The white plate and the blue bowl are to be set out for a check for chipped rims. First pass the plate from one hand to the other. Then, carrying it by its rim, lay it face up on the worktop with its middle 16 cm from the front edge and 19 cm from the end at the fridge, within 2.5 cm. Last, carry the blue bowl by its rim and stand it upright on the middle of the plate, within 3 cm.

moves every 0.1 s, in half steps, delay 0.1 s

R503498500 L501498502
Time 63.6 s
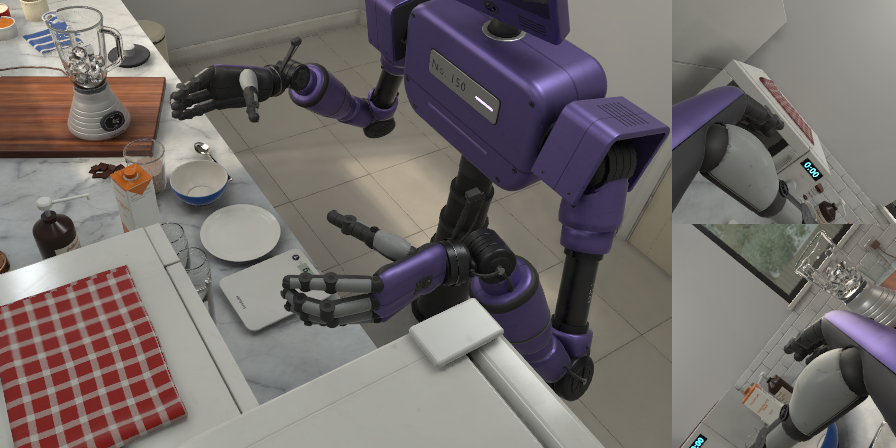C545 R438740591488494401402488513168t526482716i537682718m507683719r478684713l451681680e558828715 L506720450407503538538503593168t526518716i537318718m507317719r478316713l451319680e657820457

R501500502
L503500500
Re491492495 Le501494507
R503500503e496484498 Le507490512
Re499480498 Le510486515
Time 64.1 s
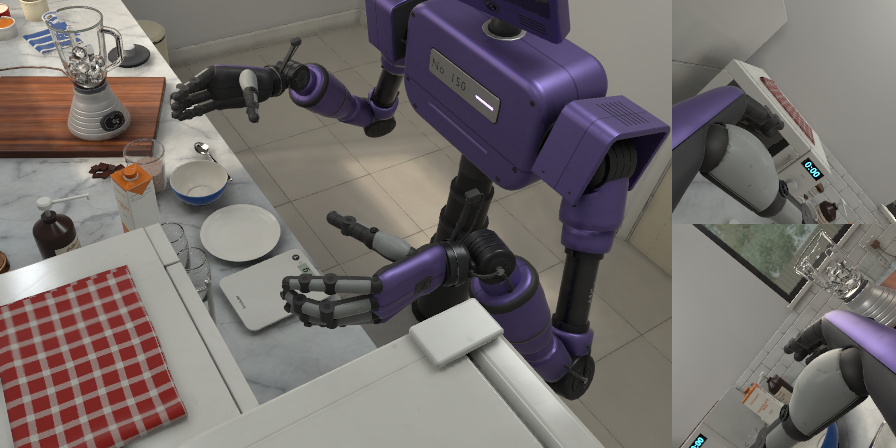C545 R438739590488494401402488513168t526482716i537682718m507683719r478684713l451681680e558827715 L505720450407503538538503593168t526518716i537318718m507317719r478316713l451319680e657819458

Re500478497 Le510484515
Re500474497 L501500502e511482519
Re502470499 Le512480521
Re503468500 Le516476523
Re503464500 Le516474523
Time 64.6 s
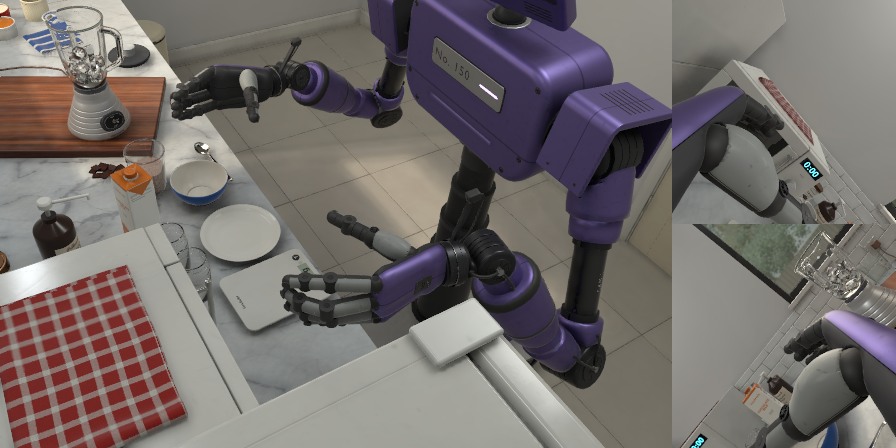C545 R438740591488493401402487513168t526482716i537682718m507683719r478684713l451681680e563819719 L505720450408503538538504592168t526518716i537318718m507317719r478316713l451319680e664815463

Re501460502 Le518470524
Re500458503 L504500502e518468524
Re498458504 Le516466523
Re497458503 Le512466521
Re494458502 Le509466521
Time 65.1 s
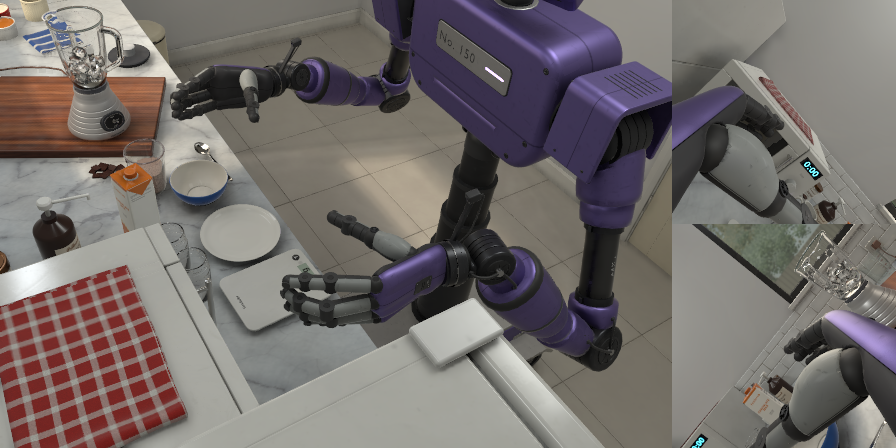C545 R438740591488493401402487513168t526482716i537682718m507683719r478684713l451681680e569804725 L505720450408503538538504592168t526518716i537318718m507317719r478316713l451319680e674805471

Re491458502 Le510466518
Re491458502 Le508464516
Re490458500 Le506464516
Re486458502 L503498500e504464515
Re484458503 Le505462512
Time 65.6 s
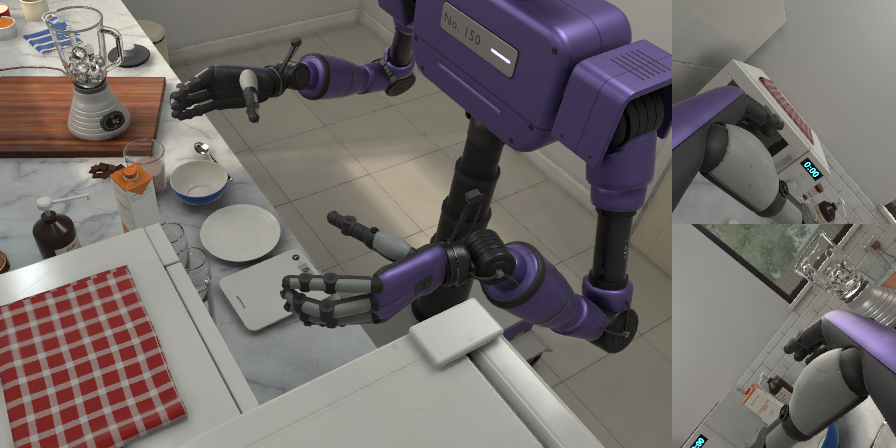C545 R438740591488493401402487513168t526482716i537682718m507683719r478684713l451681680e571790731 L506720450408503538538504592168t526518716i537318718m507317719r478316713l451319680e682795477

Re483458501 Le502462512
Re481458503 Le502462512
Re480458501 Le500462510
R503498503e479462499 L504498502e498464507
Re478470495 Le493470504
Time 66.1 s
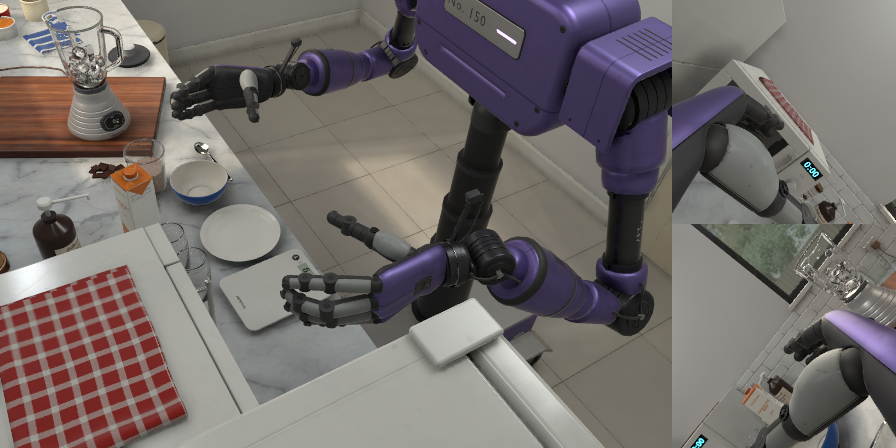C545 R438740591488493401402487513168t526482716i537682718m507683719r478684713l451681680e571776737 L506720450408503538538504592168t526518716i537318718m507317719r478316713l451319680e688784482

Re478480492 Le487478500
R501498502e478488489 Le485484497
Re479494487 L501496502
hold
hold
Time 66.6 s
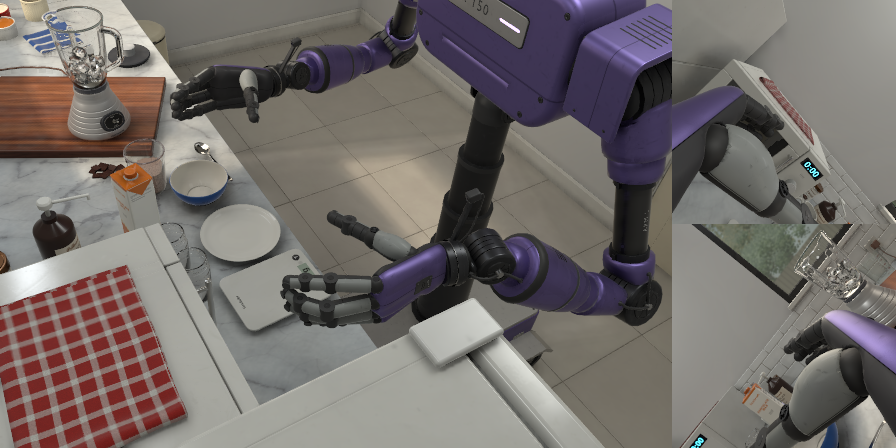C545 R438740591488494401402488513168t526482716i537682718m507683719r478684713l451681680e571770739 L506720450407503538538503593168t526518716i537318718m507317719r478316713l451319680e690780484

hold
L503496500
hold
hold
R511496491505500503500t500508501i500492501m500492500r500492500l500494503 L506502508496500501500t500492501i500508501m500508500r500508500l500506503
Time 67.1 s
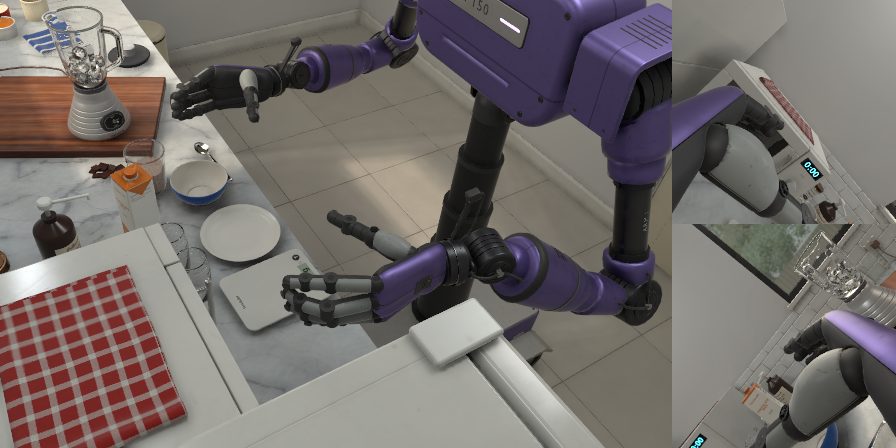C545 R438740591488494401402488513168t526482716i537682718m507683719r478684713l451681680e571770738 L506720450407504538538503593168t526518716i537318718m507317719r478316713l451319680e690780484

R519496476511498507500t500511501i500488501m500488500r500488500l500491505 L512506514488498502500t500489501i500512501m500512500r500512500l500509505
R529494460518498509500t500512501i500487500m500488500r500488500l500493504 L517512520481496503500t500488501i500513500m500512500r500512500l500507504
R536494449525498511500t500513500i500489500m500488500r500488500l500495502 L520516527477494504500t500487500i500511500m500512500r500512500l501505502
R544492440530498514500t500513500i500488500m500488500r500488500l501491504 L522520533473494505500t500487500i500512500m500512500r500512500l501509504
R548492436531498516500t500512500i500488500m500488500r500488500l500488505 L522524536471494503500t500488500i500512500m500512500r500512500l500512505
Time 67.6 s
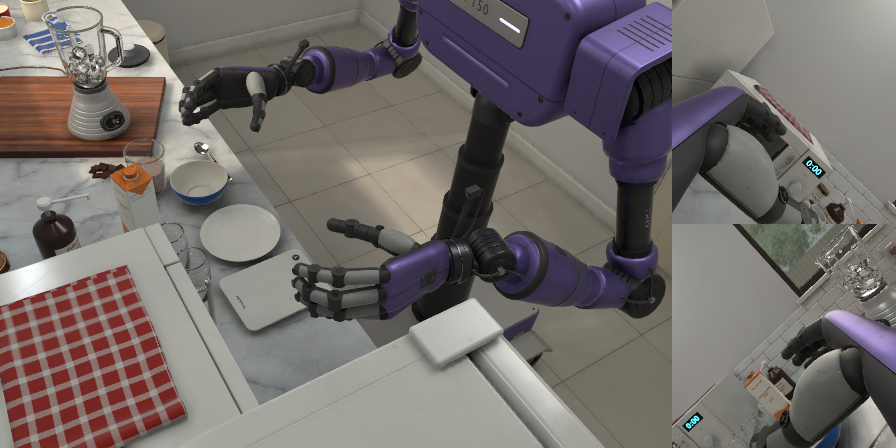C545 R444740581489509401403479509140t526499718i537665719m507666719r478667713l452668687e574775730 L509723455406508533534519592140t527501718i537336719m507334719r478333713l452332687e695781490

R550494435532496517500t500512500i500488500m500488500r500488500l500487504 L522524536471496503500t500488500i500511500m500512500r500512500l499512504
R548498436532494517500t500512500i500488500m500488500r500488500l500489502 L522524536473496505500t500488500i500512500m500512500r500512500l500511502
R545504447530494517500t500511500i500488500m500488500r500488500l500489501 L522524536473496505500t500489500i500512500m500512500r500512500l500512501
R544508456530494517500t500510500i500488500m500488500r500488500l500489500 L524524538473496505500t500490500i500512500m500512500r500512500l500511500
R542516465531494516500t500510500i500488500m500488500r500488500l500489500 L524524538471496503500t500490500i500512500m500512500r500512500l500511500
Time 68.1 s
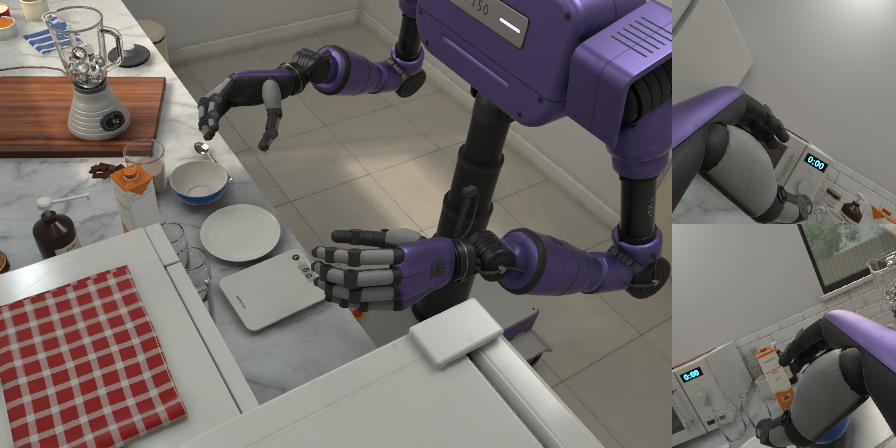C545 R456742565488537408407464498102t526518718i537644719m507647719r478647713l452648691e576782713 L515730463404513524527546584102t527482718i537356719m507353719r478353713l452352691e703781506

R540520470531494516500t500510500i500495500m500495500r500495500l500497500e455502483 L522526536471496503500t500490500i500512500m500512500r500512500l500510500
R539524472531492516500t500502500i500496500m500495500r500495500l499497500e453500487 L521524535473498505500t500491500i500512500m500512500r500512500l500510500
R539526475531492516500t500502500m500496500r500497500e452502483 L522524536473498505500t500491500i500512500m500512500r500512500l500510500
R541526474531492516500m500499500e451506478 L522528536473496502500t500491500i500512500m500512500r500512500l500510500
R539524472531494516500t500509499i500495499m500498499e452508470 L522526536471496503500t500490500i500512500m500512500r500512500l500511500
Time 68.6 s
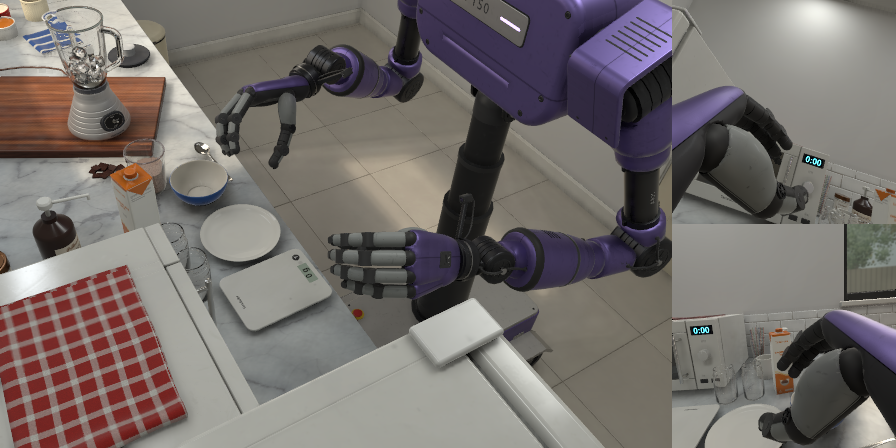C545 R466750558483561423413453482083t526526718i537635719m507636719r478636713l451639691e574783707 L520737472402516514521569569068t527467718i537375720m507373719r478373713l452370691e710779521

R539526472531494516500t500501500i500499500m500499500e452508464 L522524536471498503500t500490500i500505500m500505500r500505500l500504500
R539526472533492514500t500506500i500497500m500497500e451508460 L522526536473498502500t500490500i500504500m500505500r500505500l500505500
R541526471531492513500t500498500i500503500m500500501e451508457 L521526535471498503500t500499500i500502500m500501500r500503500l500503500
R541526471531492513500i500502500e449508457 L522524536471498503500t500492498i500508499m500505499
R541528471533492514500t500497500m500501500e431504464 L522526536471498503500t500499500i500501500m500501500
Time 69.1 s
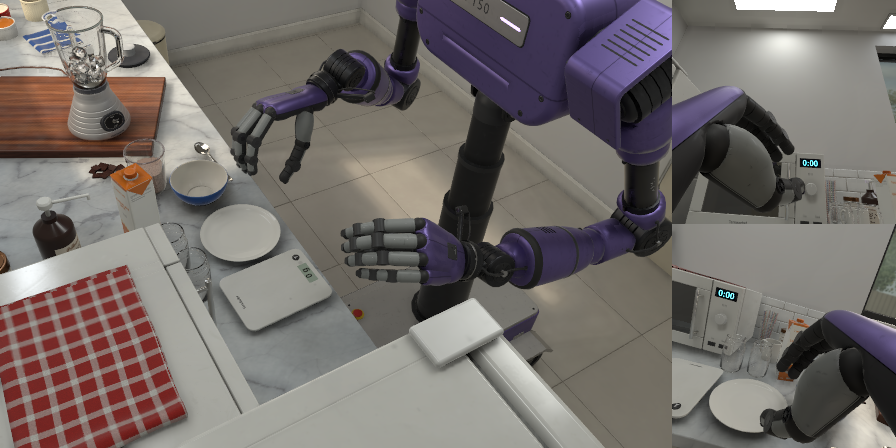C545 R475759552474579444421449465076t526531717i537633719m507634719r478636713l451639691e571786698 L526744480401515503515587547046t527456718i537385719m507383719r478383713l452379692e714776536

R540530470531492513500e415500469 L521526535471498503500t500490498i500504499m500502499
R535534473530494511500e423500467 L520528533473498502500t499500501i500497501m500500501
R531540474527492511500e426498470 L520526533473498502500t500498500i500500499m500501500
R522546476522492508500e442498480 L521524532474500503500t501493499i500503499m500503500e495506488
R512554483515494503500e463498489 L519524529476500502500t500501500i500498500m499500500e501506470
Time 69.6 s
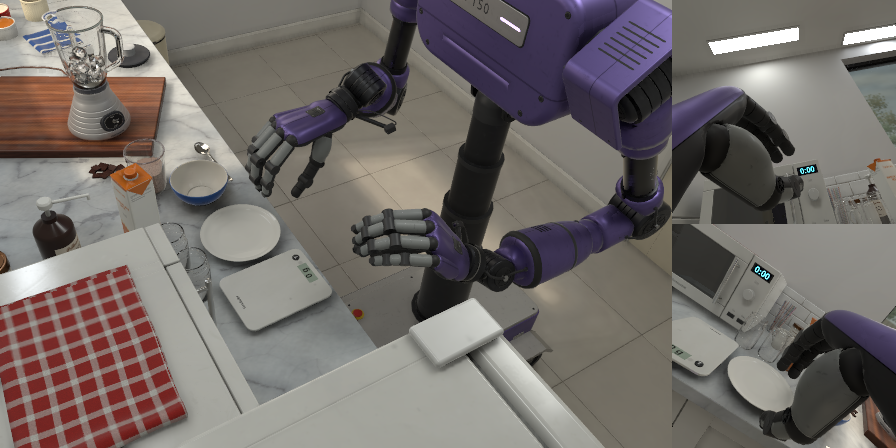C545 R484769546463587467430451449079t526529717i537635719m507635719r478636713l451639691e561787690 L532751489401512493510597521038t526450717i537387719m507385719r478384713l452380692e716773548

R501558486507494499500e477496504 L514518523483500501500m500499500e501508460
R495558491502496499500e485496513 L510512515487502500500e498510457
R492548496e486496512 L506504508t500502501e494512461
R496532498 Le489514465
R500516500
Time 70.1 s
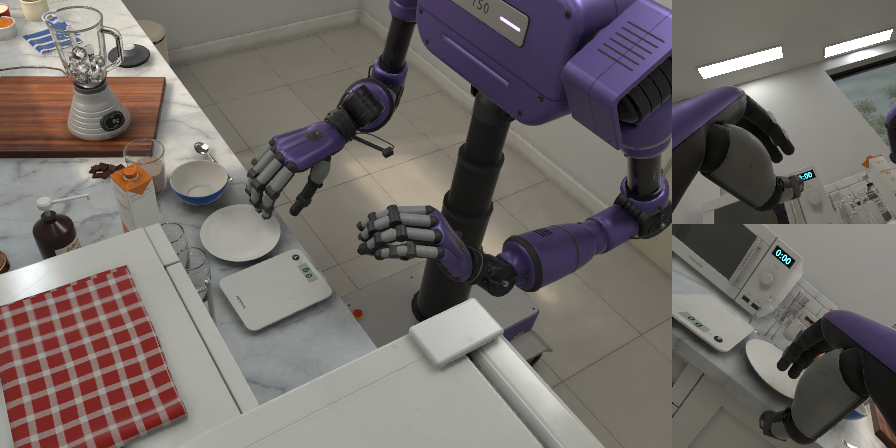C545 R482784543463589472431453444079t526529717i537635719m507635719r478636713l451639691e560786693 L535755493401510490509599508041t526452718i537385719m507385719r478384713l452380692e720772547

hold
L501498502500500500500
hold
hold
hold
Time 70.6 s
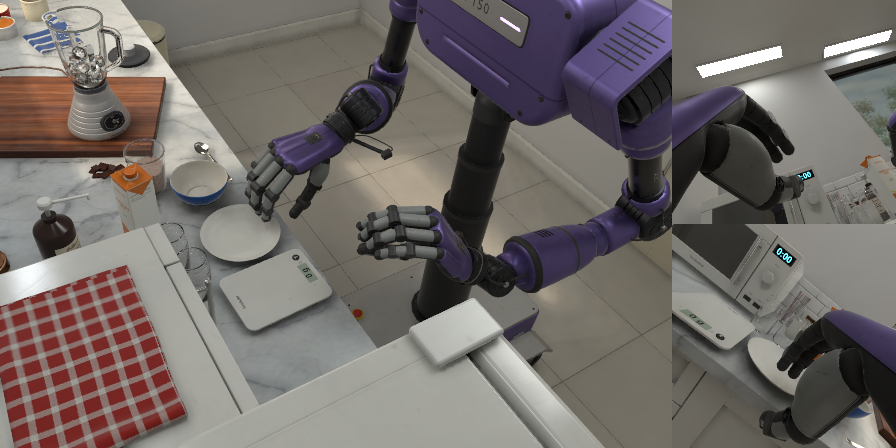C545 R482784543463588471431453444079t526529717i537635719m507635719r478636713l451639691e560786694 L534755493401510491509599508041t526452718i537385719m507385719r478384713l452380692e720772546

L504498502
R504498502
hold
hold
R503498500
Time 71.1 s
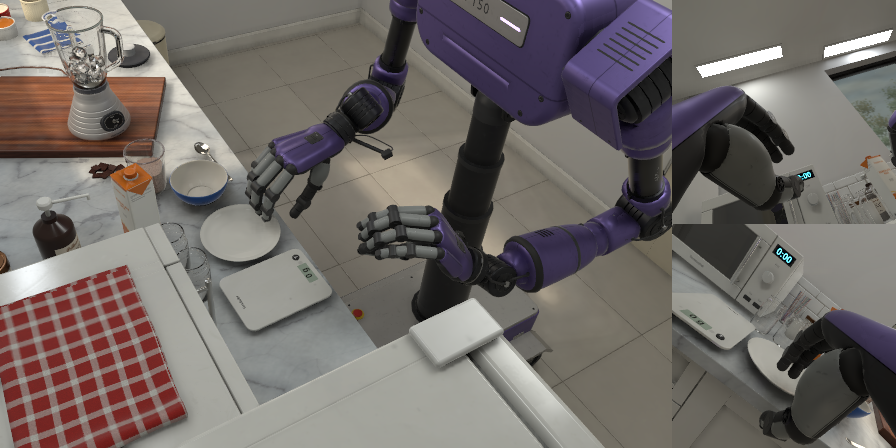C545 R483784543464588471431453445079t526529717i537635719m507635719r478636713l451639691e560786694 L535754493401510491509599508041t526452718i537385719m507385719r478384713l452380692e720772546

hold
R503502500
R501508502
R500516503
R500522503
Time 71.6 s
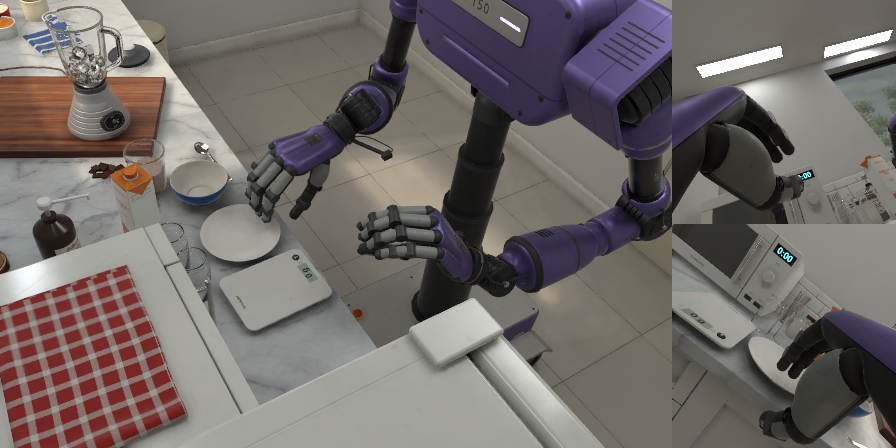C545 R483785543464588471431453444079t526529717i537635719m507635719r478636713l451639691e560786694 L535754493401510491509599508041t526452718i537385719m507385719r478384713l452380692e720772546

R505522506
R516514513
R528508521
R538502523
R543500527
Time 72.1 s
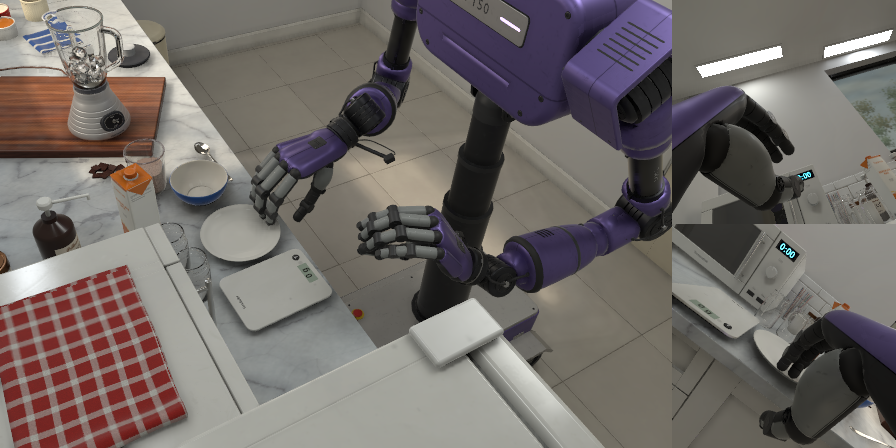C545 R487789547463588470431453445081t526529717i537636719m507637719r478636713l451639691e566785700 L535754493401510491509599508041t526452718i537385719m507385719r478384713l452380692e720772546

R544504528m500498500e511496517
R544504528i500498500e508496516
R541504528i500497500m500497499
R538502523m500497499
R531502518
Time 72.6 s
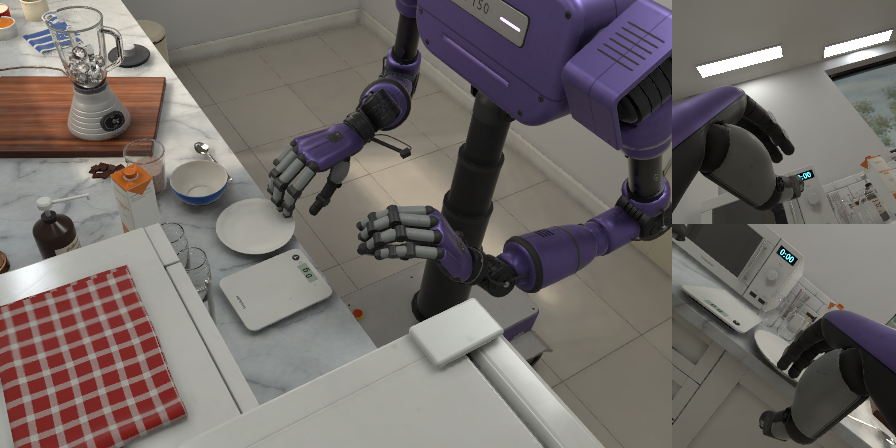C545 R497789554463588470432452445080t526529717i537636719m507635719r478636713l451639691e575783709 L535754493401510491509599508041t526452718i537385719m507385719r478384713l452380692e720772546

R520504512i500497500m500498500
hold
R504502502i500496500m500497500
hold
hold
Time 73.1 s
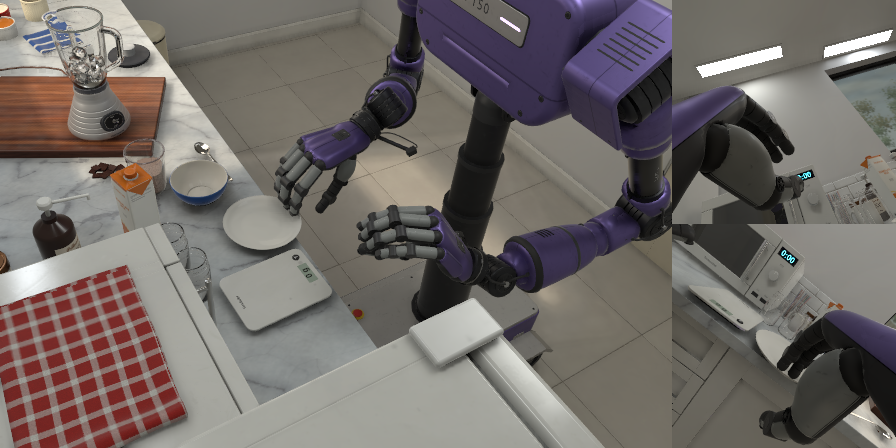C545 R500790555463588470431453445080t526529717i537635720m507635719r478636713l451639691e577782710 L535755493401510491509599508041t526452718i537385719m507385719r478384713l452380692e720772546

Ri501497499
hold
R505502503
R509502505
R511502507498500501500m499498500
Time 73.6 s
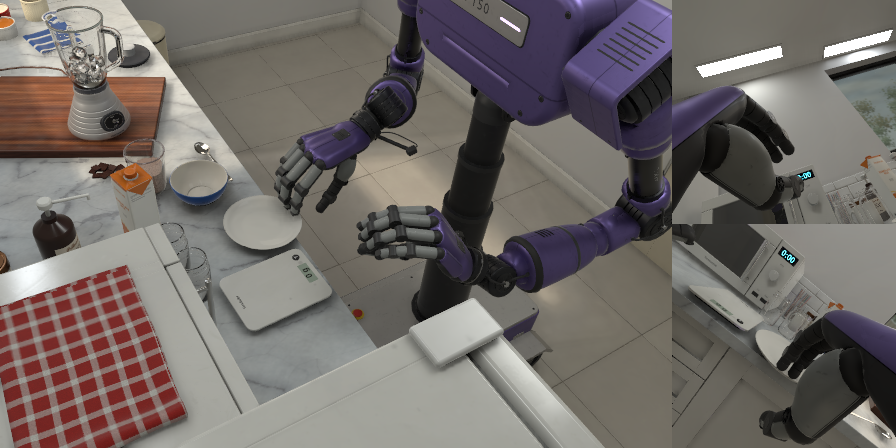C545 R500789556463588471431453445079t526529717i537634719m507635719r478636713l451639691e577782710 L535754493401510491509599508041t526452718i537385719m507385719r478384713l452380692e720772546

R509500508495500507500
R501498507489498515500i499497500
R491494502483498520500
R484494500478498524500i499501500m501501499e509488529
R480498498478498526500t500502500i500498500m501497499r500497500l500499500e518490519
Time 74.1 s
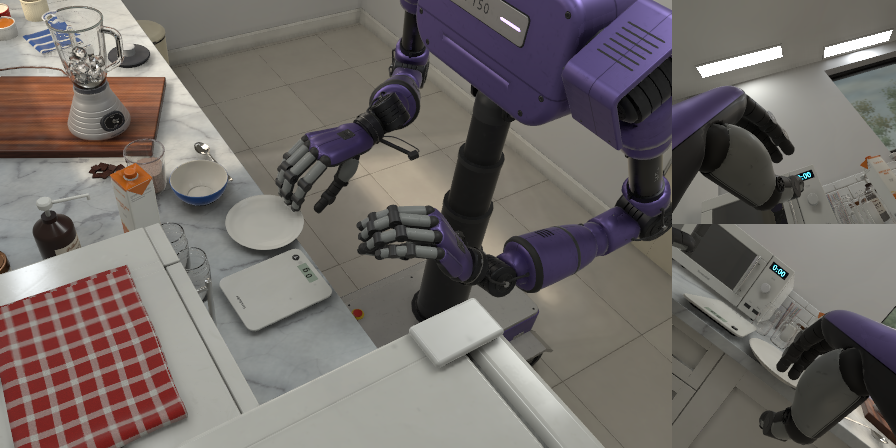C545 R499788556453580462438440449077t526529717i537632719m506633719r478636713l451639691e582779718 L535754493401510491509599508041t526452718i537385719m507385719r478384713l452380692e720772546

R477504498478498526500t500511500i500490500m501489500r500489500l500491500e531494506
R479508499479500525500t500512500r500488500l500489500e536498491
R483512498483500520500t500511500i500489500m500489500r500488500l500490500e529502481
R486512499486500517500t500509500i500489500m500488500r500488500l501489500
R487510500489500515500t500509500i500490500m500488500r500488500l500488500
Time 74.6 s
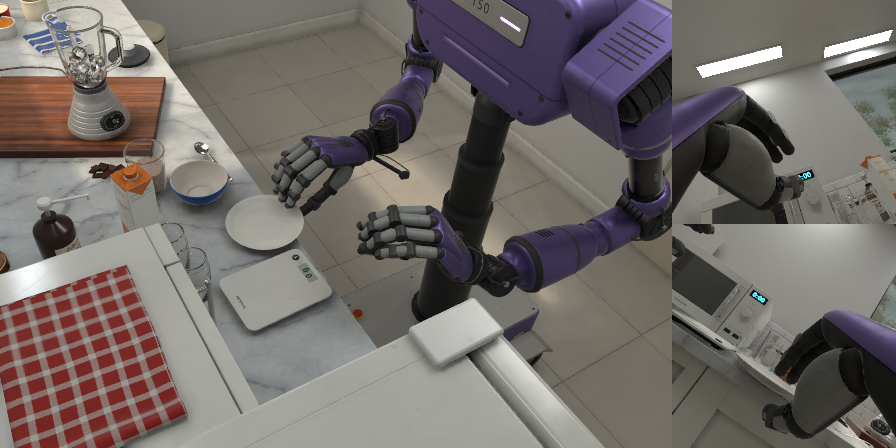C545 R492787554439559448455420462052t527542718i536620719m507620719r478622713l451627691e594776722 L535754493401510491509599508041t526452718i537385719m507385719r478384713l452380692e720771546

R488510502490500513500t500509500i500489500m500489500r500488500l500488500e462512492
R487510500491498510500t500510500i500496500m500495500r500495500l500494500e452512493
R487508500492498509500t500503500i500496500m500495500r500495500l500494500e447512492
R489504499494500508500t500503500i500496500m500495500r500495500l500494500e453510490
R492504499497500505500t500504500r500495500l500494500e467510486
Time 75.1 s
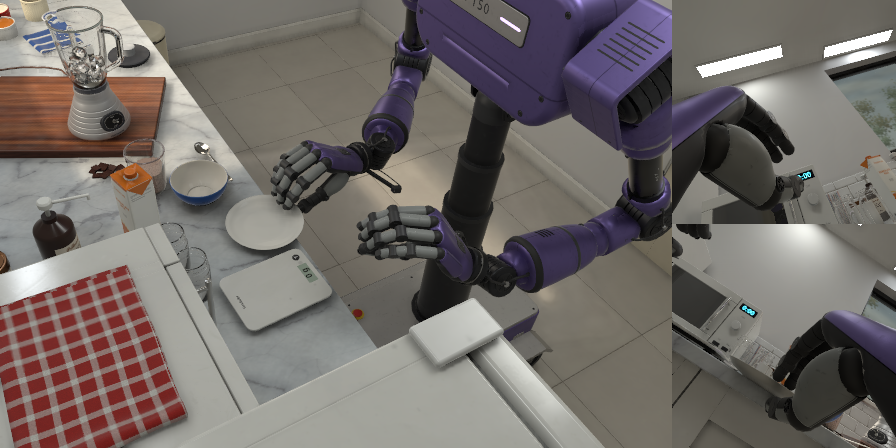C545 R489788554432545442465411470028t527553718i536608719m507606719r478608713l452612692e585776725 L535755493401510491509599508041t526452718i537385719m507385719r478384713l452380692e720772546

R493502498i500496500m500495500r500495500l500493500e482508481
R496500498t499505500i500496500m500495500r500495500l500494500e492508481
R499498498t499505500i500496500m500495500r500499500l500494499e497508481
R500500500t500505500i500496500m500495500r500501500l500493499e497510481
R499500498t500505500i500496500m500495500l500494500e495510481
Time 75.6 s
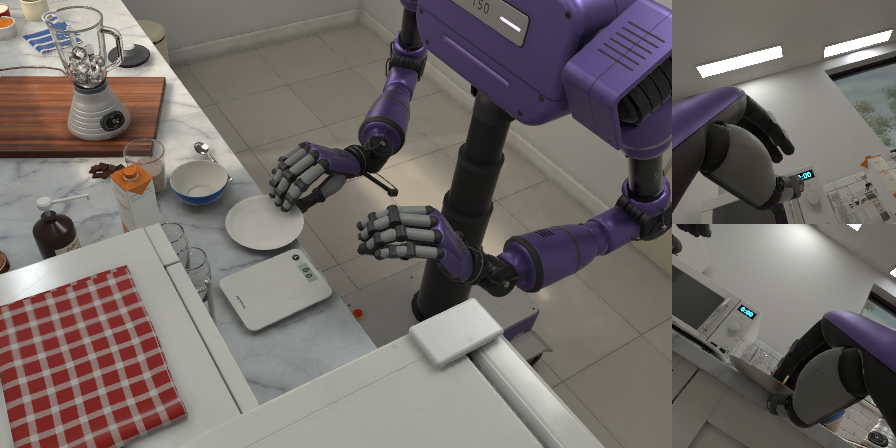C545 R487789553432544441467410471012t526561718i536601719m507598719r478603713l451601691e581777724 L535754493401510491509599508041t526452718i537385719m507385719r478384713l452380692e720772546

Rt500505500i500496500m499500500l500495500e493508482
Rt500505500i500495500m500501500
Rt500505500i500495500
Rt500505500i500495500
Rt500502499i500499499m500499499r500499500l500499500
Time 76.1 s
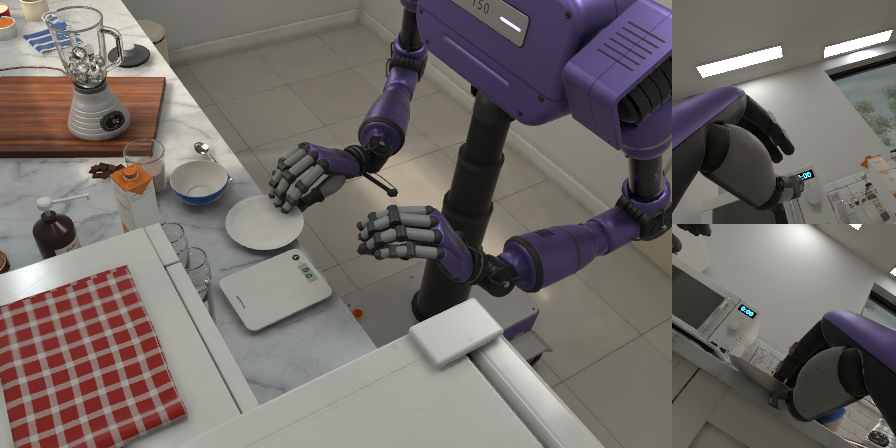C545 R487789553432544441467410471003t527567718i536595720m507598720r478603713l451596691e581777724 L535754493401510491509599508041t526452718i537385719m507385719r478384713l452380692e720771546

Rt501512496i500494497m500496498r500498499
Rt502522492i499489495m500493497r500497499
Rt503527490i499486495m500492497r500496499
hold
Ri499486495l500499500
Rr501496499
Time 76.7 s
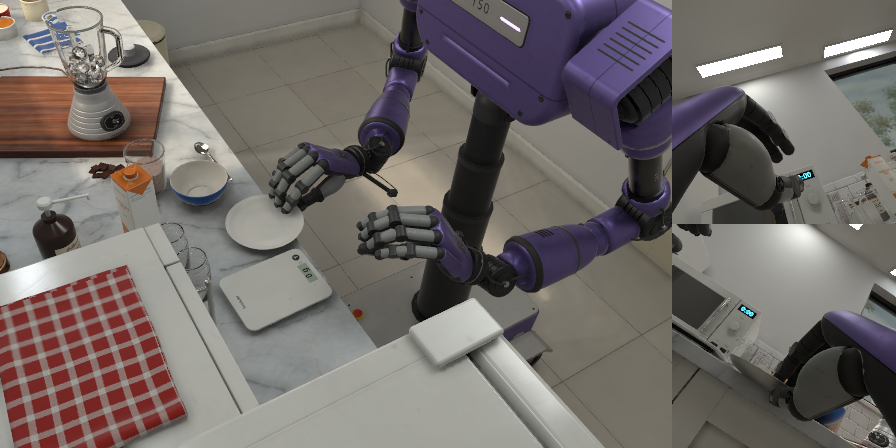C545 R487789552432544441467410471000t527570717i537594719m507596719r478601713l451595691e580777724 L535754493401510491509599508041t526452718i537385719m507385719r478384713l452380692e720771546

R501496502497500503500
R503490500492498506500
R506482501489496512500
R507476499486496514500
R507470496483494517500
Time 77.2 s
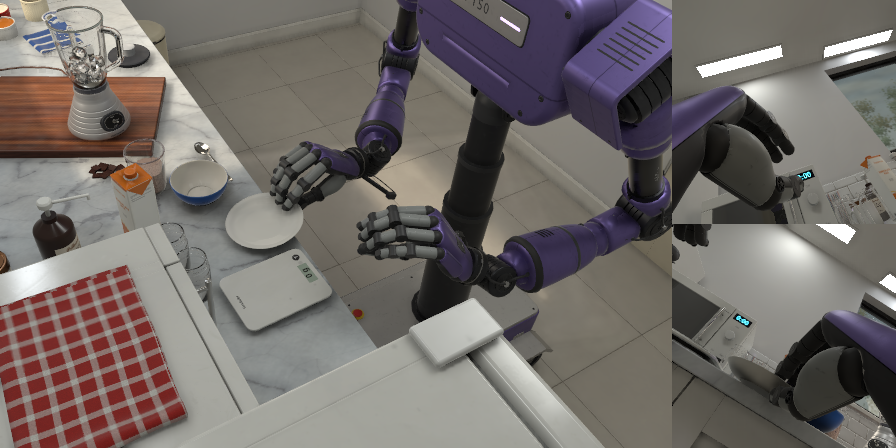C545 R488785552430533437475406478000t527571717i537595719m507595719r479600713l451594691e571776726 L535754493401510491509599508041t526452718i537385719m507385719r478384713l452380692e720771546

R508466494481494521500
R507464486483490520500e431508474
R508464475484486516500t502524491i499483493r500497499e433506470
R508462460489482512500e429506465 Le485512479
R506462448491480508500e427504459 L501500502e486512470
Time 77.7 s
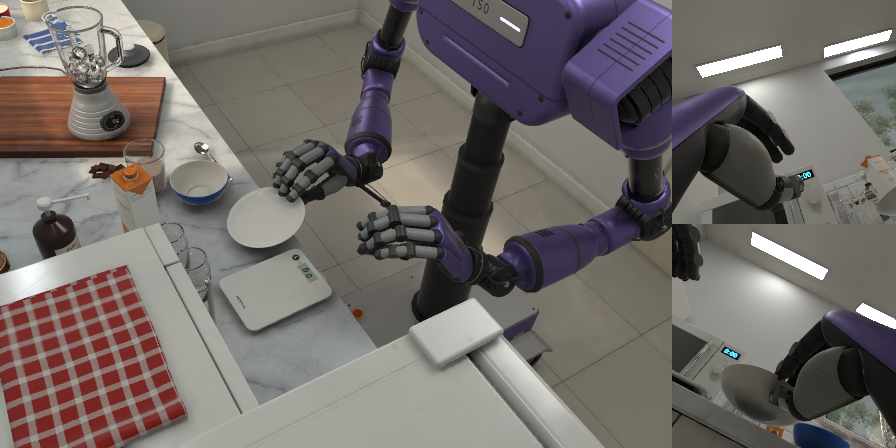C545 R490776548432513428491401491000t527571717i537596720m507595719r479599713l451594691e558777723 L535754493401510491509599508041t526452718i537385719m507385719r478384713l452380692e720772546

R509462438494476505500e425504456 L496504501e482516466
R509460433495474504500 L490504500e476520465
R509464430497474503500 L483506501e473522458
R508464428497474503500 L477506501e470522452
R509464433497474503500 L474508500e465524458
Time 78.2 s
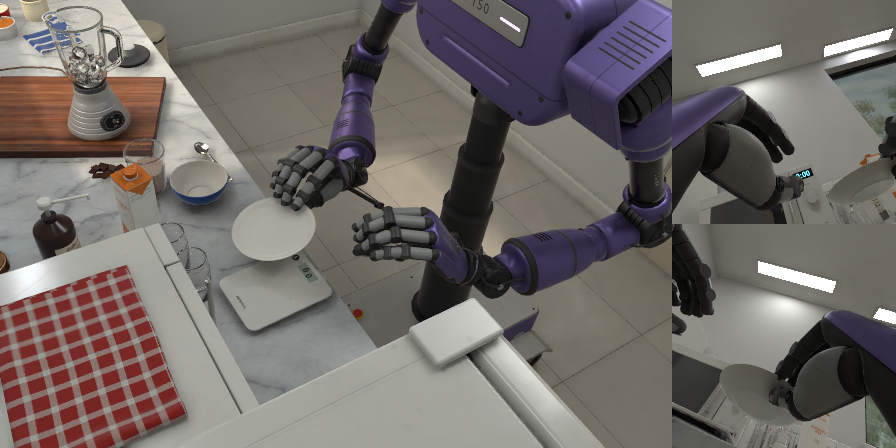C545 R493767529448508415496400494000t527571717i537596720m507595719r478599712l451594691e542777714 L531756493401510491509599509041t526452718i537385719m507385719r478384713l452380692e719773541

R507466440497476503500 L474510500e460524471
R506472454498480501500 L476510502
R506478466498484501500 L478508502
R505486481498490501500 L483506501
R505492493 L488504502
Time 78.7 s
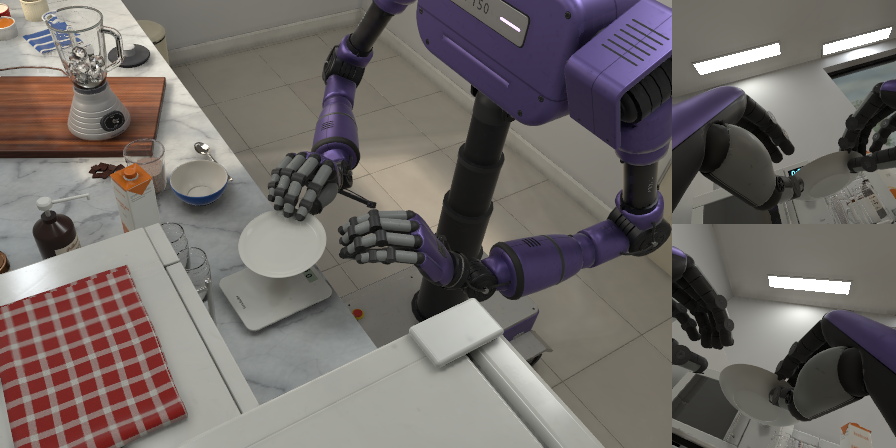C545 R495760515464507407498400494000t527571717i537596720m507595719r478599712l451594691e525775705 L524759493401509491509599509041t526452718i537385719m507385719r478384713l452380692e713777536

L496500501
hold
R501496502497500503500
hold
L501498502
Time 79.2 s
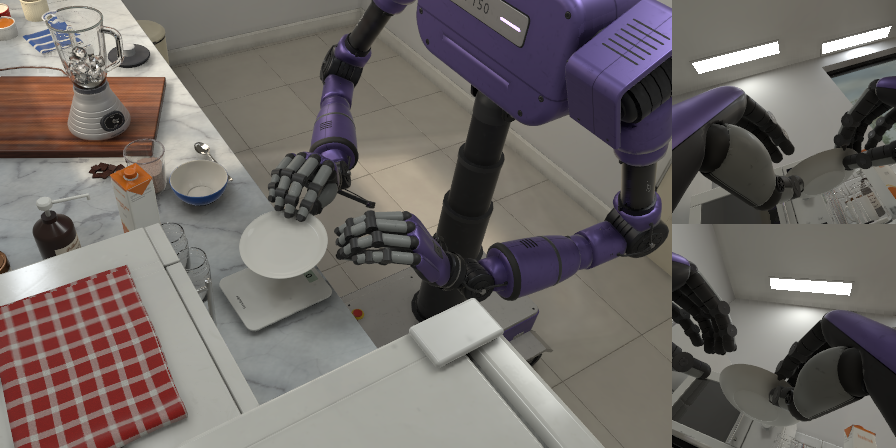C545 R495760515464506407499400494000t527571717i537596720m507595719r478599712l451594691e524774704 L523759493401510491509599509041t526452718i537385719m507385719r478384713l452380692e712777536

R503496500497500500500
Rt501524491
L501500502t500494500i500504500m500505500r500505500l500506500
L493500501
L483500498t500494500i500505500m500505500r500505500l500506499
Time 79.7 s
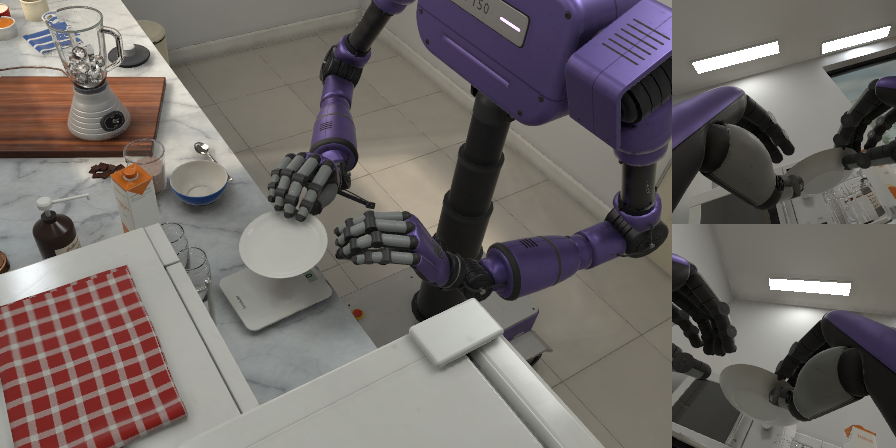C545 R495760514464506407498400495000t527571717i537596720m507595719r478599712l451594691e524774704 L522759493401510491509599509033t526447718i537388719m507389719r478388713l452385692e711777536

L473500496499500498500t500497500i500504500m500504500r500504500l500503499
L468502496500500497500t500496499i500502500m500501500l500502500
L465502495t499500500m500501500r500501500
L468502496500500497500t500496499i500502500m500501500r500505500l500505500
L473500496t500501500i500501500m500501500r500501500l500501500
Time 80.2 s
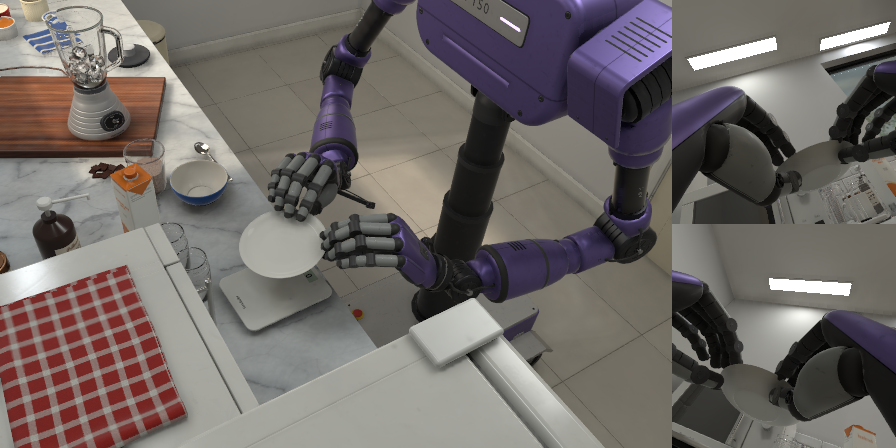C545 R495760514464506407498400495000t527571717i537596720m507595719r478599712l451594691e524774704 L513760491401511491510599509026t526443717i537392719m507392719r478392713l451389691e703781533

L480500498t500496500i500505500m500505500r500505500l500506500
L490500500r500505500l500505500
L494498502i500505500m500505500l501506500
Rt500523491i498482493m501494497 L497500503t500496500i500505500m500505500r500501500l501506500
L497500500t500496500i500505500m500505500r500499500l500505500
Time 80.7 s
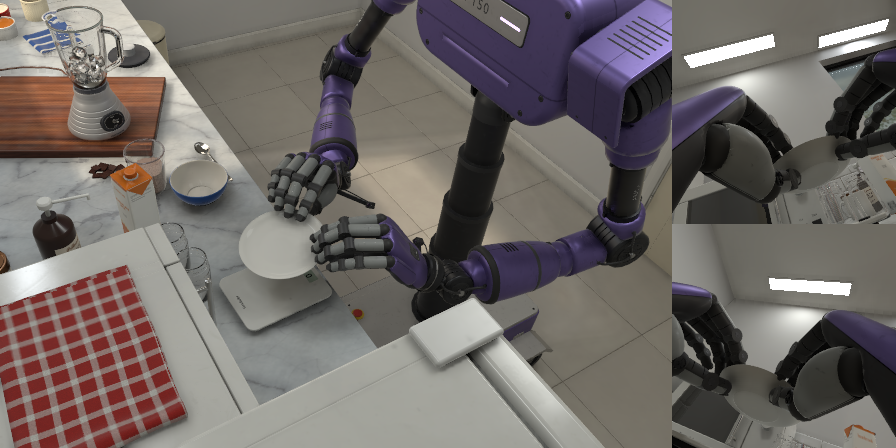C545 R495760514464506407498400494000t527570717i537596720m507595719r478599713l451594691e524774704 L509760491401512491511599509015t526439717i537398719m507398719r478398713l452397691e700782532

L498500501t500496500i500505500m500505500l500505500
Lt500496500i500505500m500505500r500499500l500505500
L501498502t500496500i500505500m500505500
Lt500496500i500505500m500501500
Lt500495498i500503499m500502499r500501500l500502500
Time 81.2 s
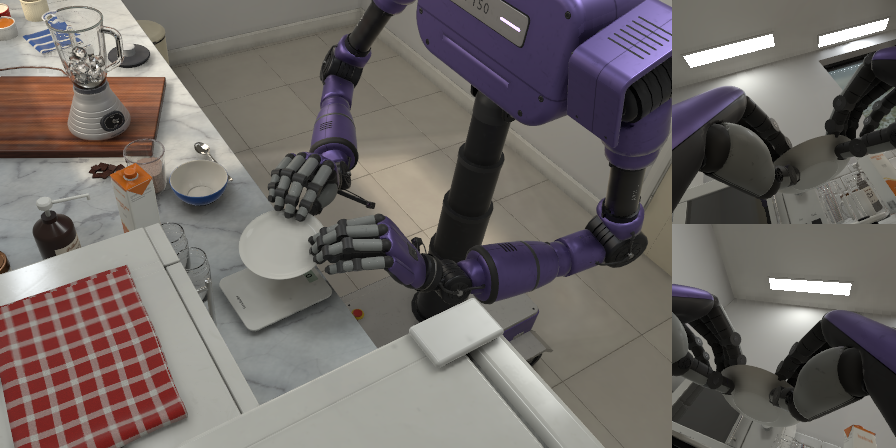C545 R495760514464506407498400494000t526570717i536595719m507595719r478599713l451594691e524774704 L508760491401512491511599509003t527434718i537406720m507404720r478397713l452404691e699782532

Lt501485494i500507496m500505497r500502499
R503498503t500515495i500488496m500496498r500498499 Lt502475491i499512495m500508496r500503499
Rt500504499i500497499m500499500r500499500 Lt502475491i499512495r500503499
R504498505t500499500i500501500m500501500r500501500l500501500
R505498506t500498500i499502500m500502500r500503500l500503500 Li499512495m501508496l500501500
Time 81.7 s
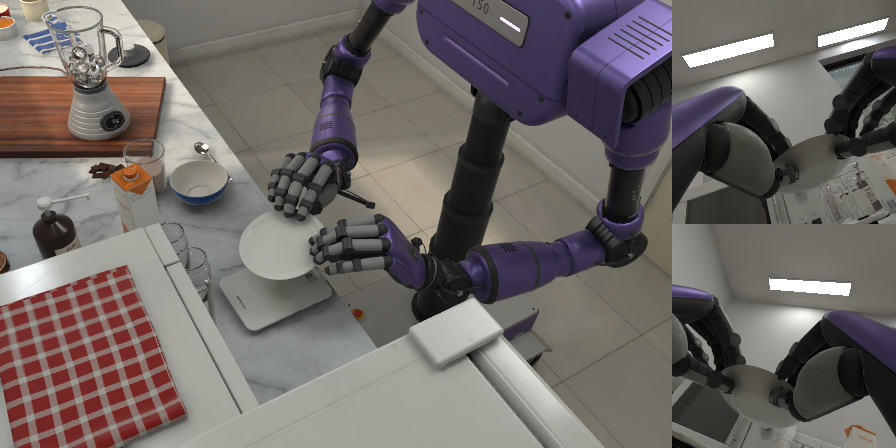C545 R495760514464506407498400495001t527569717i536597720m507596719r478600713l451594691e524774704 L508761491401512491511599508000t527431717i537407719m507404719r478398712l452405691e699782532

R505498509500500500500t500497499i499502499m500503499r500504500l500504500 Lt502476491r500503499
R507498515t499495500i500505500m500505500r500506500l500507500 Li499513495
R512498527t499485500i500509498m500513500r500513500l500518500
R519498542i501512499m500512501r500510500
R522496549t500490501i501513499m500509500r500505500l500512500
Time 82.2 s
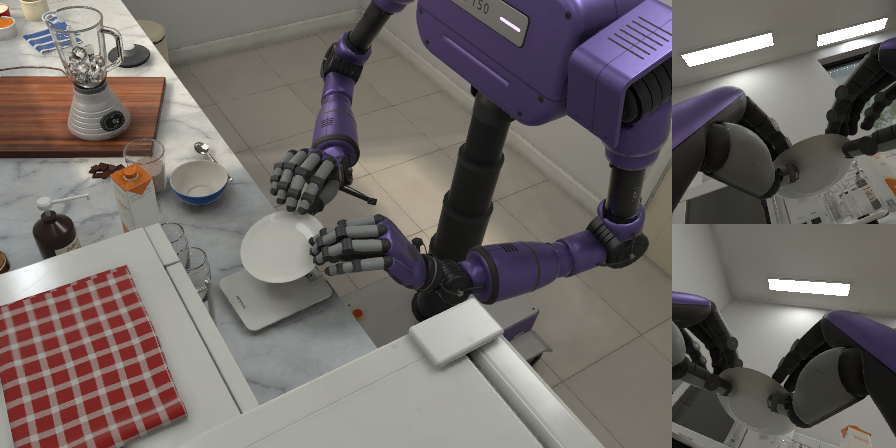C545 R497759520464506407498400494027t526555717i536608719m507609719r478613713l452612691e525773710 L508761491401513491512599508000t527431716i537406719m507405719r478399712l452406691e700782531

R520496546i501506501e503492526
R514498533i501500501l500502500
R508500516
Ri500497500
R502498499
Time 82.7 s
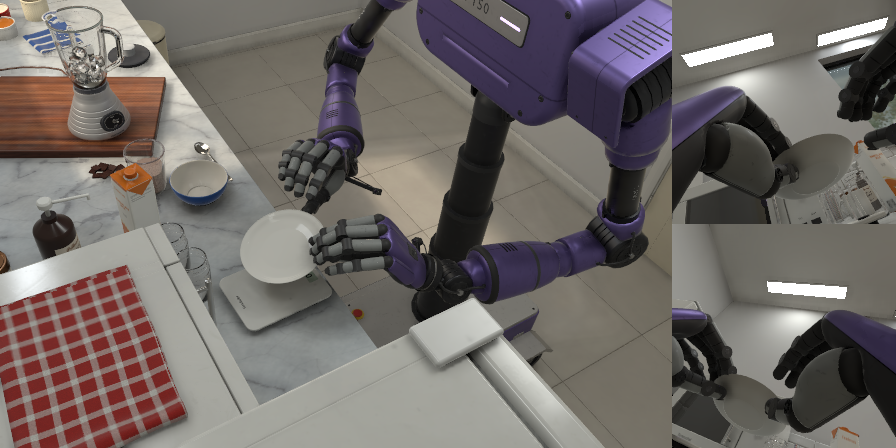C545 R500759528464506407498400494035t526551718i537613720m507612719r478613713l452616691e527771717 L508761491401513491512599508000t527431716i537406719m507405719r478399712l452406691e700782531

hold
R500496503500502500500 L503498497
R493496511503506497500 L507500484500498503500
R487494521508510494500 L515500464498496501500
R480490532512516493500 L522502445497494503500
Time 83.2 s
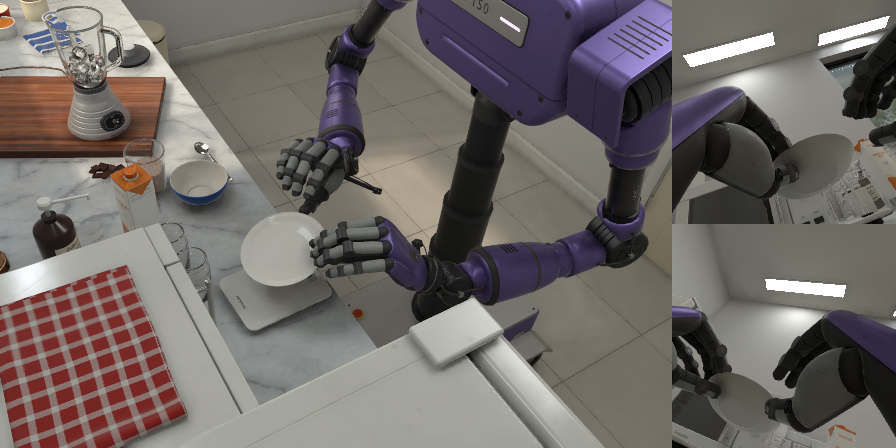C545 R498759529462508408496400493034t526551718i537612719m507612719r478613713l452616691e528772717 L509761488401512490512599508000t527431716i537406719m507405719r478399712l452406691e700782531

R472486541515522490500 L526504429497492503500
R464484548518526487500e609524519 L531506415497490503500
R463484552517530486500e616524508 L533506408495490504500
R464486551515530487500e610524492 L532504411495490504500
R466486547515530490500e622530469 L526504416497488503500
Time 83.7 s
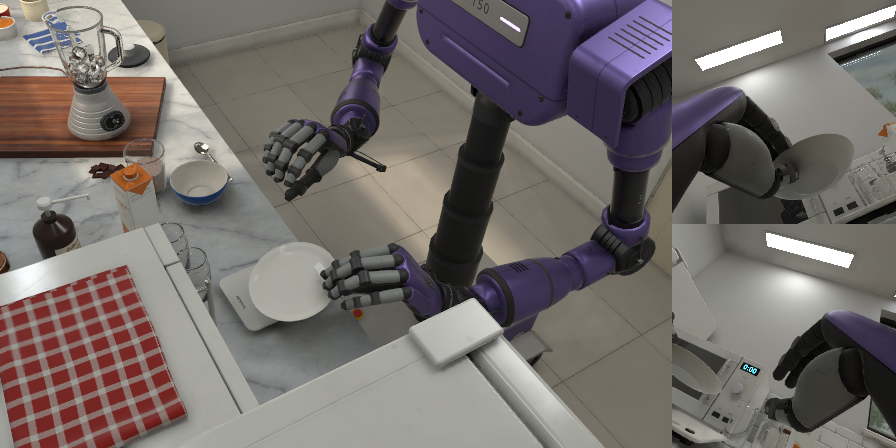C545 R487757540447529420481404478034t526551718i537612719m507612719r478613713l452616691e551774727 L516763466402510483509599505000t527431716i537406719m507405719r478399712l452406691e701782525

R468488542514526491500e622530453 L523506424497488503500
R471486540509524492500e572520458 L525504430497488503500
R471484537509524492500e496510477 L525504433498490501500
R467488538514522491500e436500496 L522508435498490501500
R465490539518516487500e412494503 L522510432497488500500
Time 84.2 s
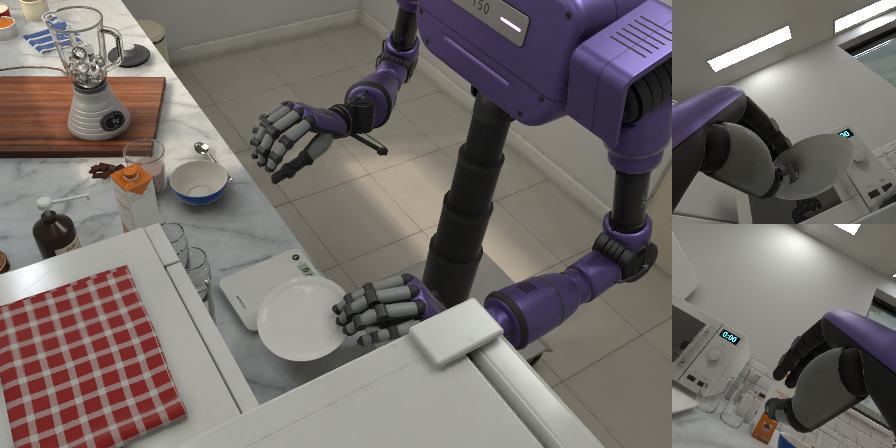C545 R477755552437545437466411470034t526551718i537612719m507612719r478613713l452617691e572777724 L523764445404509475508600504000t527431716i537406719m507405719r478399712l452406691e701782519

R465492539520508483500e392486511 L523516437499490498500
R466494541522502482500e372474521 L521520444500492497500
R465496542522496479500 L516530453501492494500
R462498542523492478500 L513536463502492493500
R459498542523492478500 L511538470505492491500
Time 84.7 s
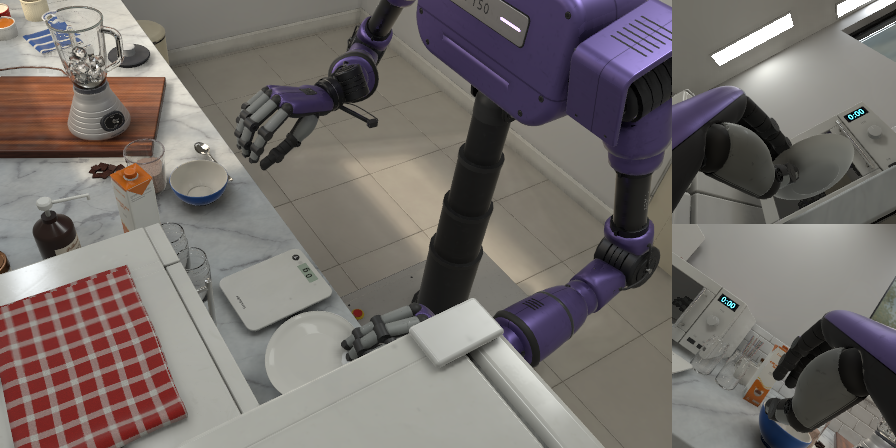C545 R468756563445567450450426455034t526551718i537611719m507612719r478613713l452617691e545770732 L528771429406512469512599503000t527431716i537406719m507405719r478399712l452406691e701782514

R458504540520492481500 L511534475505492488500
R456510534519492482500 L507526481506494482500
R452518532516494484500e403430518 L505518491508496475500
R451520528513496487500e422438513 L503510495510498474500
R454522526512496490500e438448507 L503508500510498474500
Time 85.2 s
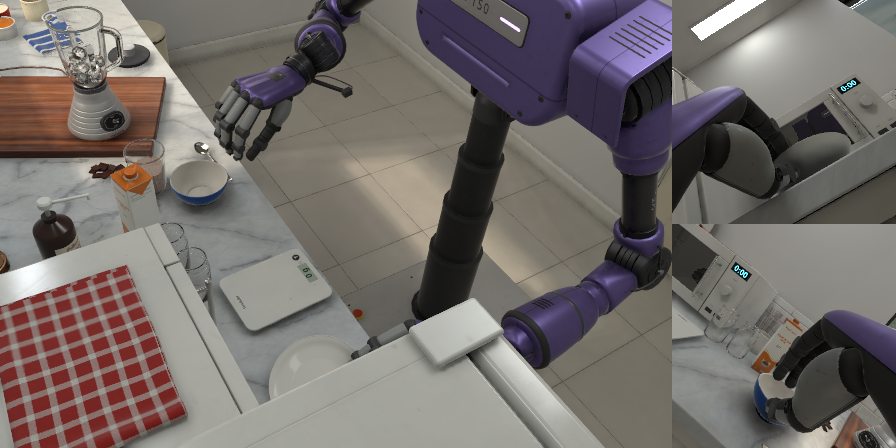C545 R456761573463584461442446439034t526551718i537611719m507612719r478613713l452617691e514750742 L529781423411531467529595511000t527431716i537406719m508405719r478399712l452406691e706780511

R460518520509498492500e452460501 L503506503508500478500
R472512516506498495500e465476495 L503502503504500483500
R485506510503500497500e478492489 L504502502502500490500
R497502505
R501498502
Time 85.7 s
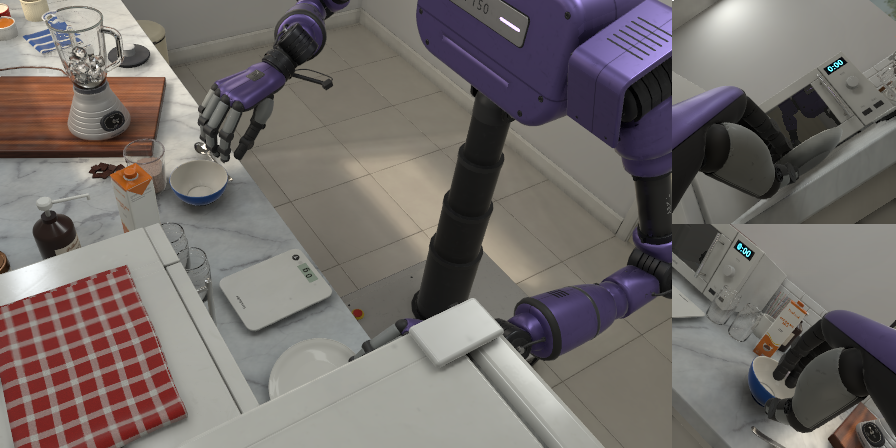C545 R448765577470589466441455433034t526551718i537612719m507612719r478613713l452617691e503738747 L529784423418548469545588517000t527431717i537407718m508406718r478400712l452406691e715775501

hold
hold
hold
L501496502t501482494i499509496m500505498
Lt500494498i500503499m500502499
L501494502t500501500i500499500m500499500r500499500l500499500
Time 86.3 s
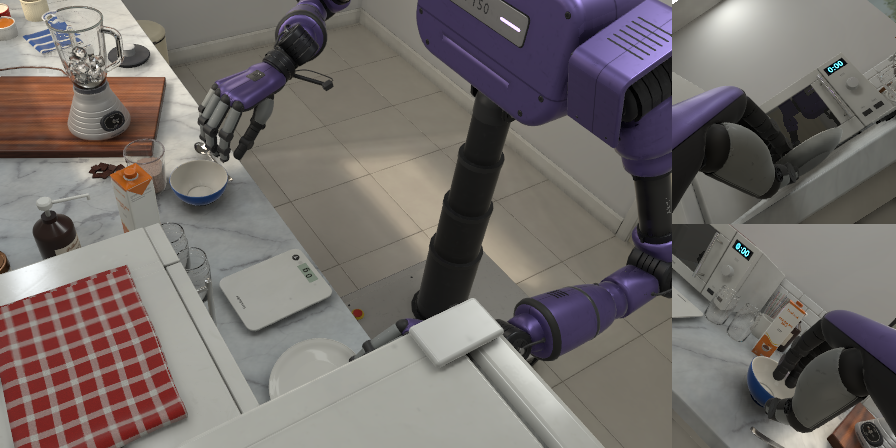C545 R448765577469589466441454434034t526551718i537612719m507612719r478613713l452617691e504738746 L529784423417547468544588516000t527431717i537407718m507406718r478400712l452406691e715775502

L501492502t500502500i500498500m500498500r500497500l500497500
L507492502t500502500i500496500m500496500r500496500l500496500
L514492504t500502499i500495500m500496500r500495500l500495500
L524494506t500504500i500493501m500495501l500490500
L529496507t500504500m500496501r500499501l500490500
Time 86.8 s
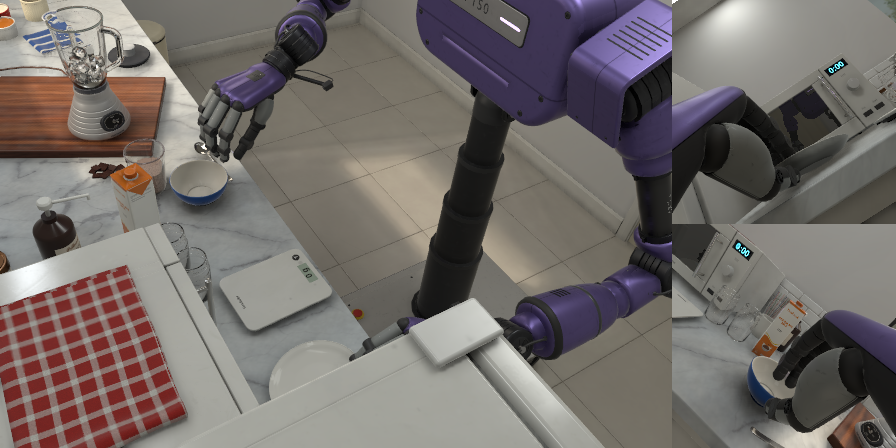C545 R448765577469589466441454434034t526551718i537612719m507612719r478613713l452617691e504738746 L530782424418547468544588516008t526437717i537403718m507402718r478396712l452402691e716774501

L535498507t500503501i500496501m500497501r500502501
L536498509t500502500r500502501
L542488510502502499500
L547478510502504493500t500498500
L560462510504508489500
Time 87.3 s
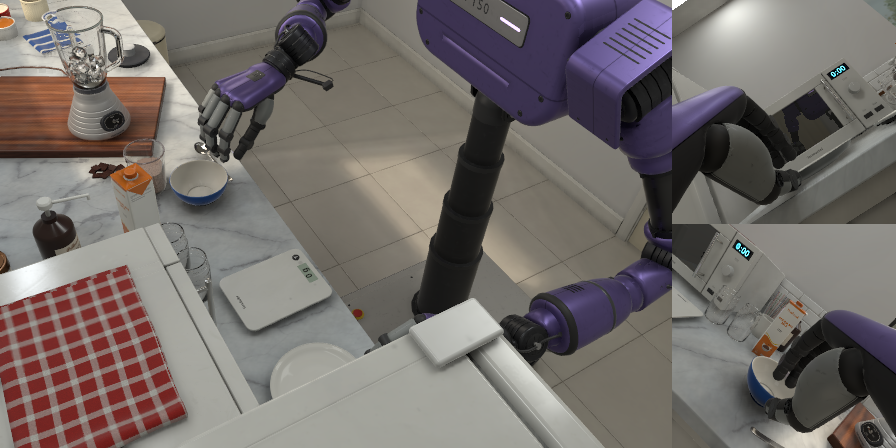C545 R448765577469589466441454434034t526551718i537612719m507612719r478613713l452617691e504738746 L539781426418547469544588517018t526442718i537398719m507398719r478396713l452392691e725770504

L569450511506512485500t500498500
L570444515504512483500
L566442513504512483500t500499500
L554452512503512485500
L542462510501510489500
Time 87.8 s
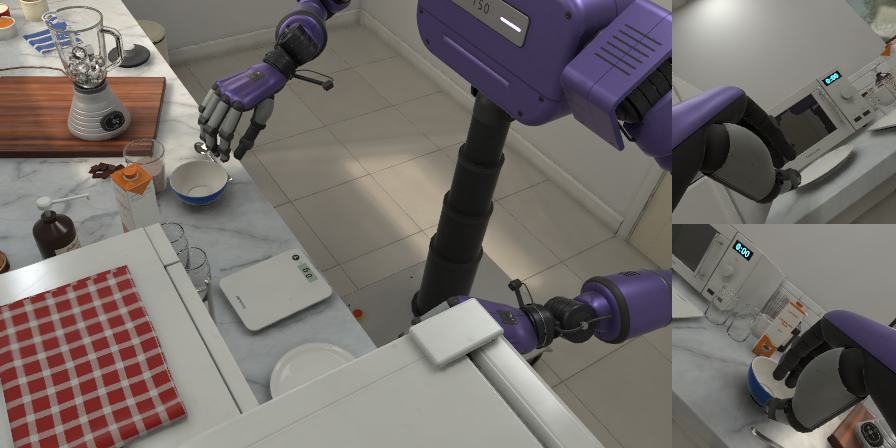C545 R448765577469589466441454434034t526551718i537612719m507612719r478613713l452617691e504738746 L557769429423560479558580516016t526440718i537397719m507397719r478396713l452392691e750745485

L525480505501504494500
L510492502
hold
hold
R500506500
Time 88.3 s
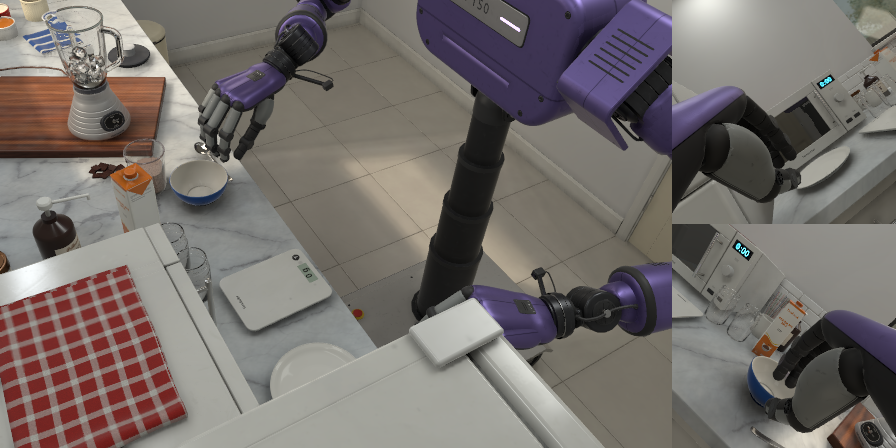C545 R448765577469589466441454434034t526551718i537612719m507612719r478613713l452617691e504738746 L562764431425564483563576515016t526439718i537397719m507397719r478396713l452392691e757733477

R497516497
R494526492
R490532488
R490534488
R490534488t500505500i500496500m500496500r500496500l500496500
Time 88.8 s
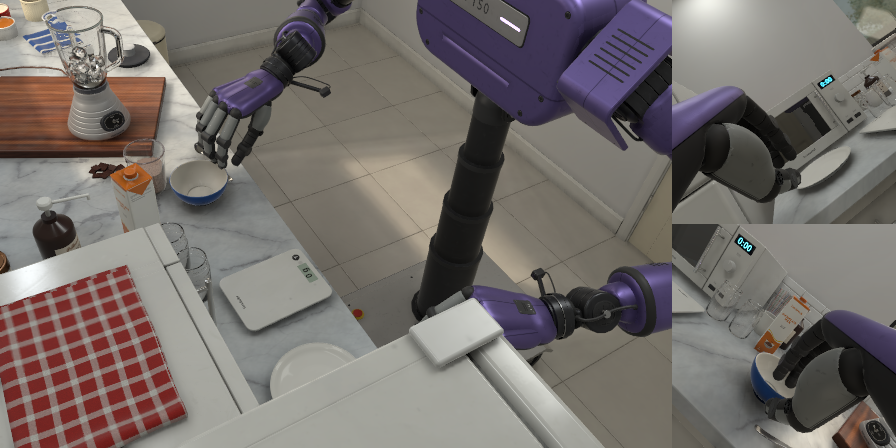C545 R446771575469589466441454434034t526551718i537612719m507612719r478613713l452617691e505742743 L563765431425564483563577514016t526439718i537397719m507397719r478396713l452392691e757733477

R492528491t500506500i500495500m500495500r500495500l500495500
R495520494t500506500i500495500m500495500l500495500
R499508498t500505500i500495500m500495500r500495500l500495500
R500504500t500505500i500495500m500495500r500495500l500495500
R501502502t500505500i500494500m500495500r499500500l500495500
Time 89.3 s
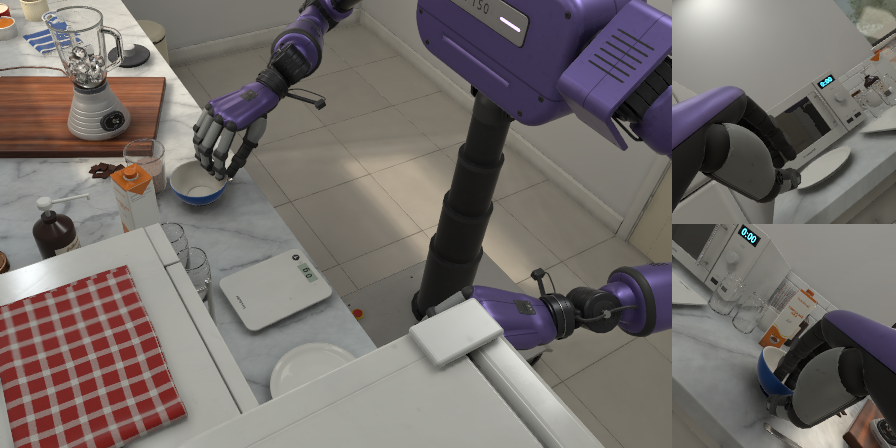C545 R444777572469589466441454434021t526558718i537606720m507606719r478607713l452610691e507745742 L563765431425564483563577514016t526439718i537397719m507397719r478396713l452392691e757733477

R501504502t500505500i500494500m500495500r500501500l500495500
R501504502t500505500i500499500m500495500l500495500
R503504500t500500499m500495500l500495500
R503504500t500500499m500495500l500495500
Rm500499500l500495500
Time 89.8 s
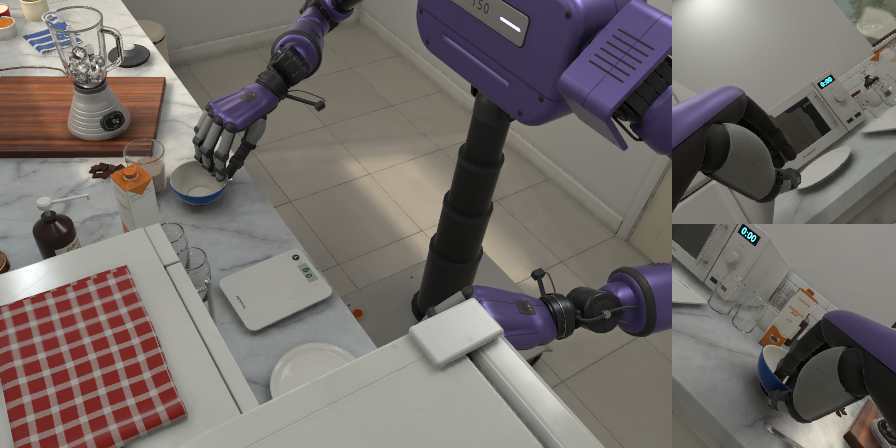C545 R443778572469589466441454434010t527564718i537602720m507598719r478607713l452601691e507746741 L563765431425564483562577514016t526439718i537397719m507397719r478396713l452392691e757733477

Rt501511498i500493498m500499499r500498499
R501500502t502521494i499488496m500496497r500497499
Rt502528490i499484494m500493496r500496499
Ri499484494
R501496502t502525491
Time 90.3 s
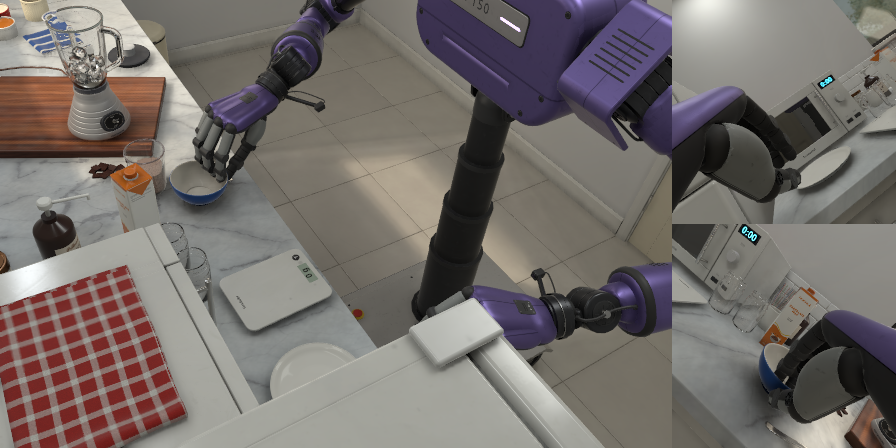C545 R443778572469589466441454434005t527568717i537601720m507597719r478606713l452597691e507746741 L563765431425564483563577514016t526439718i537397719m507397719r478396713l452392691e757733477

R504490502495498504500m501493497r501496499
R510480502491498508500
R513468503486498512500t501524491 L504498502
R516460500483498517500
R520456493481498518500e537528498
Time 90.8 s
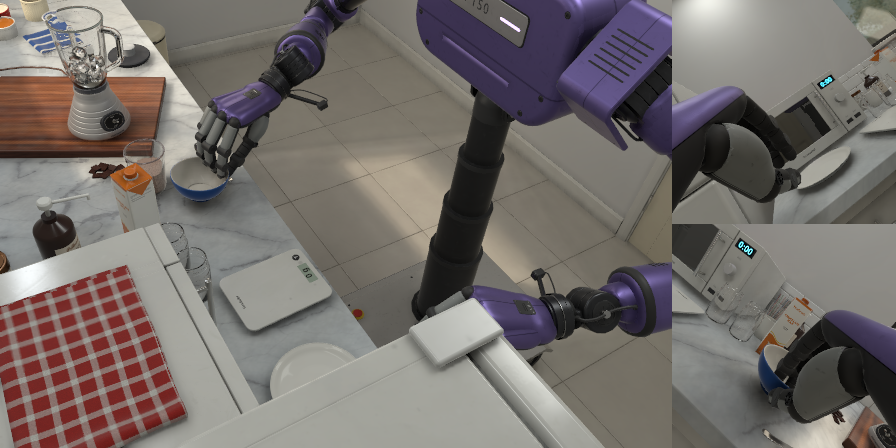C545 R444773571465584459445446436005t528568717i537601720m507597719r479606713l452597691e511746744 L563764431425564483563577514016t526439718i537397719m507397719r478396713l452392691e757733477

R527458485480496517500
R534462469485494513500
R543472451489492509500
R552478431492490506500
R560484419494490505500
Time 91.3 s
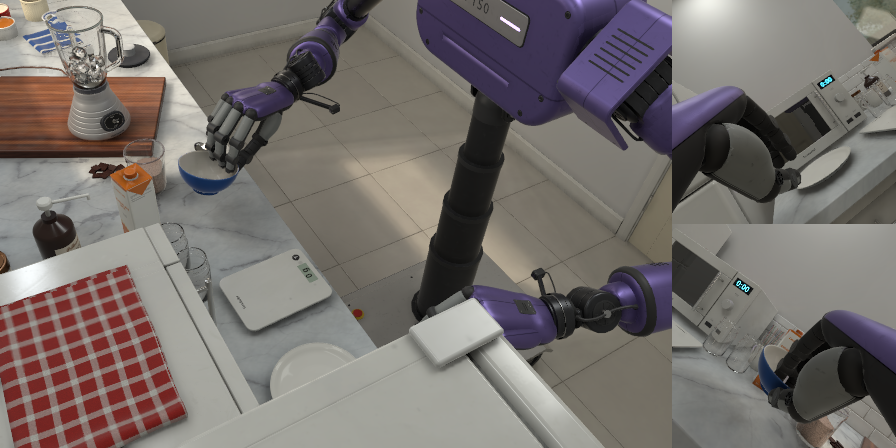C545 R452764562459574447455433442005t528568717i537601720m507597719r479606713l452597691e521754742 L563764431425564483563577514016t526439718i537397719m507397719r478396713l452392691e757733477

R562484415495488504500e478540417
R565484415497486503500e469530419
R561486413496486501500e468526418
R559490412496486501500t500524491i499483494r500495498e469524416
R557492409496484501500e471522415
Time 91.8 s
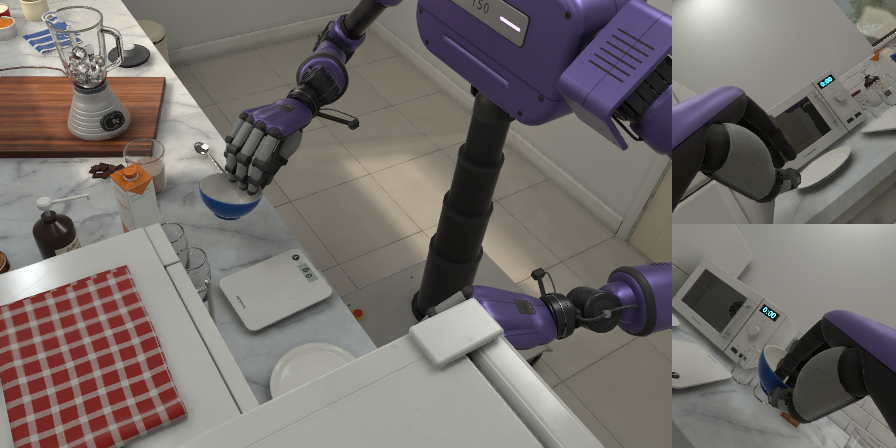C545 R468761538462572442462431439005t528568717i537601720m507597719r479606713l452597691e519765722 L563765431425564482563577514016t526439718i537397719m507397719r478396713l452392691e757733477

R555494407494484499500e471518412
R550498407494486499500e471514412
R549500405494486499500e473510411
R549500405496486501500
R549500405497486500500
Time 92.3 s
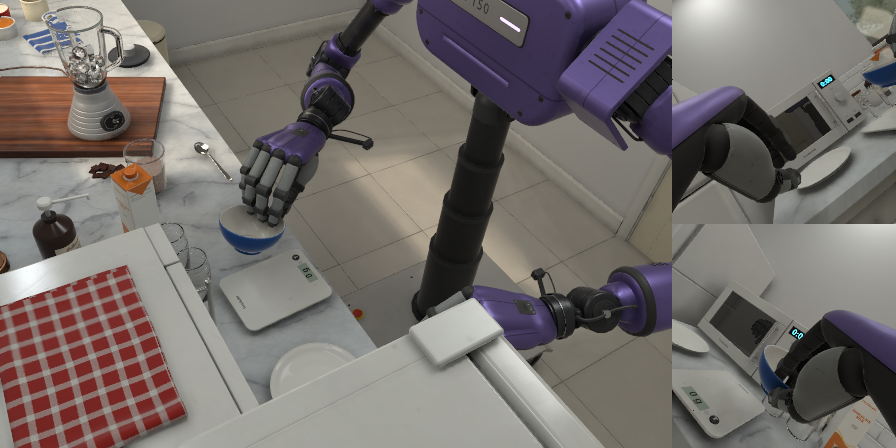C545 R482761512469572438469430435005t528568717i537601720m507597719r478605713l452597691e514771699 L563765431425564482563577514016t526439718i537397719m507397719r478396713l452392691e757733477

R549500405496486498500
R547500406494486499500t499523492
R547500406496486501500e477492413
R549498405496486501500e476486411
R546498405496486501500e481486412
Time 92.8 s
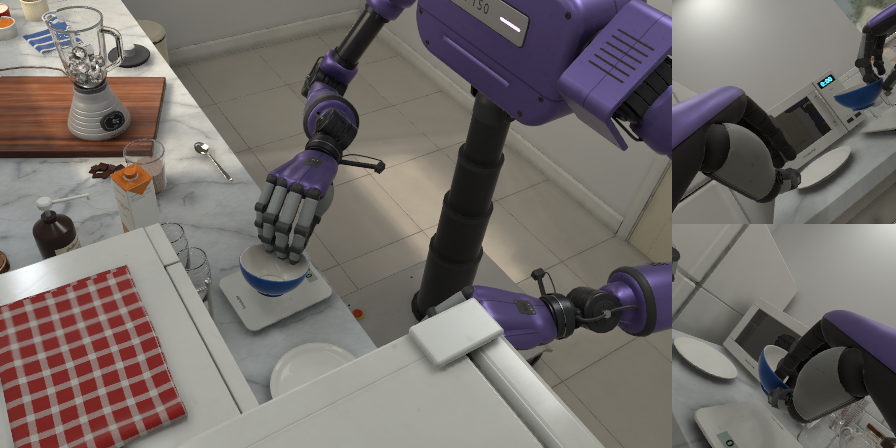C545 R494762485476572435477431432005t528568717i537601720m507597719r478605713l452597691e511773674 L563765431425564482563577514016t526439718i537397719m507397719r478396713l452392691e757733477

R546500405496486498500e487484412
R547500406496488498500e490482412
R547498406494488499500e492480413
R546502412496490501500e499482418
R542508419496490501500
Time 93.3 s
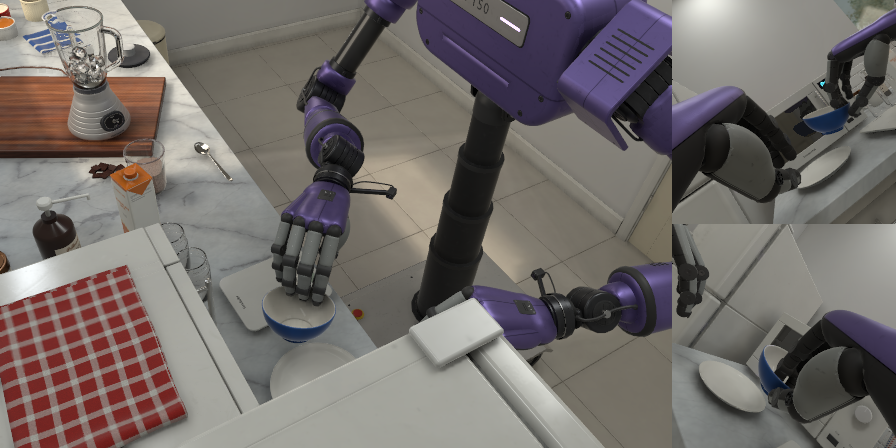C545 R507763458484572433484431429005t528568717i537601720m507597719r478605713l452597691e509769650 L563765431425564482563577514016t526439718i537397719m507397719r478396713l452392691e757733477

R538516430
R532524442496496498500
R530530454
R522528464497500500500
R517524473
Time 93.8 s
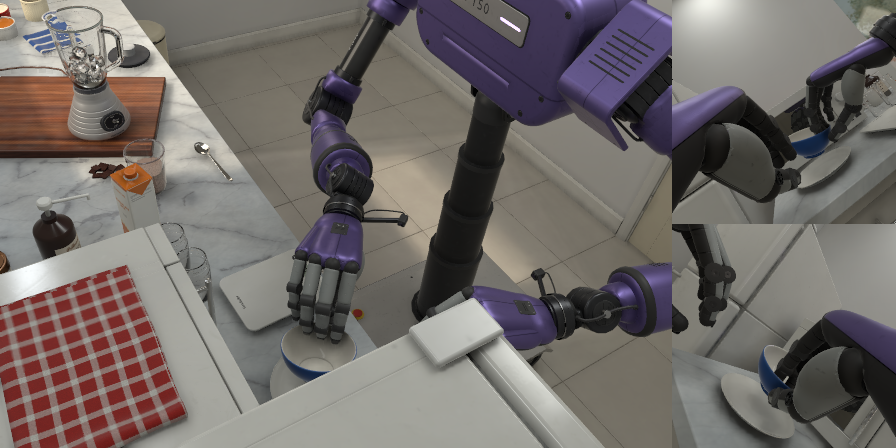C545 R516770441488573433487431428005t528568717i537601720m507597719r478605713l452597691e514767634 L563765431425564482563577514016t526439718i537397719m507397719r478396713l452392691e757733477

R512516483
R506508495t498524491
hold
hold
hold
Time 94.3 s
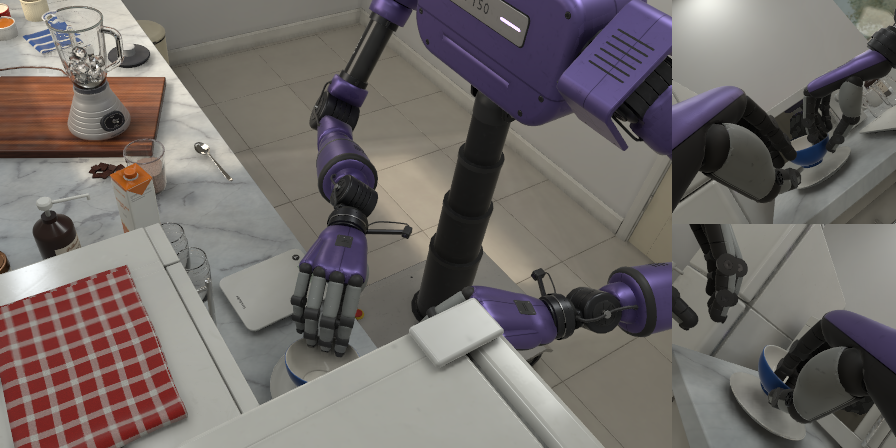C545 R518773437487573432487431429005t527568717i537601720m507597719r478605713l452597691e519768630 L563765431425564483563577514016t526439718i537397719m507397719r478396713l452392691e757733477

R503498500503500500500
R503498500510500500500
R500496500522500498500e433444460
R500498500529500497500
R500498500529498497500
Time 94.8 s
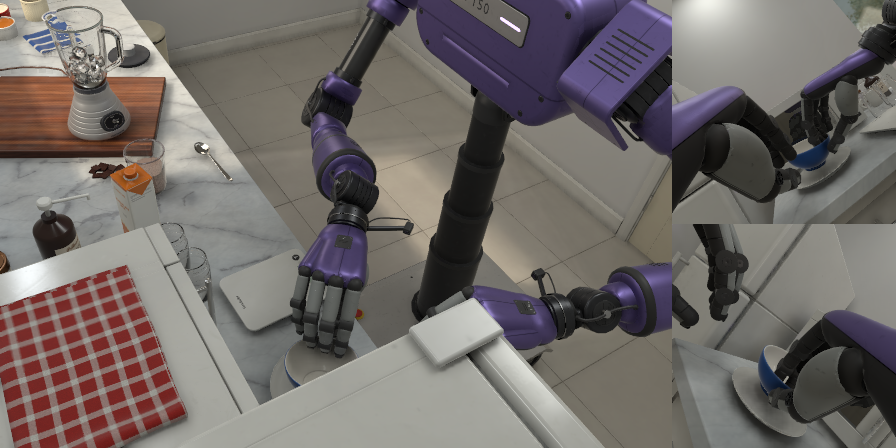C545 R518774437488580441485440421005t527568717i537601720m507597719r478605713l452597691e513763627 L563764431425564482562577514016t526439718i537397719m507397719r478396713l452392691e757733477

R501502502526498497500e435424450
R500502503517498499500e442432462
R500502503510498500500
R501504504e479476487
R503502503500500500500
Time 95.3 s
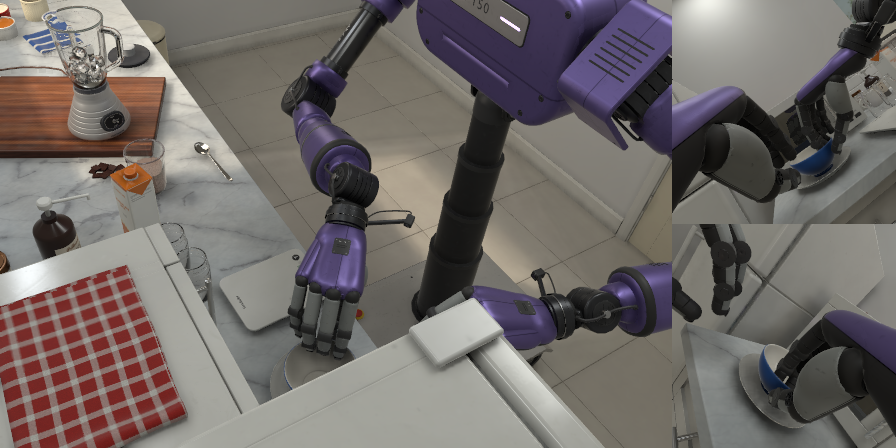C545 R518776438491590457485456412005t527568717i537601720m507597719r478605713l452597691e500749617 L563765431425564483562577514016t526439718i537397719m507397719r478396713l452392691e757733477

R503502503
hold
hold
R501494502
hold
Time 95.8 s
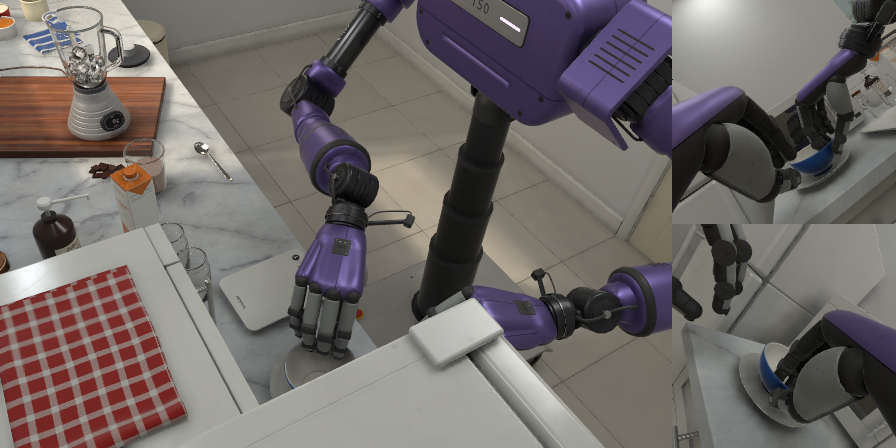C545 R518777438490589456485455412004t527568717i537601720m507597719r478605712l452597691e499748617 L563765431425564483563577514016t526439718i537397719m507397719r478396713l452392691e757733477

R503496503
hold
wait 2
R503500500t498519494i499487496m500495498r500497499
R503500500500500500500t499507498i500495498m500498499r500499500
R503502500t500499500i500501500m500501500r500501500l500501500
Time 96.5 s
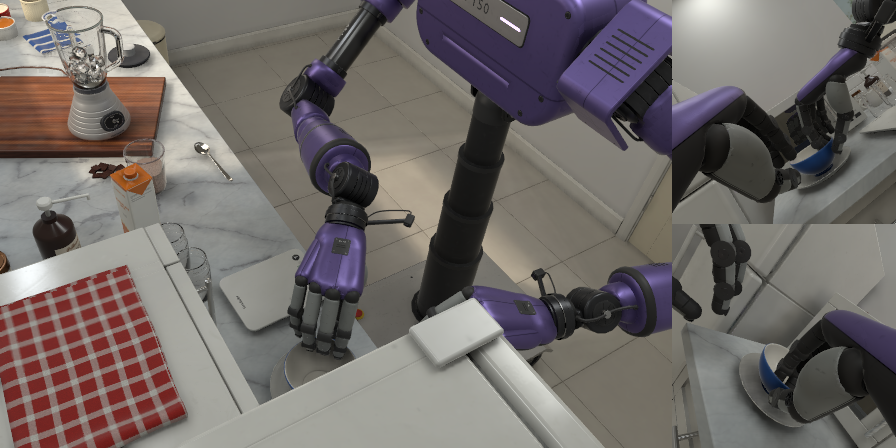C545 R517776438491590457485456412005t527568717i537601720m507597719r478605712l452597691e499748617 L563765431425564483563577514016t526439718i537397719m507397719r478396713l452392691e757733477

Rt500498500i500502500m500502500r500502500l500502500
Rt500497500i500503500m500503500r500504500l500504500
Rt500496500i500504500m500504500r500504500l500505500
R503500503t500490500i500509499m500509499r500507500l499515500
Rt499491500i500509499m500511499r500508500l500512500
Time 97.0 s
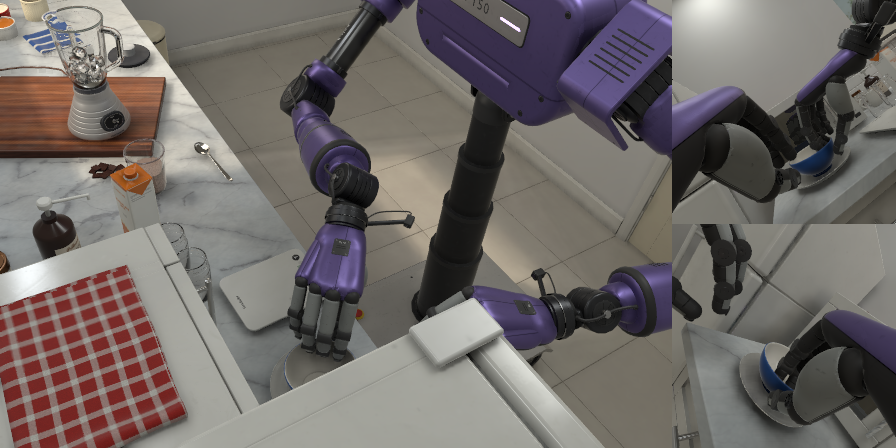C545 R517777438491590457485456412013t527564717i537605720m507601719r478609713l452601691e499748617 L563765431425564483563577514016t526439718i537397719m507397719r478396713l452392691e757733477

Rt499493500i500507499m500510499r500509500l500509500
Ri500501500m500503500r500503500
R501498502501500502500i500497501m500499501r500497500
Ri500496501r500493500
R503496500i500497500r500494500
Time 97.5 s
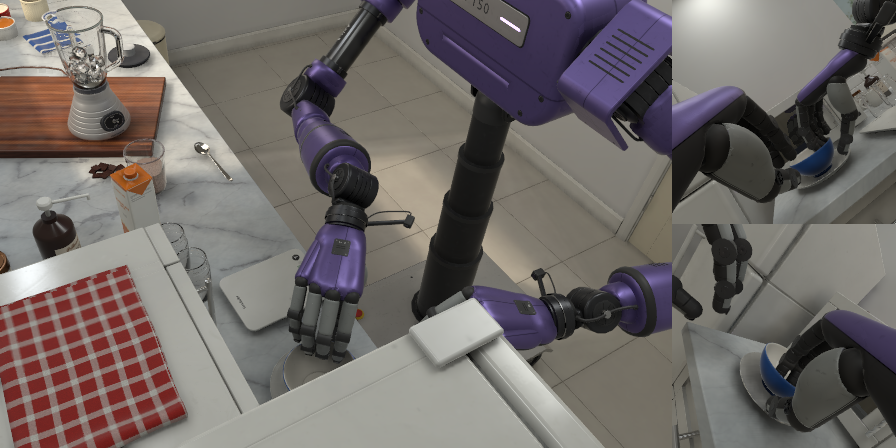C545 R517777438490590457485456412031t526555717i537613719m507611719r478617713l452614691e499748617 L563765431425564483563577514016t526439718i537397719m507397719r478396713l452392691e757733477

R504494502
Rr500498500
R503494503
R503492503t500495500i500504500m500504500r500503500l500505500
R505480509t500494500i500505500m500505500r500505500l500506500
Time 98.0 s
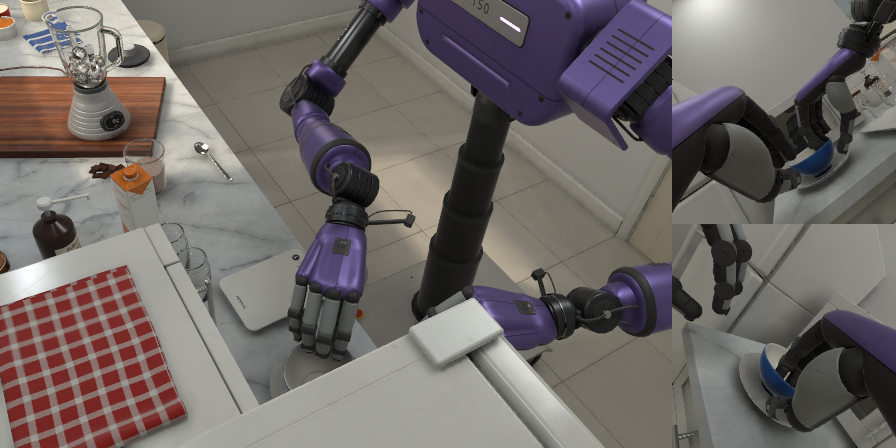C545 R517776438490590457485456411029t526554717i537610719m507610719r478612713l452614691e499748616 L563765431425564483562577514016t526439718i537397719m507397719r478396713l452392691e757733477

R506468516
R507458520r500502500
R508454525
R510444534e471480509
R511436545499500498500e467480517
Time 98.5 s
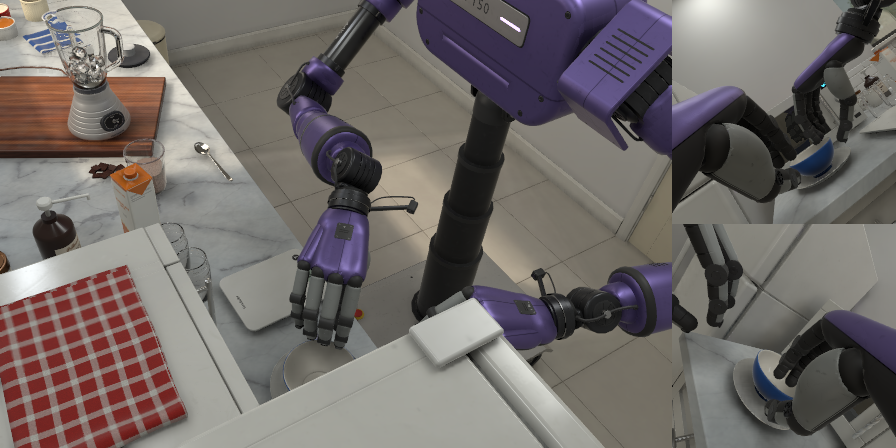C545 R518766443490589456485455412040t526549717i537615719m507615719r478616713l452620691e495746619 L563765431425564483562577514016t526439718i537397719m507397719r478396713l452392691e757733477

R513428559
R514426567499498498500
R513434559
R511450545502498499500
R508472525
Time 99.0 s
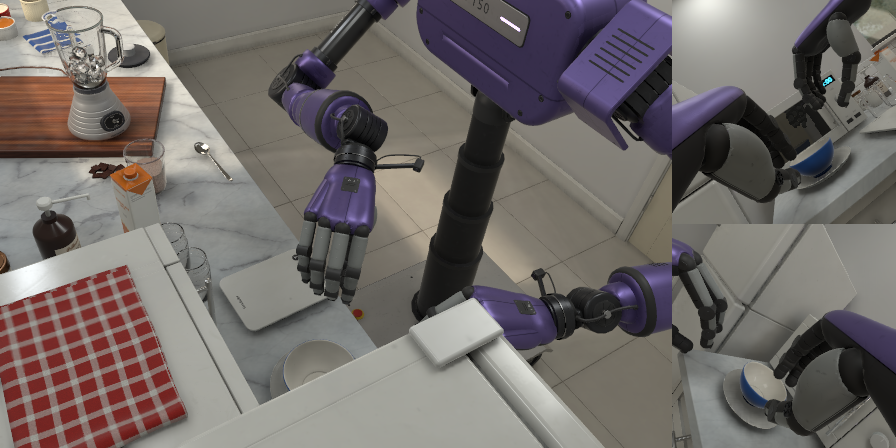C545 R521749457491588453484452414040t526549717i537615719m507615719r478616713l452620691e490746627 L563764431425564483562577514016t526439718i537397719m507397719r478396713l452392691e757733477

R505490509
hold
hold
hold
hold
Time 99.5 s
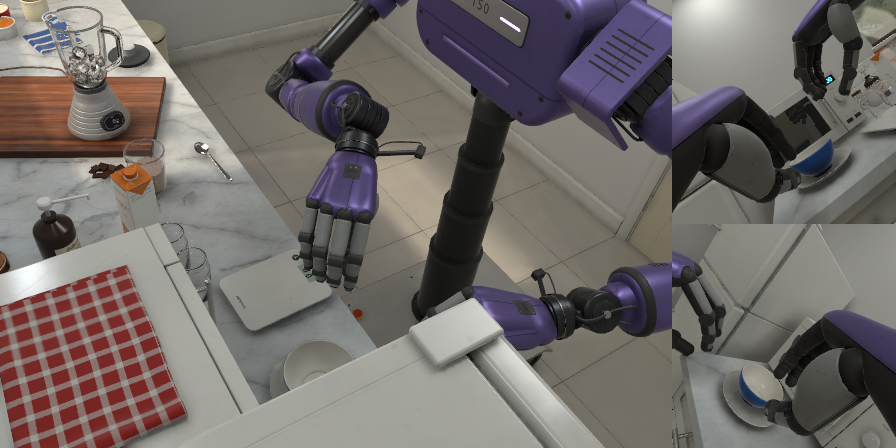C545 R521746460491588454485453413040t526549717i537615719m507615719r478616713l452620691e489744627 L563765431425564483562577514016t526439718i537397719m507397719r478396713l452392691e757733477

hold
hold
hold
hold
hold
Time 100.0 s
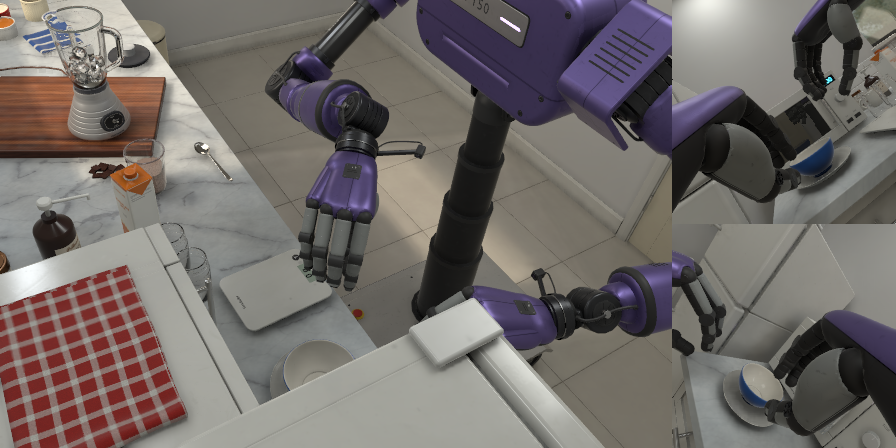C545 R521746460491588454485453413040t526549717i537615719m507615719r478616713l452620691e489744627 L563765431425564483562577514016t526439718i537397719m507397719r478396713l452392691e757733477

hold
hold
hold
hold
hold
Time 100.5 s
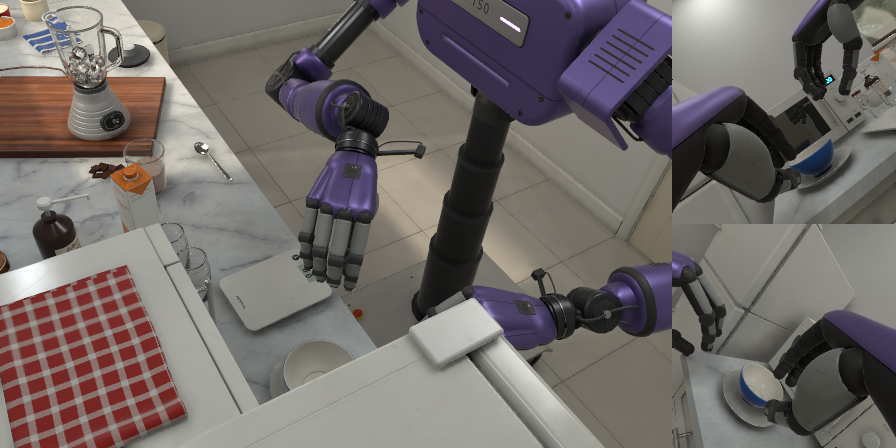C545 R521746460491588454485453413040t526549717i537615719m507615719r478616713l452620691e489744627 L563765431425564483563577514016t526439718i537397719m507397719r478396713l452392691e757733477

done
